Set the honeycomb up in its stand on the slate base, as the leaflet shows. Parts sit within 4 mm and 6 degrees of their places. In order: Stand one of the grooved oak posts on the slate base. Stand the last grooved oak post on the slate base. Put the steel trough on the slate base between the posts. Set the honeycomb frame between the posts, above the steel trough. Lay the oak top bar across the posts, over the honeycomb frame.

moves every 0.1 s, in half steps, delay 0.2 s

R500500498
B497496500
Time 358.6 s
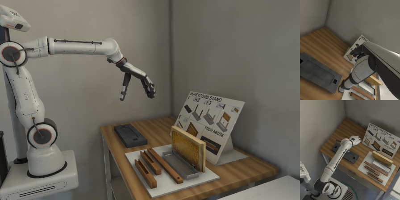C510 R477542525499600500591501541136t521485675i530648677m506649678r482650673l460647646e357483459

B491484500
B484470500
B478461500
B475457500
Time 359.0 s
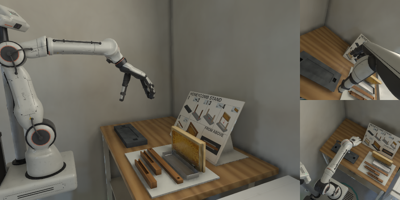C510 R476543518499600499591501541136t521485675i530648677m506649678r482650673l460647646e356483452

B477460500
B483470500
B491484500
hold
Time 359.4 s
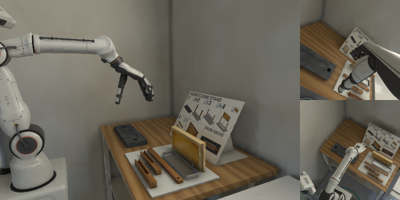C510 R474542499499600500591501541136t521484675i530648677m506649678r482650673l460647646e355483436

hold
hold
hold
R500498498
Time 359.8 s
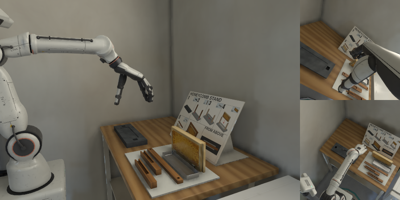C510 R474543497499600500591501541136t521484675i530648677m506649678r482650673l460647646e354483432

hold
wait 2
Ri498500500m500488500r500497501
Ri496500500m500457491r500465500l501486506
Ri493500499m501426462r501423476l505444506
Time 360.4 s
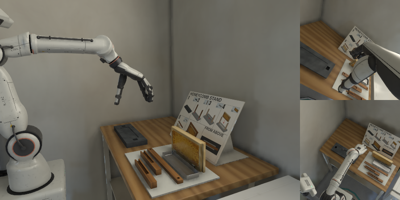C510 R474543497499600500591501541136t521484675i530648677m506649678r482650673l460647646e354483432

Ri494500499m503433441r503420439l510414475
Rm506464443r503452432l509431438
Rm502492472r502486455l505471442
Rm500497490r501498484l500498467
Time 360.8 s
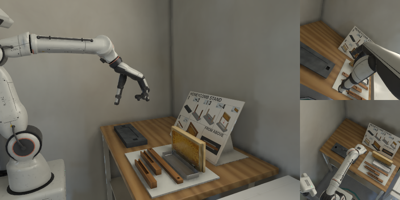C510 R474543497499600500591501541104t521484675i523648676m507572639r484570643l466584648e354483432

Rm500499495l501501492
Rr500500497l501500497
Rr500500497l500500498
Rr500500497l500500498
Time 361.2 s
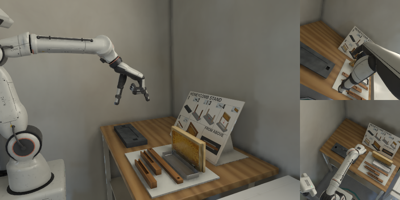C510 R474543497499600500591501541099t521484675i522648676m509562608r486556599l470554588e354483432

Rr500500497l500501498
Rr500501498
hold
Rr500501499
hold
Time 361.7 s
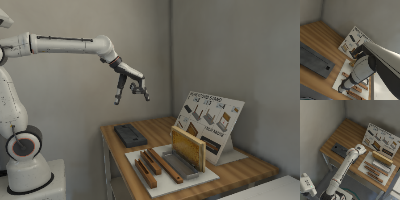C510 R474543497499600500591501541100t521484675i522648676m509562605r486557594l470555585e354483432

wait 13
R503500493498506498500t500501500i500495501
R508502489493514495500t500506501i500486502
R511506482489522494500t500511502i500482502
R515508478486528490500t500515501i500485501
R516508475484532488500t500513500i500487500
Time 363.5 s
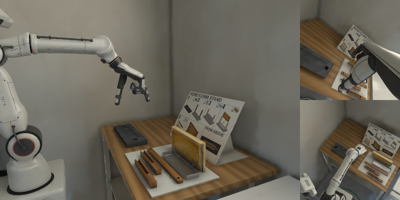C510 R475543495501600496594500534090t522489676i522637678m509562605r486557594l470555585e355483431

R516508473484534488500t500510500i500489500
R516510471486534486500t500510500i500489500
R514510470488532486500t499511500i499488500
R512510470488532486500t500510500i500488500
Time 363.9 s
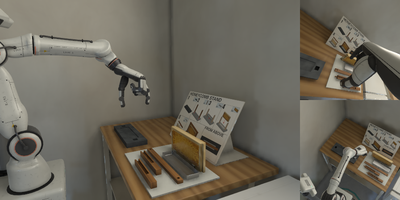C510 R479545490506599486599495513067t522504677i522621678m509562605r486557594l470555585e357483431

R514510470488534486500t500510500i500488500
R513510468488534486500t500510500i500488500
R511512466490532485500t500510500i500495500
R509512466492532485500t500510500i500494500
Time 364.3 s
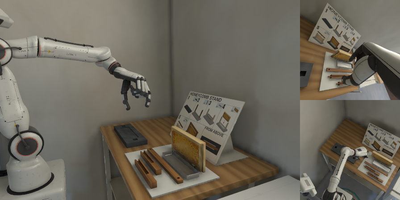C510 R482547483512596476598485489046t521517677i522606678m509562605r486557594l470555585e360483432

R509512466491534483500t500511500
R509512464491534483500t500501500i500498500
R508512462494534485500t501508498i501489498m500500498r500500498l500500498
R506512463496534484500t500502500i500499500m499500500r500500499l501500500
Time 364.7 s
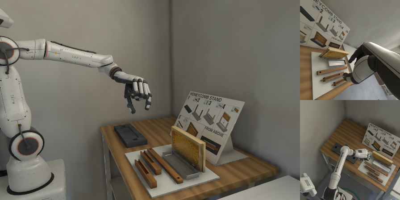C510 R485549474517592465588470464027t521531677i522597678m509562605r486557594l470555585e366482436

R507514465496534484500t500504500i499501500m500500501r500500501l500500501
R506514463498534484500t499500500i499502500r500500501l500500501
R506514461498536484500t501510498i501490498m500500498r500500498l500500498
R506514461498536484500t500502500i500501500m499500500r500500499l501500500
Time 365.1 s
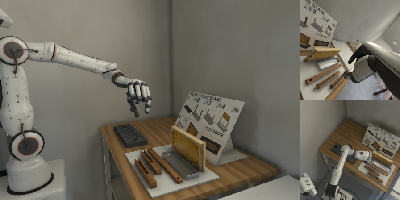C510 R487551467519589460575460447023t522534677i522594678m509562605r486557594l470555584e370482440

R506514463500534484500m500500501r500500501
R505514463499534482500t499497501r500500501l500500501
R504514461499534482500
R505514463502534484500
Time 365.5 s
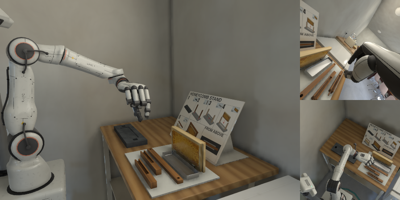C510 R488554459519587455553452430018t522538676i522593678m509562605r486557593l470555584e377482445

R505514463502534484500
R503514463501532482500
R503514463503532481500
R503514465504532483500
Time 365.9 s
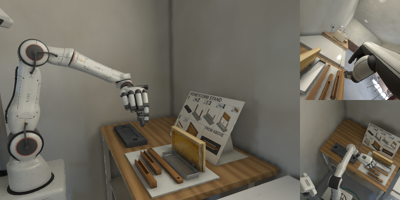C510 R489557449519585450523447418020t521537676i522595678m509562606r486557594l470555585e386484451

R503514465504532483500
R503516467505532481500
R501516465505532481500
R501516467506530483500
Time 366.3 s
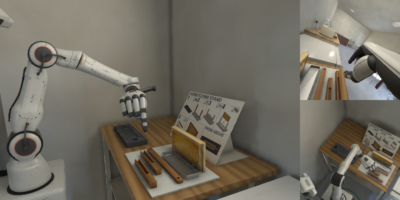C510 R490560443519584449499448415020t521537676i522595678m509562606r486557594l470555585e391486453

R501516467505532481500
R501516469505532481500
R500518472507532481500
R500518472507530481500
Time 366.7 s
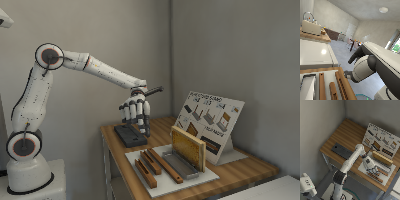C510 R490564436519583448471454416020t521537676i522595678m509562606r486557594l470555585e398488454

R500518474507530481500
R500520476508530483500
R500522476509530480500
R499522478509530480500
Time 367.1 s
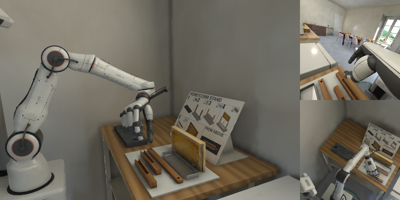C510 R491568430519583448445465424020t521537676i522595678m509562606r486557594l470555585e404490454

R499520480509530480500
R499524482509530480500
R500524484509530480500
R498524486509530482500
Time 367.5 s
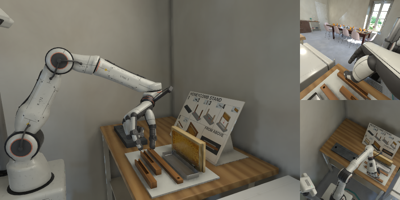C510 R491573425519583448424479438020t521537676i522595678m509562606r486557594l470555585e409492452

R497524490508528483500
R499522494508522485500
R497520496506516489500
R497520496503508493500
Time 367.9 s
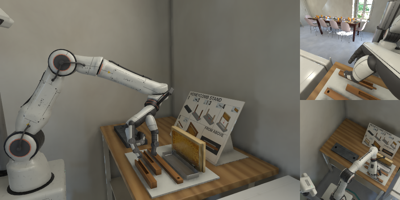C510 R491579422519583448410494457020t521537676i522595678m509562606r486557594l470555585e412494450

R498520498
R498512500502500500500
hold
hold
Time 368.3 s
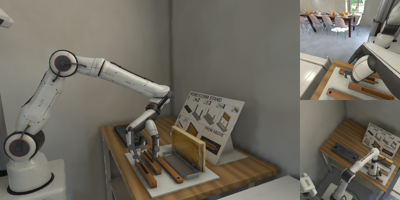C510 R491585422520583449407500464020t521537676i522595678m509562606r486557594l470555585e414495449

hold
hold
hold
hold
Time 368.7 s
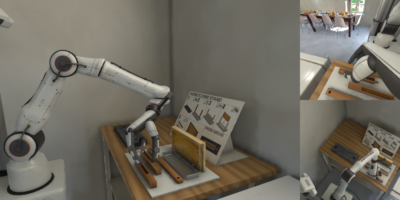C510 R491585422520584449407500464020t521537676i522595678m509562606r486557594l470555585e414495449

hold
hold
R498498498
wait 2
R498514498
R500530498500500502500
R502544498
R504548497
R502544498
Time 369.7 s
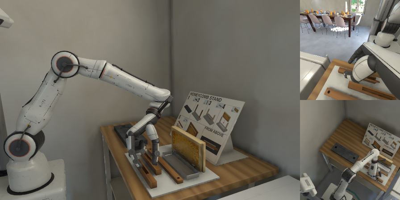C510 R491589422519584449407499464020t521537676i522595678m509562606r486557594l470555585e415495449

R500534498
R498524498500498500500
R498516498
R498508500
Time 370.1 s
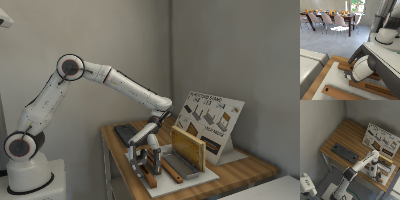C510 R492599421519584449407499464020t521537676i522595678m509562606r486557594l470555585e420498450

hold
hold
hold
Rt500506500i499496500
hold
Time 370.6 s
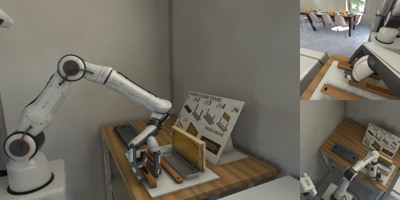C510 R492600421519584449407499463020t521537676i522595678m509562606r486557594l470555585e420499450

Rt500505500i500496500
Rt500504500i501495500
Rt500504500
Rt500504500i500495500
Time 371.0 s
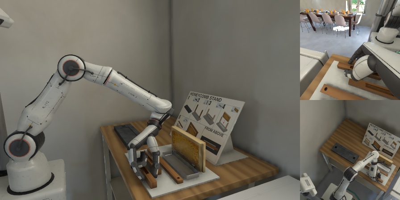C510 R492600421519584449407499463012t522543677i522591678m509562606r486557594l470555585e420499450

Rt500501500i500495500
Rt500508498i501492498m500500498r500500499l501500499
Rt501518494i502483494m500499495r500500496l501501496
Rt502526491i504477491r500500496
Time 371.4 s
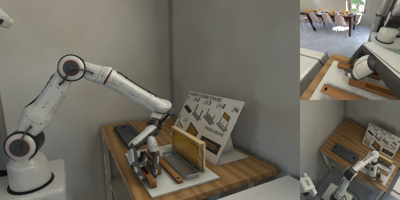C510 R492600421519584449407499463008t522545677i522587679m509562606r486557594l470555584e420499450

Rm500500495r500500496l501501496
Rt502526491i504476491m500500495r500500496l501501497
Rm500500495r500500496l501501497
Rt503525492m500500496r500501496l500501497
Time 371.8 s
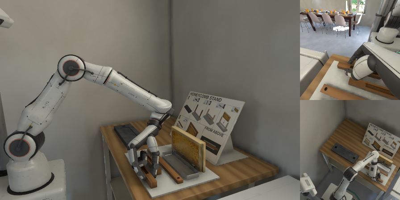C510 R492600421519584449407499463005t521547676i523586678m509561599r486557589l470557580e421499450

Rm500500496r500501496l500500497
Rl501497500
Rl502497500
Rl502498501
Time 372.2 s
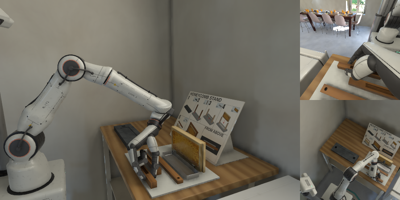C510 R492600421519584449407499463005t521547676i522586678m510562593r487558583l470556576e421499450

hold
Rl501499501
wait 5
R498480498
R498464498500498502500
R496458501499492506500
R497460505496484511500
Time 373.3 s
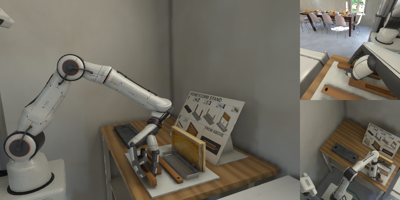C510 R492598421519584449407499463005t521547676i522586678m510562593r487558583l471554577e420498450

R495462509492476515500
R494462513491472520500
R492464517491470522500
R491466522491470522500
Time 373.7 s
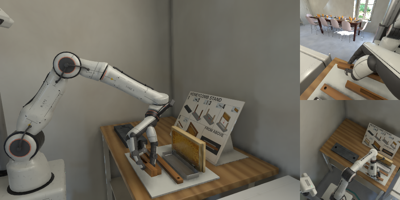C510 R491588423518584449416487448005t521547676i522586678m510562593r487558583l471554577e415495452

R490470526491470520500
R492472529491470520500
R491474532491470522500
R491474534491470522500
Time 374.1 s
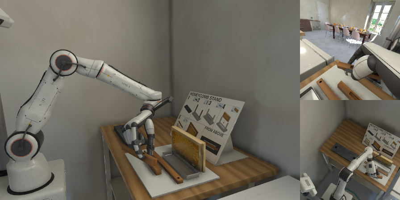C510 R490582428517584449431473433005t521547676i522586678m510562593r487558583l471554577e411494454

R490478538493470519500
R490480540493470519500
R490480540491470522500
R490482542493470521500
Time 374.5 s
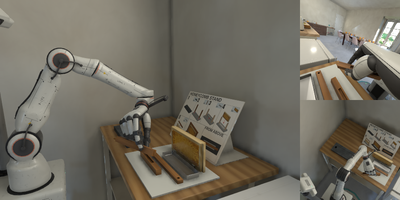C510 R488577436516584448454459421005t521547676i522586678m510562593r487558583l471554577e406492457

R491482546493470521500
R489482546493470519500
R489486546493470519500
R489486546493470521500
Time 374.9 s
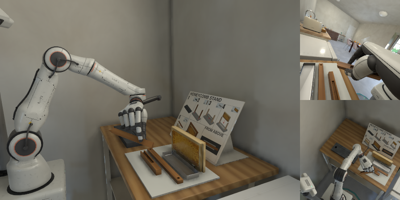C510 R486572447514583446485448416005t521547676i522586678m510562593r487558583l471554577e400490459

R489488548493472521500
R489488550495470521500
R490490552493470521500
R489490550493470521500
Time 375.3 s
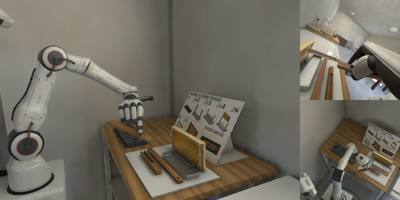C510 R484570458513582445513443419005t521547676i522586678m510562593r487558583l471554577e395488461

R489492550493470521500
R489492550495470521500
R490494552495470523500
R490494552493470523500
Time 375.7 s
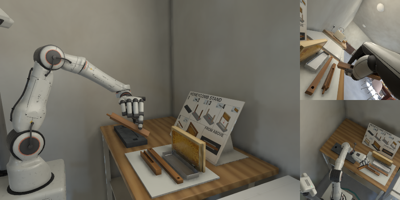C510 R481568470512581443540443428005t521547676i522586678m510561593r487558583l471554577e391488462

R489494550493470521500
R489496550493470521500
R489498548493470521500
R489500550493470521500
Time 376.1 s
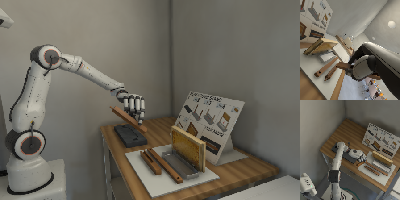C510 R479567482511579440564448444005t521547676i522586678m510562593r487558583l471554577e388487463

R491502546493470521500
R491504546493470523500
R490504544493470523500
R490504544491472522500
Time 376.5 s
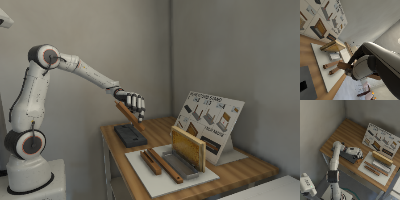C510 R478568493512577437583458464005t521547676i522586678m510561593r487558583l471554577e386487463

R492506540491472520500
R492510540491472522500
R492510538491470522500
R491512534491470522500
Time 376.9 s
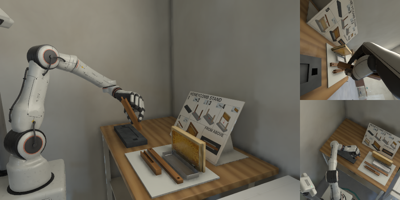C510 R476570502513574433595471486005t521547676i522586678m510561593r487558583l471554577e385487465

R492514529491472522500
R494516527491472522500
R494520525489472522500
R493522523489472520500
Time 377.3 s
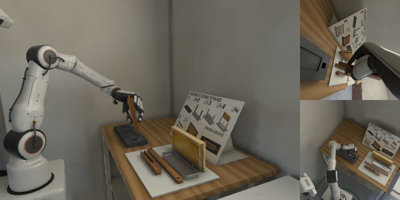C510 R475573509515570431599485507005t521547676i522586678m510561593r487558583l471554577e384487465

R495522519489472520500
R496524513489474520500
R497522507492478517500
R498520502494482513500
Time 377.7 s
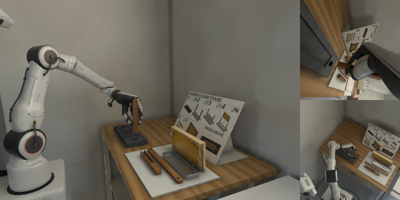C510 R474578515520565427595505530005t521547676i522586678m510561593r487558583l471554577e384487466

R498518500497490507500
R500520498
R500510498
hold
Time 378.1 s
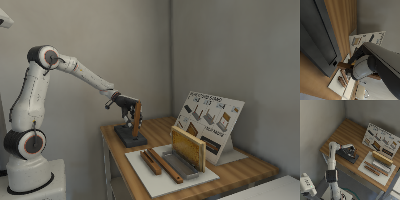C510 R473583515522564426592513538005t521547676i522586678m510561593r487558583l471554577e385487466

hold
R499498496
hold
hold
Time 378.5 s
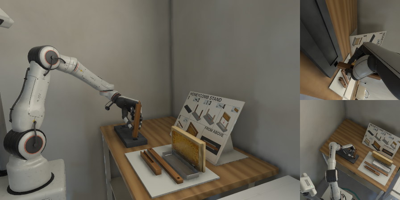C510 R473584515522564426592512538005t521547676i522586678m510561593r487558583l471554577e385488467

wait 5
R500500498
R500506498
R498508498
R496510499498498498500
R496510499
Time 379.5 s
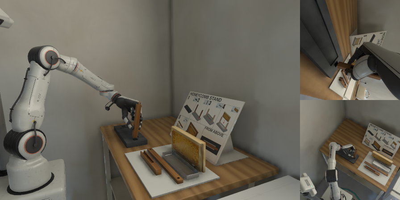C510 R473584515522564426592512538005t521547676i522586678m510561593r487558583l471554577e385488467

R499510496
R503506495
R507504493
R509502493
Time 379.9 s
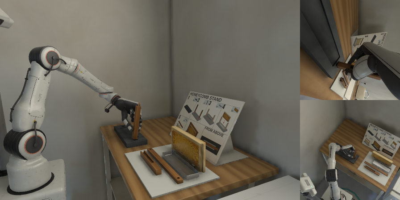C510 R473587515523563426592512538005t521547676i522586678m510561593r487558583l471554577e386488468

R505502495500502498500
R498504498497500494500
R492508501496500488500
R492508501496500486500
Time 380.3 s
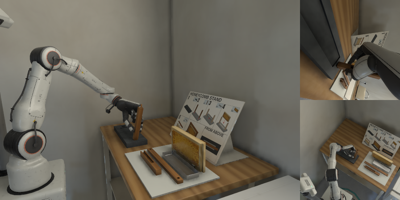C510 R475588515522563426592512538005t521547676i522586678m510561593r487558583l471554577e386488468

R492508501494500489500
R492510501495498491500
R492510501496500488500
R494508499497500490500
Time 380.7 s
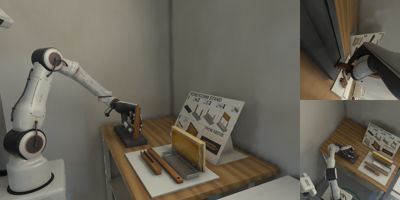C510 R473590515528558423593505537005t521547676i522586678m510561593r487558583l471554577e386490472

R496510499
R498510498498500498500
R498510498497500496500
R498506498
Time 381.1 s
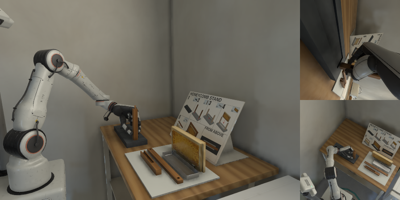C510 R472592516531555422593501538005t521547676i522586678m510561593r487558583l471554577e386491474

hold
hold
Rt502517495i503484495l499500500
R500496498t501504499i501496499l500500501
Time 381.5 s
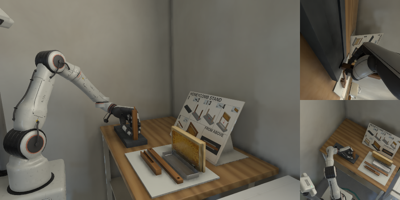C510 R472593516532553422593500538005t521547676i522586678m510561593r487558583l471554577e387492476

Rt500499500i500501500l501500500
R500494498t500499500i499501500l501500500
R493486509t500498500i499501500
R487476524502500500500t500498500i500502500
R473468534504500501500t500493500i500507500m500500503r500499503l500500502
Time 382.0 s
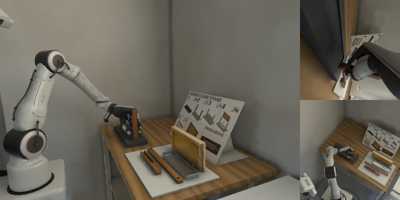C510 R472592516532553422593500538009t521545677i522588678m510561593r487558583l470554577e387491476

R458466529509498503500m500500507r500499506l500501504
R436468508513496506500l500501504
R420472478517494508500m499500507r499501505l500501504
R429480444517496506500m499500503r499501504
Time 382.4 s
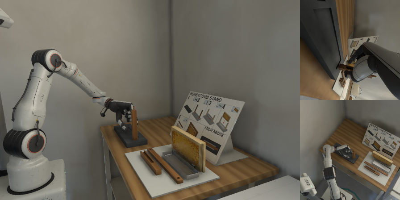C510 R465586523533557425592499539018t521538677i522595678m510561598r487557588l470554580e384490475

R453488416515498506500m499500503r500500503l501500502
R481494404513500506500m500501503r500500503l501500502
R503494396511502506500
R521496396509502507500l500501501
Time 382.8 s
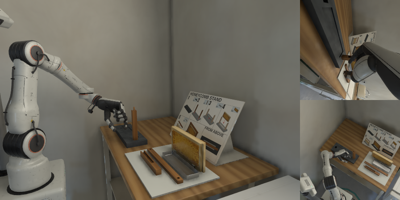C510 R451583511533567434590498542019t521538677i522596678m509561603r486557592l470555584e374483455

R533496400507502505500
R546496406507502503500
R556494413507502503500
R562496418507502503500
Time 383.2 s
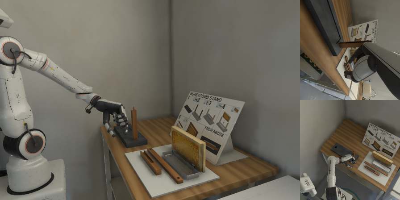C510 R458583487529574439591499541020t521538677i522596678m509562605r486557594l470556585e364482431

R569496423506502501500
R572496426506502501500
R574496426504502501500
R574496426504502501500
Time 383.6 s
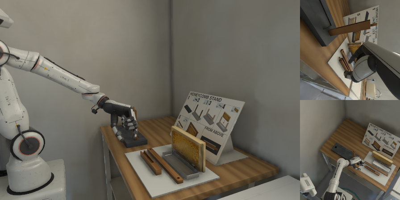C510 R470582472525577442592500540020t521538677i522596678m509562605r486557594l470556585e358483428

R572498426506502501500
R568502427506500501500
R564510430506500501500
R550520444506502499500
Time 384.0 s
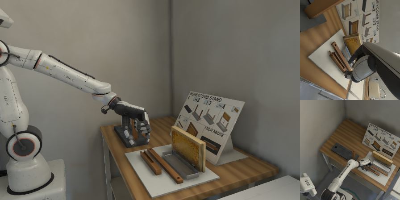C510 R485583456521581446593501538020t521538677i522596678m509562605r486557594l470556585e358483433

R536528458506502499500
R517526479
R505520495
R500512500
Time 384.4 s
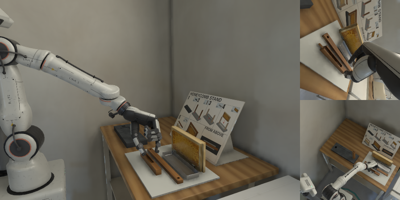C510 R495588445519584450593501537020t521538677i522596678m509562605r486557594l470556585e364482438

hold
hold
hold
hold
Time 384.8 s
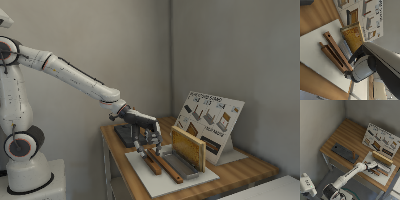C510 R495590445520584449593500537020t521538677i522596678m509562605r486557594l470556585e366482438

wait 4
R500500500
hold
hold
hold
R500516502t501502499i500497499
R500532502500500502500t501507498i500492498m500500498r500500498l500500498
R500540502t500501500i499498500m500500501r500499500l501500500
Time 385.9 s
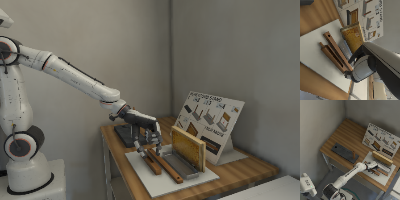C510 R495590445520584449593500537020t521538677i522596678m509562605r486557594l470556585e366482438

R502536502502500500500t500506499i500494499m500500498r500500498l501500498
R500528500t501512498i502488497m500500495r500500496l501500496
R500518498t500498501i500502501m500500501r500500501l500500501
R498510500t500493502i499507502
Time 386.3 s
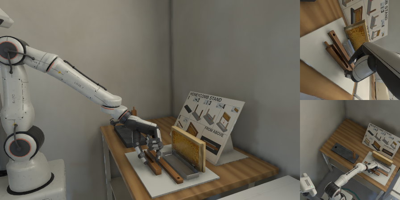C510 R495598446519584450593501537013t522542676i522591678m509562604r486557593l470556584e372482440

Rt500492502i499508502
Rt500497500i499502500
hold
R500498498t500506500i500495500
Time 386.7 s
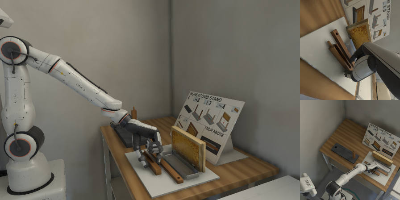C510 R495601446519584450593501537017t522539677i522594679m509562605r486557594l470555585e373482440

Ri501494500
Rt500505500i501494500
Rt500505500i501493500
Rt500505500i500494500
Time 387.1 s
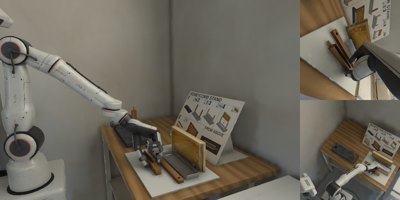C510 R495601446519584450593501537010t522544677i522588678m509562605r486557594l470556585e373482440

Rt500504499i500495498
Rt501514496i502486495m500500497r500501497l500500497
Rt502523492i504477491m500499495r500500496l501500496
Rt502526491i504475491m500500495r500500496l501501496
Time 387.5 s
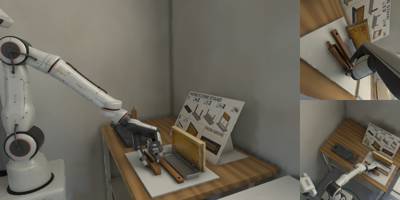C510 R495601446519584450593501537007t522545677i522585678m509562604r486557593l470556584e373482440

Rt502527491i504474490m500500495r500500496l501501496
Rm500500495r500500496l501501496
Rt503526491m500500496r500501496
Rm500500496r500501496l500501497
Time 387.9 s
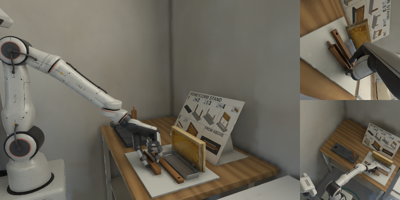C510 R495601446519584450593501537006t521546677i522585678m509562598r486557588l470557579e373482440

Rm500500496l502497500
Rr499500498l502497500
hold
hold
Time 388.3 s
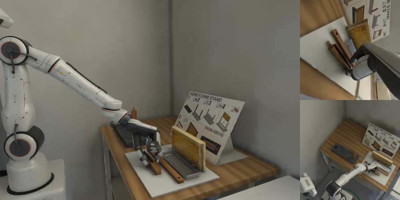C510 R495601446519584450593501537006t521546676i522585678m510562593r487558584l471555577e373482440

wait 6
R498482500
R498462500
R492448511503500506500
R485444522507500509500
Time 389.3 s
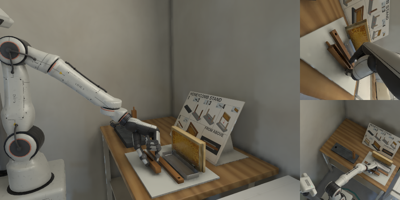C510 R495598446520584450593500537006t521547676i522585678m510562592r486557584l471554576e372482440

R475440538512498512500
R467436549515496516500
R460436559517496520500
R455436565517496522500
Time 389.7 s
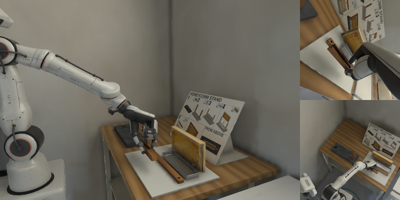C510 R491586452514588455592504538006t521547676i522585678m510562592r486557584l471554576e364482438

R452438570519494521500
R450438572521494521500
R452438568521494521500
R452440568524494523500
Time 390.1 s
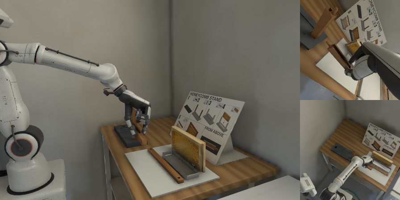C510 R480573468503594467590512543006t521547676i522585678m510562592r486557584l471554576e357483435

R452440568526494522500
R452440570526494522500
R454444570528494522500
R454450574532494522500
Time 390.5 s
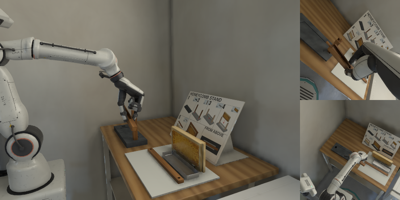C510 R468558486489598485585517550006t521547676i522585678m510562592r486557584l471554576e355483433

R455458576533494519500
R456466584535496517500
R461480589537498515500
R469496590536498513500
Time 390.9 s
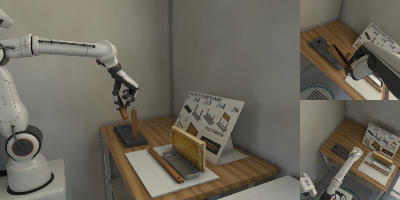C510 R457549504476597508580515558006t521547676i522585678m510562592r486557584l471554576e355483433

R474510593538500510500
R478520594538504508500
R480530592535506507500
R484538593533508503500
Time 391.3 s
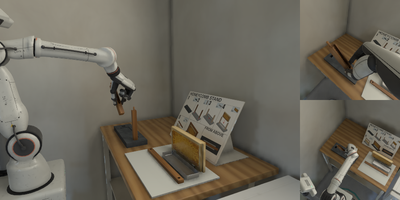C510 R452549523470591528579507561006t521547676i522585678m510562592r486557584l471554576e356483432

R489540591533508501500
R491542588531510501500
R494542582527512504500
R495538572523512503500
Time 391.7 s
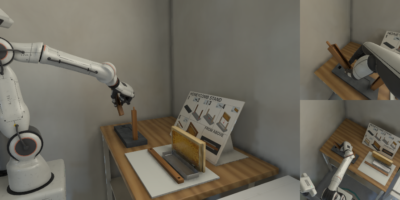C510 R449557545470582549581495559006t521547676i522585678m510562592r486557584l471554576e361482433

R497534563521512503500
R496534555517512504500
R499536549515514504500
R499536545513514504500
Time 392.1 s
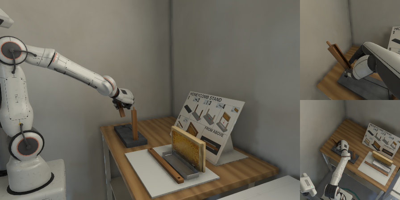C510 R448564562472573563585488551006t521547676i522585678m510562592r486557584l471554576e368482438

R498538543511512504500
R497542535511512504500
R498546529511514504500
R500540516507510503500
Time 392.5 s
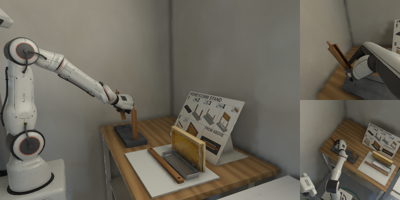C510 R448572572475566571589487543006t521547676i522585678m510562592r486557584l471554576e375482445

R501530504502506502500
R500516498
hold
hold
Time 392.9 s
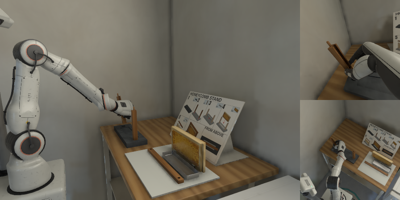C510 R448580576479563575592487537006t521547676i522585678m510562592r486557584l471554576e380483451

R499498496
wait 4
R500498498
hold
hold
R499498496
R497502492
R497504490502502502500
R499506490
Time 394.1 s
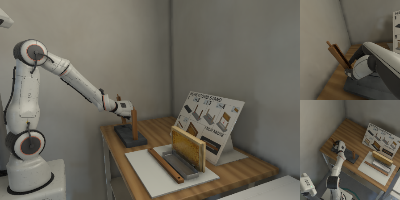C510 R448580576479563575592487537006t521547676i522585678m510562592r486557584l471554576e380483451

R498506488500502502500
R497506490
R497506494
R498508498
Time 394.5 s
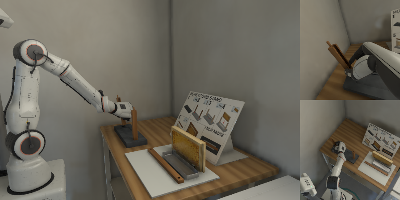C510 R447582574479562575593488536006t521547676i522585678m510562592r486557584l471554576e380483451

R494506501502500502500
R490502501
R490500501
R498502498501500504500
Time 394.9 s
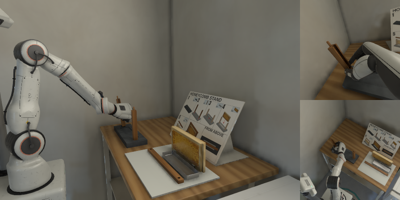C510 R446584574479562576593489536006t521547676i522585678m510562592r486557584l471554576e380483452

R505506495503500508500
R509508495504500512500
R509510495504500512500
R509506493505500509500
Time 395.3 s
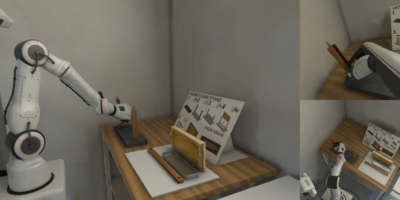C510 R446584574477560576593491535006t521547676i522585678m510562592r486557584l471554576e381483452

R507506493505500509500
R507508493503500510500
R507508495503500508500
R505508495
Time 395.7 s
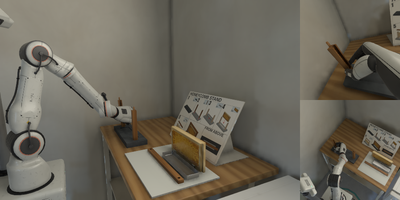C510 R448586573472556578594497535006t521547676i522585678m510562592r486557584l471554576e384484454

R502508498503500504500
R502508498
R502506498
hold
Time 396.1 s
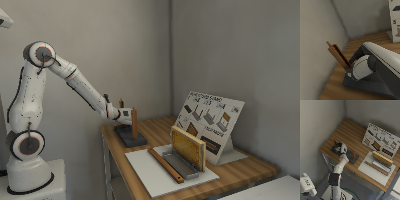C510 R449589573470553579594501535006t521547676i522585678m510562592r486557584l471554576e387485457

hold
Rt503523492i504476491l500499501
R500496498t501511497i502489497
Rt500499500i500501500l500501500
R501494496l501501500
R506484483t500499500i499501500
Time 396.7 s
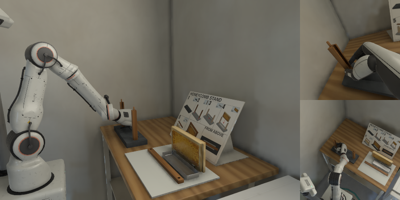C510 R449589573470552580594501535006t521546676i522585678m510562592r486557584l470554577e387485457

R510472470t500498500i499501500l501500500
R516458461493496497500t500497500i499503500
R522450460485494494500t501493500i500508500m500501505r500499503l501500502
R527448468480496491500t501495500i500507500m499500506r500500505l500501504
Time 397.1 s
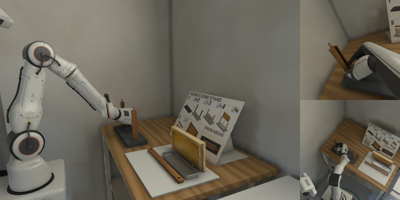C510 R450585569470553579594501535010t521543677i522588678m510562592r486558583l470554577e383484452

R533450477478496489500r500500505l500500504
R534456483478496489500m500500503r500500506
R542460484478496487500m500500503r500499504l501500503
R546466483478496489500m500500503r500500503
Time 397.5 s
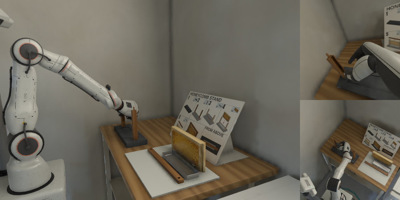C510 R456577563470564571592500538019t521538677i522595678m509562598r486557588l470555580e378483447

R548470483478496489500m500500503r500500502
R554472470476498489500m500500503l500501502
R564478454474498490500m500500503r500500501
R570482439472498490500m500500503
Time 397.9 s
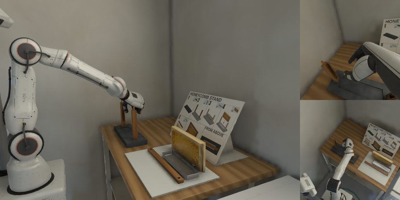C510 R466569559474577559591499541020t521538677i522596679m509562601r486557593l470555583e378482446

R568490429472498490500
R563494422474500492500
R558498416475500494500
R552498413474500492500
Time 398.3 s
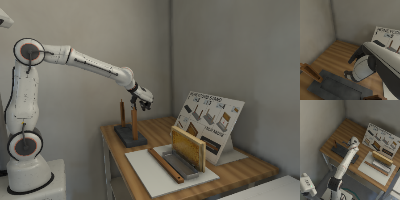C510 R481566546479588542591501542020t521538677i522596679m509561605r486557594l470555585e382483447

R547500412474500492500
R543502411473500492500
R539504407473500492500
R532504406472500490500
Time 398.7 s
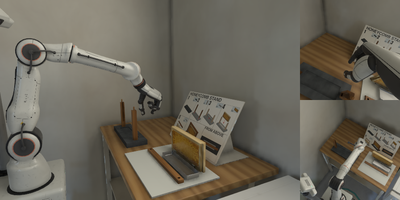C510 R493566526484595526591504541020t521538677i522596679m509561605r486557594l470555585e384483446

R526504405472500490500
R522506404472500488500
R520508404472500488500
R518508404472502488500
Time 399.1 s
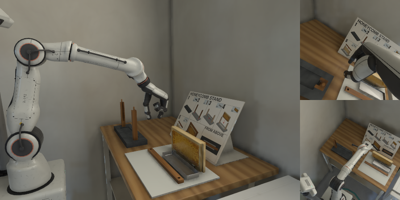C510 R502567505490599507592506539020t521538677i522596679m509561605r486557594l470555585e384483445

R516510405472502488500
R516514403472500486500
R518514402472500486500
R518520404474500486500
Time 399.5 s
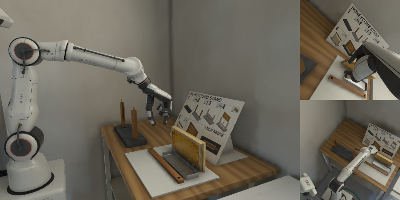C510 R507569480500599485593505537020t521538677i522596679m509561605r486557594l470555585e380483442

R520526404474500486500
R523534410474500486500
R526542419474500486500
R525552436474500488500
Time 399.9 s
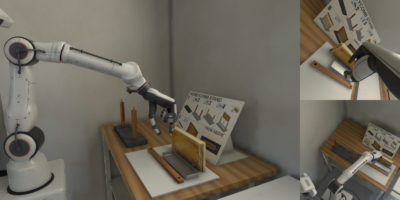C510 R513574458510594467593502535020t521538677i522596679m509561605r486557594l470555585e380482441

R520554459478500489500
R513548478485498492500
R503536493
R496522501
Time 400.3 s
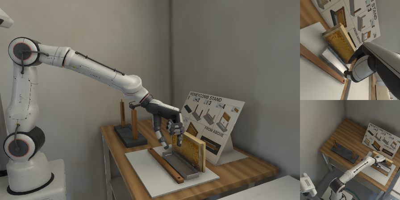C510 R518582445517587454594500535020t521538677i522596679m509561605r486557594l470555585e384483442

R496510501
hold
hold
hold
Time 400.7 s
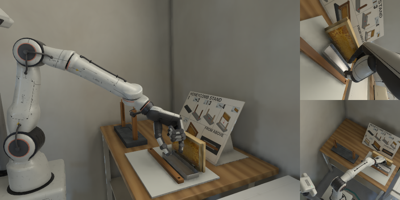C510 R519588444519585451593500536020t521538677i522596679m509561605r486557594l470555585e387483442

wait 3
R498508500t500506500i500493500
R498518502t500511500i501489500
R499522504t500506499i500493498m499500499r500500499l501500499
R497522505t499500500i500497499m499500500r500500501l501500500
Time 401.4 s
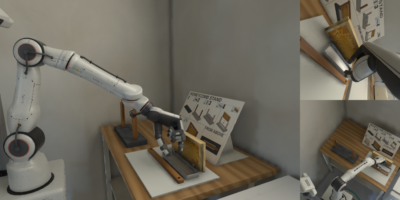C510 R519590445518585451593500536011t522543677i522590679m509561605r486557594l470555585e387484443

R497524505t500503500i500498500r500500501
R499524504502498500500t501507499i501494499m500500499r500500499l500500499
R500522502t500501500i499500500m500500501r500500499l499500500
R500524500t500502500i500499500m500500501l500500501
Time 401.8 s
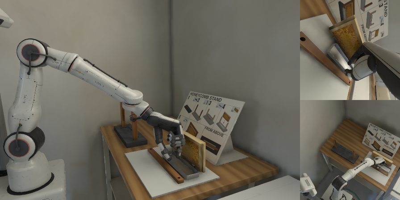C510 R519595446519586452593500536003t522548676i523584678m509562605r486557594l470555584e390484443

R500520502t500509497i501491497m500500497r500501497l501500498
R502514502t500502500i500499500m500501500r500500501l501500500
R502506500t501507498i501495498m500500497r500500498l500500498
Rt501511497i501491497m500500495r500500496l501500496
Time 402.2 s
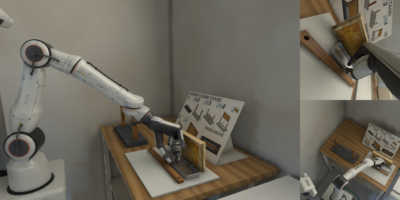C510 R519599446519586452593500536000t521553675i523578676m509562603r486557592l470555583e392485444

Rt500495502i499505502m500500502r500500501l500500501
Rt499491502i498509503m500500503
Rt499490502i498510503
Rt500501501i500500501m500500501
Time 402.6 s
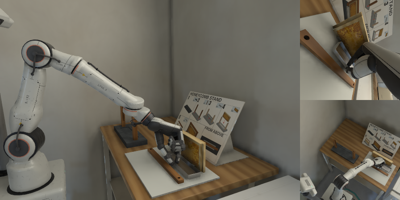C510 R519600446519586452593500536000t521551676i523582678m509562604r486557592l470555584e393485444

Rt500506500i500495500
Rt500507500i501493500
Rt500506500i501493500
Rt500505500i501493500
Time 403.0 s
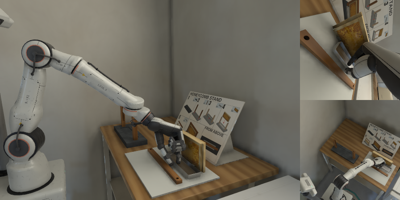C510 R519600446519586452593500536000t521552677i522581679m509562605r486557593l470555585e393485444

Rt500505499
Rt501512496i502487495m500500498r500500499l501500499
Rt503524490i505475489m500500495r500500496l501501496
Rt504534484i507466482
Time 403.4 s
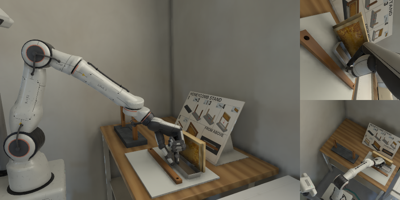C510 R519600446519586452593500536000t521556677i523577679m509562605r486557593l470555584e393485444

Rm500500495r500500496l501501496
Rt500535485i499467484m500500496r500500496l501501497
Rt505533485i505467484m500500496r500500496l501501497
Rm500500496r499501496l500501497
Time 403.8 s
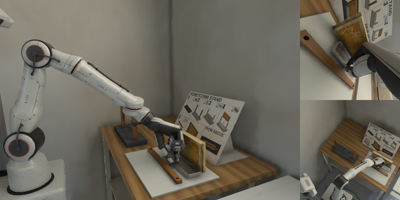C510 R519600446519586452593500536000t521557676i524575678m509562599r486557588l470557580e393485444

Rm500500496r499501496l500500497
Rm500500496r500501496l500501497
R498496498m500501496r500501497l500501497
R494482499
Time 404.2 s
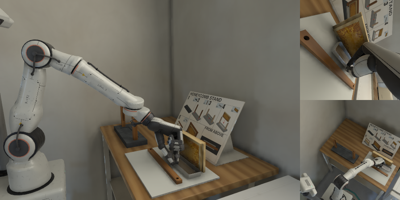C510 R519600446519586452593500536000t520557676i523575678m509562593r486558583l470558576e393485444

R488466498m500502497r499502498l500501498
R474452502
R457446509498502500500
R433450524t509532486r500502499
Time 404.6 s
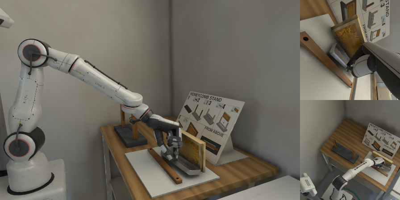C510 R518596446519586452593500536000t519558676i523575678m509564589r486559580l469559573e390484443

R415464537500502500500
R406476545
R402488549500502502500
R405496553
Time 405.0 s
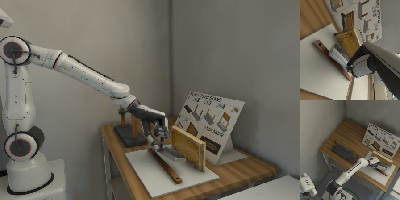C510 R502586452519585452593499535000t519558676i523575678m509565589r486561579l469559572e375482441

R407498556501504504500
R408500560
R412502562
R415500567
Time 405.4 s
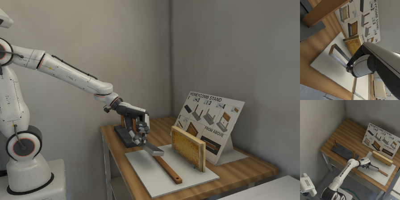C510 R482585464519585451594499534000t519558676i523575678m509565589r486561579l469559572e360482434

R420498573501504504500
R423498580
R428498584
R436496585t510532486
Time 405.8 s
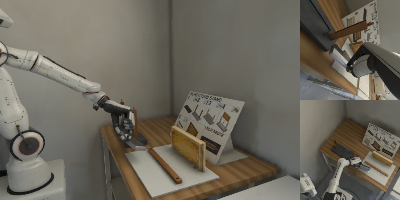C510 R464585479518585451594499533000t519558676i523575678m509565589r486561579l469559572e357483428

R440496588
R443496594503502504500
R450496595502504502500
R456496598
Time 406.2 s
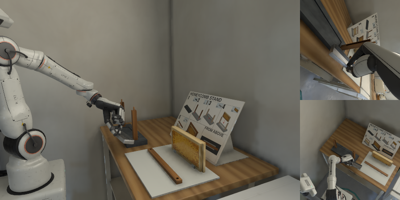C510 R450584498518585450595499533000t519558676i523575678m509565589r486561579l469559572e364482430

R461500601
R469506600501502504500
R478510596
R490514584502502502500t511532486
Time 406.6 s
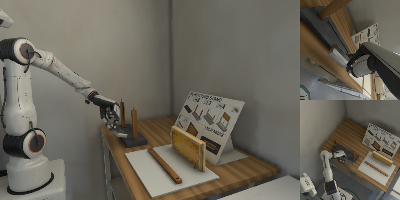C510 R440584519517585450595499531000t519558676i523575678m509565589r486561579l469559572e371482445

R500516565
R507512545
R508506529
R506500513
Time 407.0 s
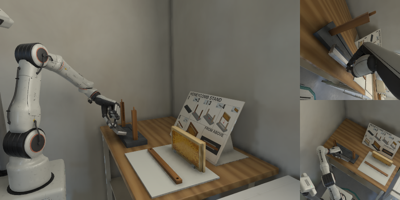C510 R438587536515585450596500530000t519558676i523575678m509565589r486561579l469559572e375485462

R502498502
hold
hold
hold
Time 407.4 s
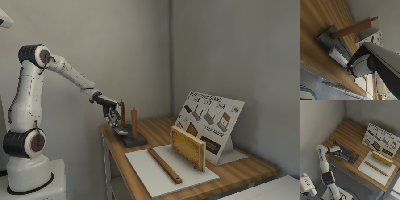C510 R439588539515585450595500530000t519558676i523575678m509565589r486561579l469559572e376486466

hold
Rt512533486
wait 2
R520494499500506500500
R540492500500510498500
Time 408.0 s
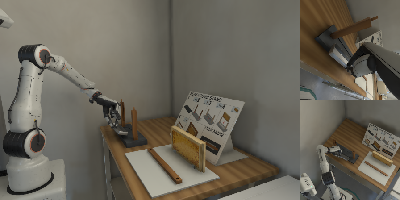C510 R440588539516586451595500530000t520558676i523575678m509565589r486561579l469559572e376486465

R551498504498508498500
R548504511500504500500
R545508514
R538508512
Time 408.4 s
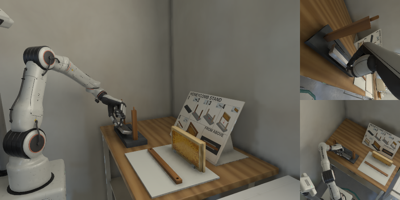C510 R448588540513585449597500525000t520558676i523575678m509565589r486561579l469559572e379487469

R524510509
R511512504
R505510505
R503508506500498498500t513533485
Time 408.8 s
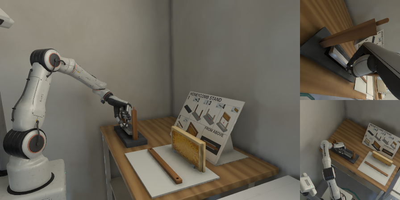C510 R455591543512585449597500524000t520558676i523575678m509565589r486561579l469559572e382490474

R499510504500496498500
R496510501
R496512499502496500500
R495514497502494500500
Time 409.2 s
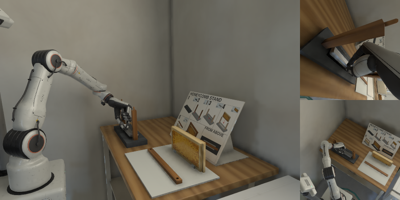C510 R455593544514585449597500526000t520558676i523575678m509565589r486561579l469559572e383491476

R497512496500494500500i506468485
R500510498500496500500
R500506498
hold
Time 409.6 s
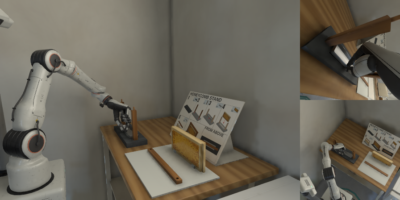C510 R454596543516585450596500529000t521557676i524574678m509564589r486561579l469559572e383491475

hold
Rt506518494i502484494
Rt501500500i500499500
R502498498t500499500i500501500
R500494498t501499500i501502500
R500480498t501499499i500502499
R501462496502500502500t501499499i500503499
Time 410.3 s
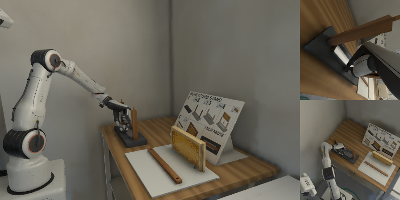C510 R455596543516585450595499530000t521554677i524575679m509564589r486561579l469559572e382490475

R517444489507500505500t500493500i498510500m500498506r500498505l501498504
R536434482514500510500t500488500i498515500m500500507l500498504
R563436474520500515500t500485500i498517500m500496508r500497509l501497508
R584444467522500515500t500490500i499511500m500499508r500499506l500499505
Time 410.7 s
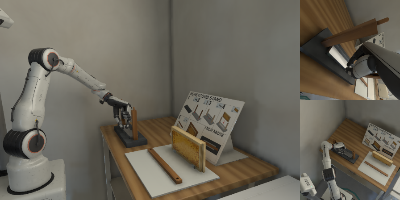C510 R457587543514587453595501530002t522549676i523582678m509563592r486560582l469558574e382488468

R593452460522500515500m500501505r500500505l500500504
R594458455522500513500m500502505r500500503l501500502
R592464450524500513500m500500503r500500503l501500502
R592466442526500510500m500500503r500500503l501500502
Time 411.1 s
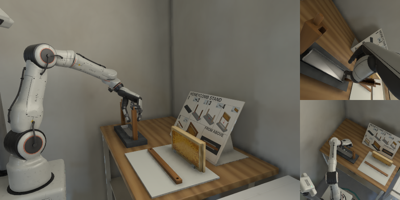C510 R472578537504594466595507530021t521537676i522596678m509562601r486558589l469556581e384486461

R587468430526500510500m500500502r500499502l500500502
R578468426526500510500m500500502r500499502
R573470418526500510500l501499501
R568472413527500508500l501499501
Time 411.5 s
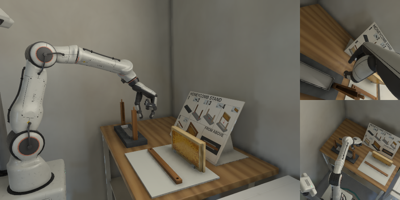C510 R493570524493599485594512532021t521537676i522596678m509562605r486557593l469556584e389485453

R565474407527500508500
R559474406527502508500
R557478406527502506500
R554480405527500506500
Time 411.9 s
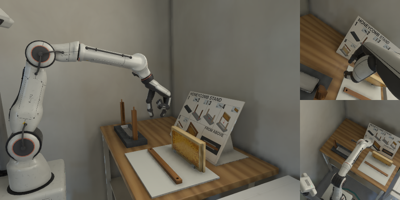C510 R508564506485599506593512535021t521537676i522596678m509562605r486557594l470555585e393485447

R552480403525500504500
R554480403525502504500
R553482407525502504500
R554488405527500504500
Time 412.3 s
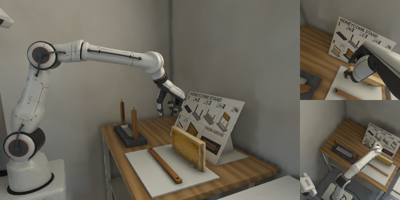C510 R520559487481595526593509537021t521537676i522596678m509562605r486557594l470555585e402488441

R553498407527500502500
R548510414525502502500
R537526434523502503500
R524540456521502503500
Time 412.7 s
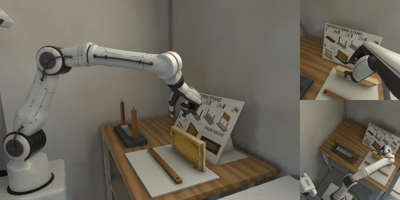C510 R531557469479588542593504538021t521537676i522596678m509562605r486557594l470555585e412493435

R509538480
R499526496
R496512503
hold
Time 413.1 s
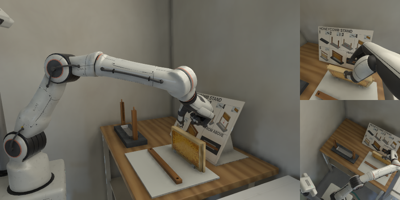C510 R537564459478581554593500537021t521537676i522596678m509562605r486557594l470555585e421499428

hold
hold
hold
hold
hold
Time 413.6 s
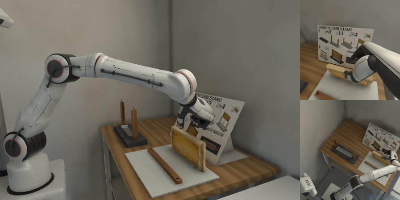C510 R537566459478581554593501537021t521537676i522596678m509562605r486557594l470555585e421499429

hold
hold
R496498503
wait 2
R498498500
hold
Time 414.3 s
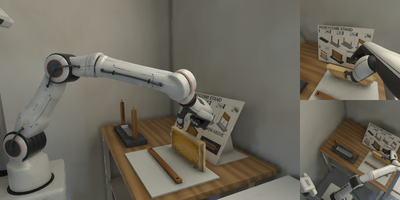C510 R536566460478581554593501537021t521537676i522596678m509562605r486557594l470555585e421499429

R498500500502500500500
R498516500
R496532501
R496538503502500502500
R496536501
R498530500
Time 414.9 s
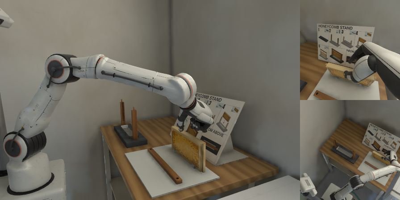C510 R536569460478581555593500537021t521537676i522596678m509562605r486557594l470555585e421499428

R498518500
R498508500
hold
hold
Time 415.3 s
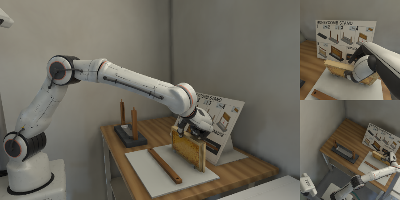C510 R536576460478580555593501537021t521537676i522596678m509562605r486557594l470555585e423501428

Rt500502500
Rt500504500i499497500
Rt500504500
Rt500504500i500497500
Rt500504500i500496500
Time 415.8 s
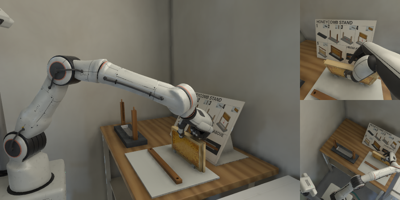C510 R536576460478580555593501537018t522539676i521595678m509562605r486557594l470555585e423501428

Rt500504500
Rt500498500i500496500
Ri500496500
Ri500496500
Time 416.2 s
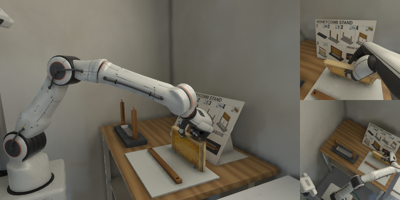C510 R536576460478580555593501537012t522543677i522590678m509562605r486557594l470555585e423501428

Ri501496500
Ri501496500
Ri501496500
Rt500506499i500496499r500500499
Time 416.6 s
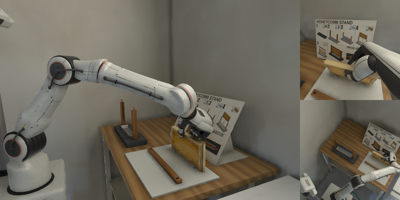C510 R536576460478580555593501537013t522540677i522586678m509562605r486557594l470555585e423501428

Rt501516496i502487495m500500496r500500496l500501497
Rt502526492i503478491m500499495l501500496
Rt502526492i504475490m500500495r500500496l501501496
Rt502526492m500500495r500500496l501501496
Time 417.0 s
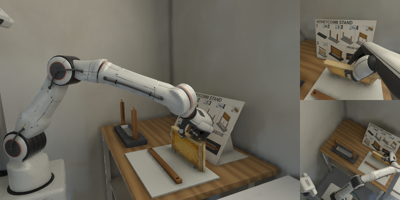C510 R536577460478580555593501537010t522542676i523584678m509562603r486557592l470556583e423501428

Rm500500496r500500496
Rm500500496r500501496l500501497
Rm500500496r500501496l500501497
Rm500500496r499501496l500501497
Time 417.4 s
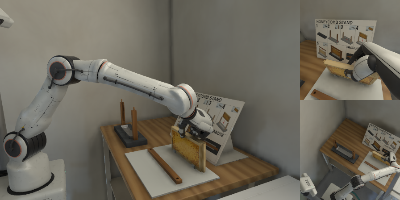C510 R536577460478580555593501537009t521543676i522584677m509562597r486557587l470557578e423501428

Rm500500496l502497500
Rl502498501
Rl502498501
Rl502498501
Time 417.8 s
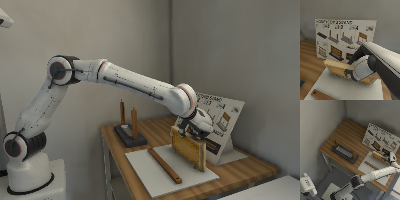C510 R536577460478580555593501537009t521543676i522584677m510563592r486558583l471554576e423501428

hold
Rl501499501
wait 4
R496480501
R496462501
R489438510
R479424519500502500500
R465418538
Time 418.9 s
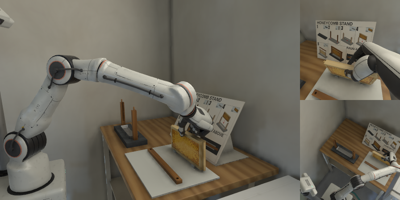C510 R536572460478580555593501537009t520543676i522584677m510563592r486558583l471554577e421499429

R451420552498500500500l500500501
R443426563
R439434566
R437440568
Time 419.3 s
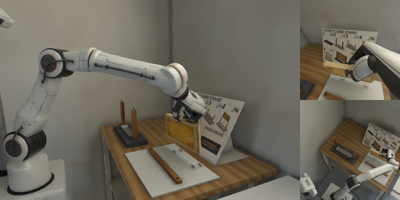C510 R530558468478581555593501536009t519543676i522584677m510563592r486558583l470554577e412493432

R437442568500500500500
R435442568
R435444568498500502500
R437446568
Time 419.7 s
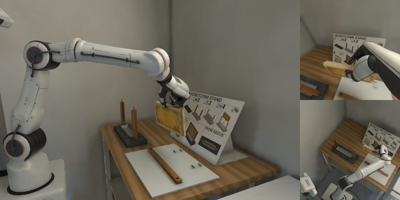C510 R515544485479581555594501535009t519543676i522584677m510563592r486558583l470554577e393485438

R437448568
R434448569500500500500
R432448571
R434448569
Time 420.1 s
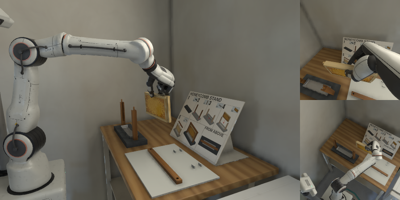C510 R503534498478582554594502535009t519543676i522584677m510563592r486558583l470554577e384483440

R434452569500500502500
R434454569
R432454571500500500500
R432456569
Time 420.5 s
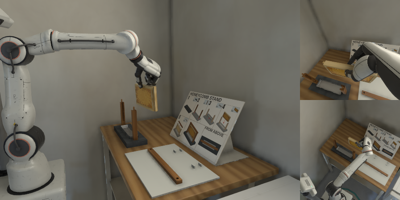C510 R487523516479582553594503534009t519543676i522584677m510563592r486558583l470554577e370482439

R430462569500500500500
R432472569
R435484566500500502500
R447506550
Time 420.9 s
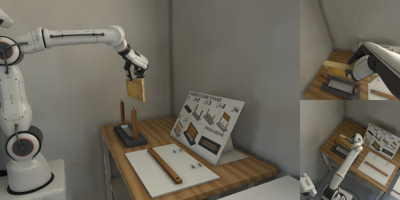C510 R474516531479582553594503533009t519543676i522584677m510563592r486558583l470554577e365482437

R461522536
R480526517
R494520503
R499510496500502500500
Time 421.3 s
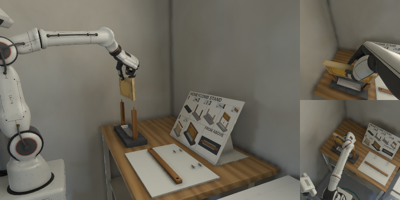C510 R462518543479583552594503533009t519543676i522584677m510563592r486558583l470554577e362482434

R501500496500502500500
R499494496
hold
hold
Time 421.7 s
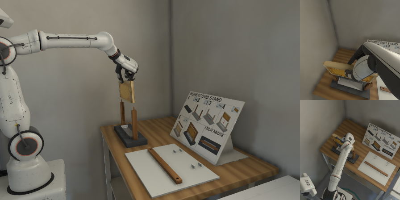C510 R461521544479582553595503532009t519543676i522584677m510563592r486558583l470554577e362482434

hold
hold
hold
hold
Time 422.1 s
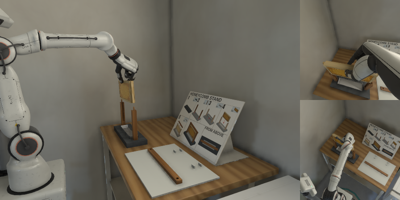C510 R461521544479582552595503532009t519543676i522584677m510563592r486558583l470554577e362482434

R501496494
hold
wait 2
R500496498
R502502498500502502500
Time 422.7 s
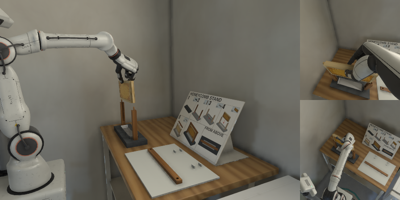C510 R461521544479582553595503532009t519543676i522584677m510563592r486558583l470554577e362482434

R503506495
R503506495500502502500
R501506496
R500508498
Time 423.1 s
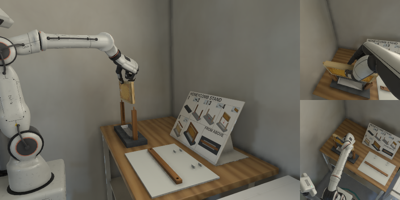C510 R462523544479582553595504531009t519543676i522584677m510563592r486558583l470554577e362482434

R500506498
R499506496
R499506496
R499506496
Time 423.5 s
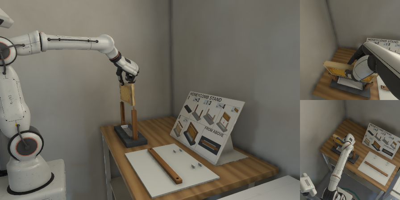C510 R462525544478582553595505531009t519543676i522584677m510563592r486558583l470554577e362482434

R500506498
R500506498
R498506498
R498504500
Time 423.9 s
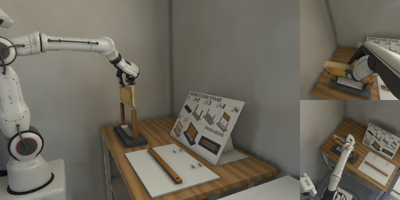C510 R462527544479582553595505531009t519543676i522584677m510563592r486558583l470554577e362482434

R498504502
R498506500
R497508496502502502500
R499506494
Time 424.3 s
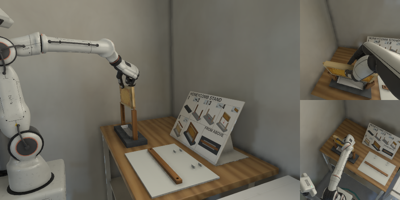C510 R462529544479582553595505531009t519543676i522584677m510563592r486558583l470554577e362482434

R501504494502500500500
R501506496
R501504496502500500500
hold
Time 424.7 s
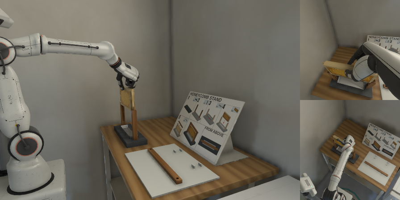C510 R462532544478581554595505531009t519543676i522584677m510563592r486558583l470554577e362482434

hold
R499514492500500502500
R500536490502500502500
R503556491502500502500
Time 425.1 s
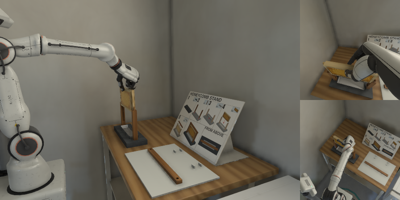C510 R462533544478581555595505531009t519543676i522584677m510563592r486558583l470554577e361482433

R501564496502500502500
R499570496
R499566496
R499556496
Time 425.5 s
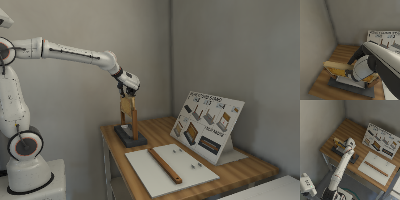C510 R462547543477580555595506531009t519543676i522584677m510563592r486558583l470554577e362482434

R500542498
R500526498
R499518496
R499512496
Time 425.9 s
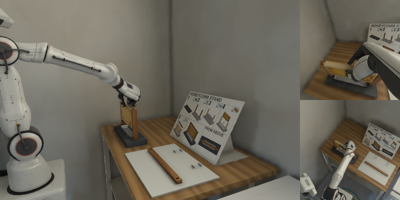C510 R462558543477580556595506531009t519543676i522584677m510563592r486558583l470554577e364482435

R499510496
R500504498
hold
hold
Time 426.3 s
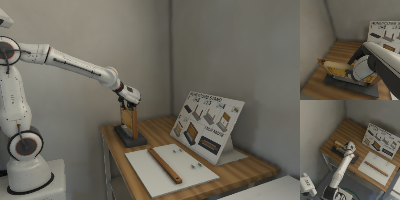C510 R462562543477580556595506531009t519543676i522584677m510563592r486558583l470554577e365482436

R498502498t503521494i503482494
Rt503507500i501500501m500500502
R500502498t502483504i498533505m499501505r500499503l501500501
Rt498451501i497551501m499499506l501501504
Rt500443498i499546498m500496507r500500508
Ri501524496m500498506r500500506l501500503
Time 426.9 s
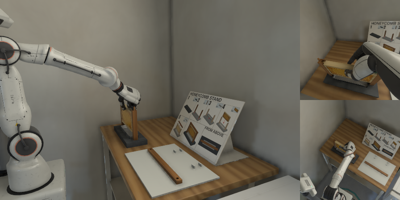C510 R462562543477580556595506531016t521541678i522594681m509563594r486557584l470554577e365482436

Ri501516496m500501507r500500506l500500503
Rt501496499l500500503
Rl500501503
Rr500500501
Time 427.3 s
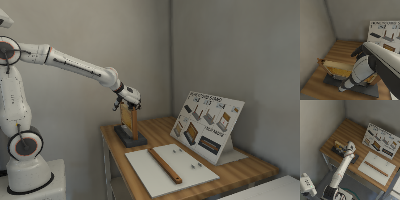C510 R462562543477580555595506531095t521485676i521642678m509561603r486557591l470554582e365482436

R500488498t500510502i500495502
R500468498t500511501i500489502
R502450490500500498500t500511501i500490502
R508440473498498498500t500510500i500490500
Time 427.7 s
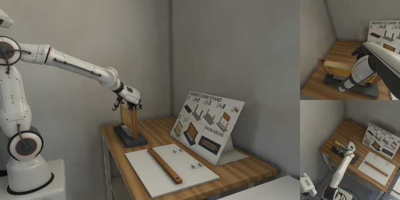C510 R462562543477580556595506531096t522487676i521647677m509562605r486557594l470555585e365482436

R519442449497498496500t499511500i500490500
R531464423495498497500t499511500i500490500
R537486408496498499500t500510500i500489500
R538504403496498499500t500510500i500490500
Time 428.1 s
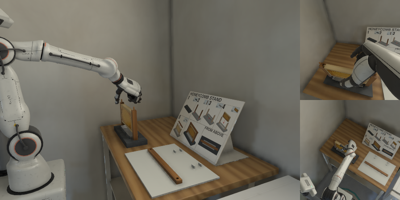C510 R464550537478581555595504531072t521503677i521631678m509562605r486557594l470555585e361482434

R540518403496498499500t500509500i500490500
R540528403496498499500t500508498i500489494
R542536403496498499500t500508493i500489488
R541538407t501509486i502489481
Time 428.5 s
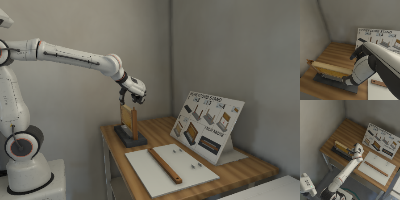C510 R472550517479583552595504532053t521516677i521618678m509562605r486557594l470555585e358482436

R543542409495500497500t501507487i503490485
R543542413t500503493i501496492
R545544412496498499500t501506491i500497498
R548546416496498499500i500497499
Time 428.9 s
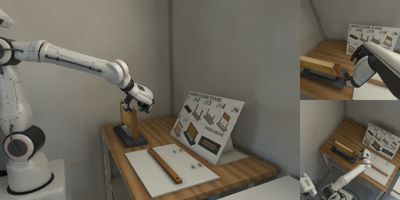C510 R481558496480584551594503533032t522528664i523601659m509562605r486557594l470555585e364482439

R548548416495500497500
R546546416495500497500t500502499
R546548418t501502499
R546552418495500497500
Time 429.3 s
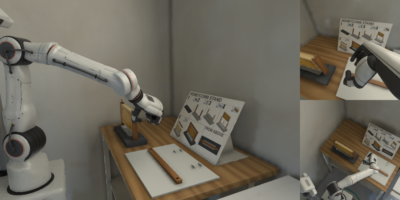C510 R493569475481585549594502534025t523533655i524597656m509562605r486557594l470555585e380482438

R543556423493500497500t501502500
R540558429493500497500
R532562443493500497500
R521558463
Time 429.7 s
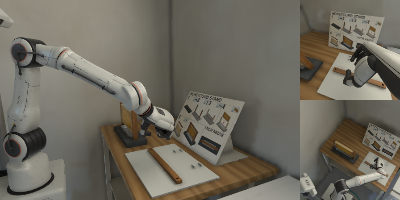C510 R501579459481587546594501535023t524535654i524597656m509562605r486557594l470555585e391485434

R511548480495502497500
R503534493
R498520500
hold
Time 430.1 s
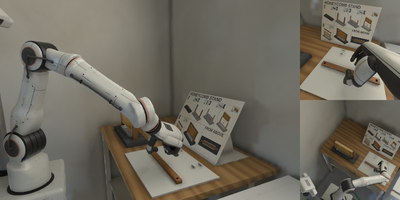C510 R507593450483588544594501535022t524536655i524597656m509562605r486557594l470555585e401488430

hold
hold
hold
hold
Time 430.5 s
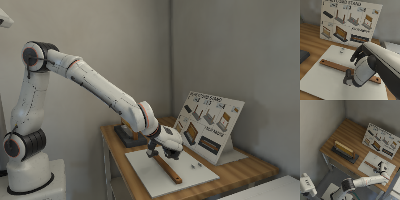C510 R507595450483589543594501534022t524536655i524597656m509562605r486557594l470555585e401488430

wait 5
R498500502
hold
hold
hold
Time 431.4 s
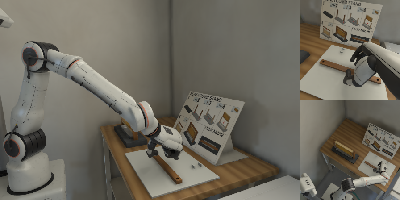C510 R507595450483589543594501534022t524536655i524597656m509562605r486557594l470555585e401488430

R496514501
R494532503
R494540503502500500500
R496536503
R498528500500500500500
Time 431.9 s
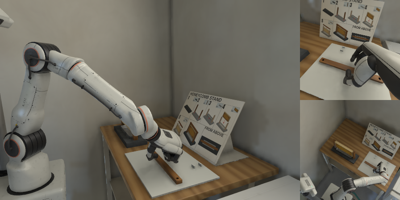C510 R506601451483588544594501534022t524536655i524597656m509562605r486557594l470555585e404489430

R498518500
R498508500
hold
hold
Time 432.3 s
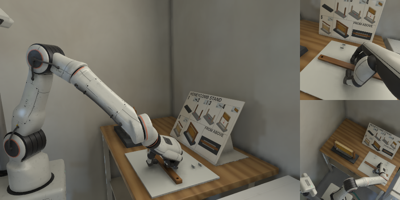C510 R506605451483588544594501535022t524536655i524597656m509562605r486557594l470555585e406490429

Rt500502500i500498500
Rt500505500i500495500
hold
Ri500495500
Rt500502500i500495500
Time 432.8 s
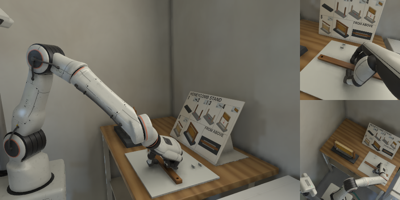C510 R506605451483588544594501535017t524540655i524594656m509562605r486557594l470555585e406490429

Ri500495500
Rt500502500i501495500
Rt500503500i501495500
Rt500504500i501495500
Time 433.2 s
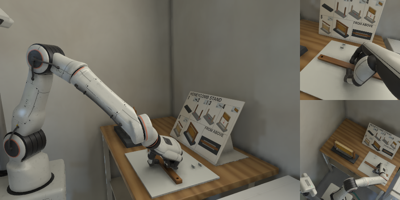C510 R506605451483588544594501534011t524542655i525588657m509562605r486557594l470555585e406490429

Rt500504500i500495500
Rt500503498i500496498m500500499r500500499l500501498
R498500500t501507496i501493495m500500495r500500496l501500496
Rt501511494i502489493r500500496l501501496
Rm500500495r500500496l501501496
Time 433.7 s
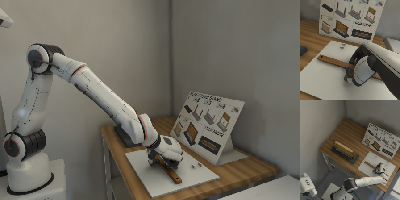C510 R506605451483588544594501534007t524545655i525584657m509562603r486557592l470556583e406490429

Rt501513495i502488495m500500496r500500496l501501496
Rt501509497i502491497m500500496r500500496
Rt500506498i501494498m500500496r500501496l500501497
R498496500m500500496r500501496l500501497
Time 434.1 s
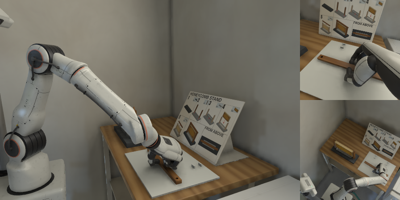C510 R506605451483588544594501534007t524545655i525584657m509562597r486557587l470557578e406490429

R498482500m500500496r500501496l500501497
R498464502t501506498m500500496r499501497l500501497
R498444510t501507498i501494497m500501497r499501497
R495428521t501507497m500501497r499502498l500501498
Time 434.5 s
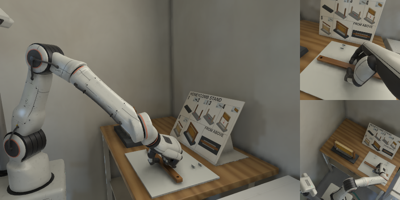C510 R506602451483588544594501534007t524545655i525584657m509562592r486558582l469558574e404489430

R492416538t501509497i501492496m500502498
R489410550500498502500t501510496i502491495r500502499
R487410561t501511496i502490495r500502499
R486414565t501512495i502489494
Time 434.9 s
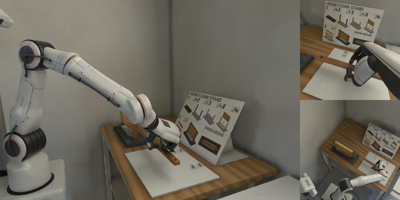C510 R505587457483588544594501534008t524545655i525584657m509564589r486559580l469559572e397486433

R482418569502500500500t502513495i502488494
R479422572
R475428575
R469432577
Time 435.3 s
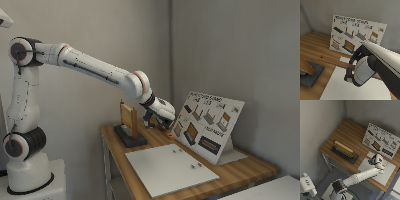C510 R502569472483588544594501534008t524545655i525584657m509564589r486561579l469559572e386483437

R464436580
R460444581502498500500
R454454582
R446460583
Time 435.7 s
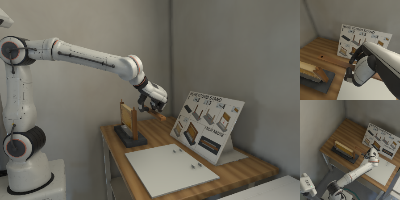C510 R495555489483588544594501535008t524545655i525584657m509564589r486561579l469559572e376482439

R440468582
R436474583
R435482579502498500500
R433486581
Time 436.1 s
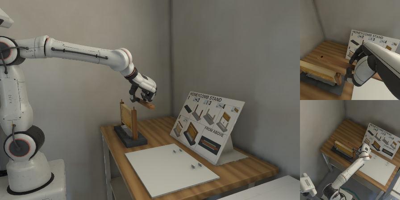C510 R483547508483588544594501535008t524545655i525584657m509564589r486561579l469559572e366482438

R436488583
R440490584
R446494587500498502500
R454502586
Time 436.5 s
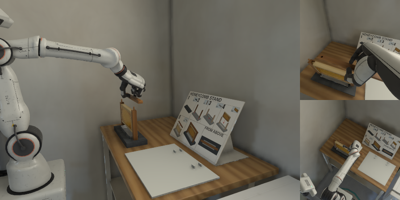C510 R468544529483588544593500536008t525545655i525584657m509564589r486561579l469559572e360482434

R466518568
R477530546
R489532522
R498526502
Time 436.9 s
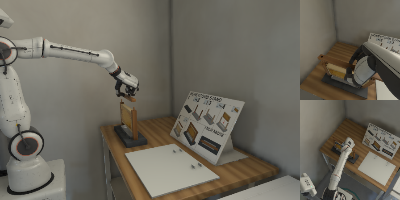C510 R460546544482589543593501536008t525545655i525584657m509564589r486561579l469559572e362482434

R499514496
hold
hold
hold
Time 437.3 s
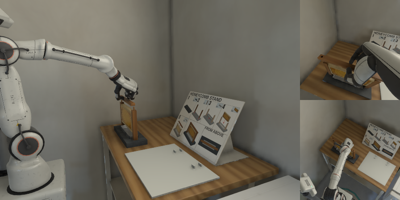C510 R459551546482588543593501537008t525545655i525584657m509564589r486561579l469559572e364482434

hold
R502498498
R501498496
R501498496
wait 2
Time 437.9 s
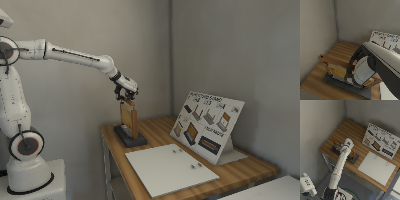C510 R459551545482588543593501536008t525545655i525584657m509564589r486561579l469559572e364482434

Rt501513494l501499502
hold
Rl501499502
Rl501499502
hold
Rl502499501
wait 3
R502500498
R504504497500498498500
R504506499
R504508499
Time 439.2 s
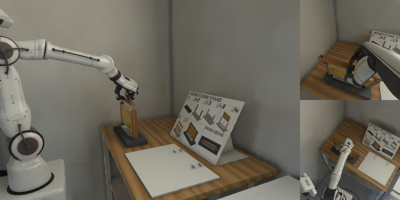C510 R460551545482588543593501536008t524545655i525584657m509564589r486561580l470557574e364482434

R504508497
R502508498
R502506498
R500508498
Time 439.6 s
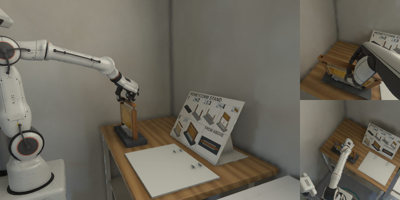C510 R461553545482588543593501537008t524545655i525584657m509564589r486561580l470557574e364482435

R500508498
R500508498
R500508498
R500510498
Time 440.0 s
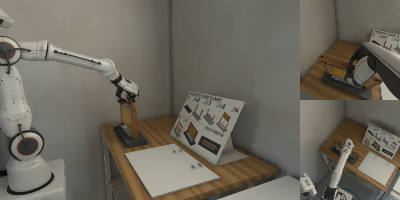C510 R461555545482588543593501537008t524545655i525584657m509564589r486561580l470557574e365482435

R500510498
R500508498
R500504498
hold
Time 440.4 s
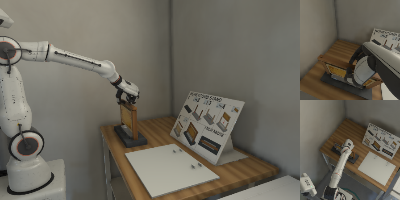C510 R461558545482589543593501537008t524545655i525584657m509564589r486561580l470557574e365482436

hold
Rt500507497i501494497l500499501
Rt500500501i500499500l500500501
R500496498t500499500i500501500l500501500
R500492498t500498500i500502500l501501500
R500482498t500497500i500503500l501500500
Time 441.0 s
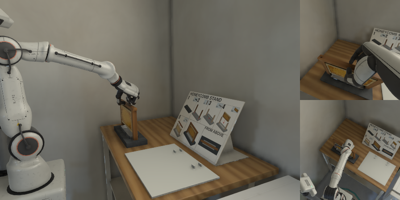C510 R461558545482588543593501537008t524544656i525584657m509564589r486561580l469557575e365482436

R498464498t500496500i499506500m500499503r500499502l501499502
R495442493t499492499i498510499m500498509r500496505l501498504
R490428485t498488503i498514500m500497511r500497509l501499507
R482422476t496486512i497516510m500499510r500500506
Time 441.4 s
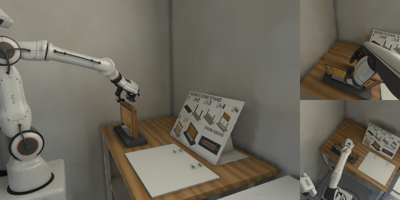C510 R461553545482588543593500537014t524541655i525589657m509563591r486560581l469556576e365482435

R477430471t496488516i498512514m500500507r500500504l500501504
R478442473t497495510r500500503l500500503
R483454478t500500502i500502504m500500502r500500503
R487468484t501500500r500500503
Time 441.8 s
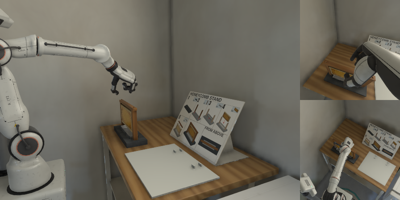C510 R457537540483588544593500537040t520524669i522608669m509561604r486558589l469556582e359483431

R492480489m500500501
R497490494t501499500r500499502
hold
R500500498
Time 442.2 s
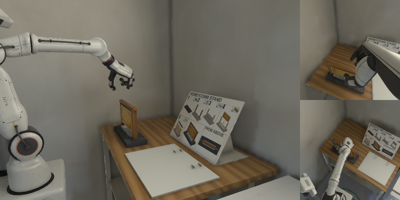C510 R454531538482588543593500537040t521524670i522609671m509561605r486558592l469555584e356483428

hold
hold
hold
hold
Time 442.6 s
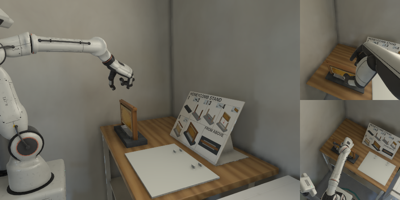C510 R454531537482588543593501537040t521524670i522609671m509561605r486557593l469555584e356483428

hold
hold
hold
hold
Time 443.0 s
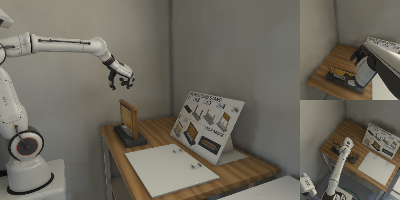C510 R454531537482588543593501537040t521524670i522609671m509561605r486557593l469555584e356483428

done
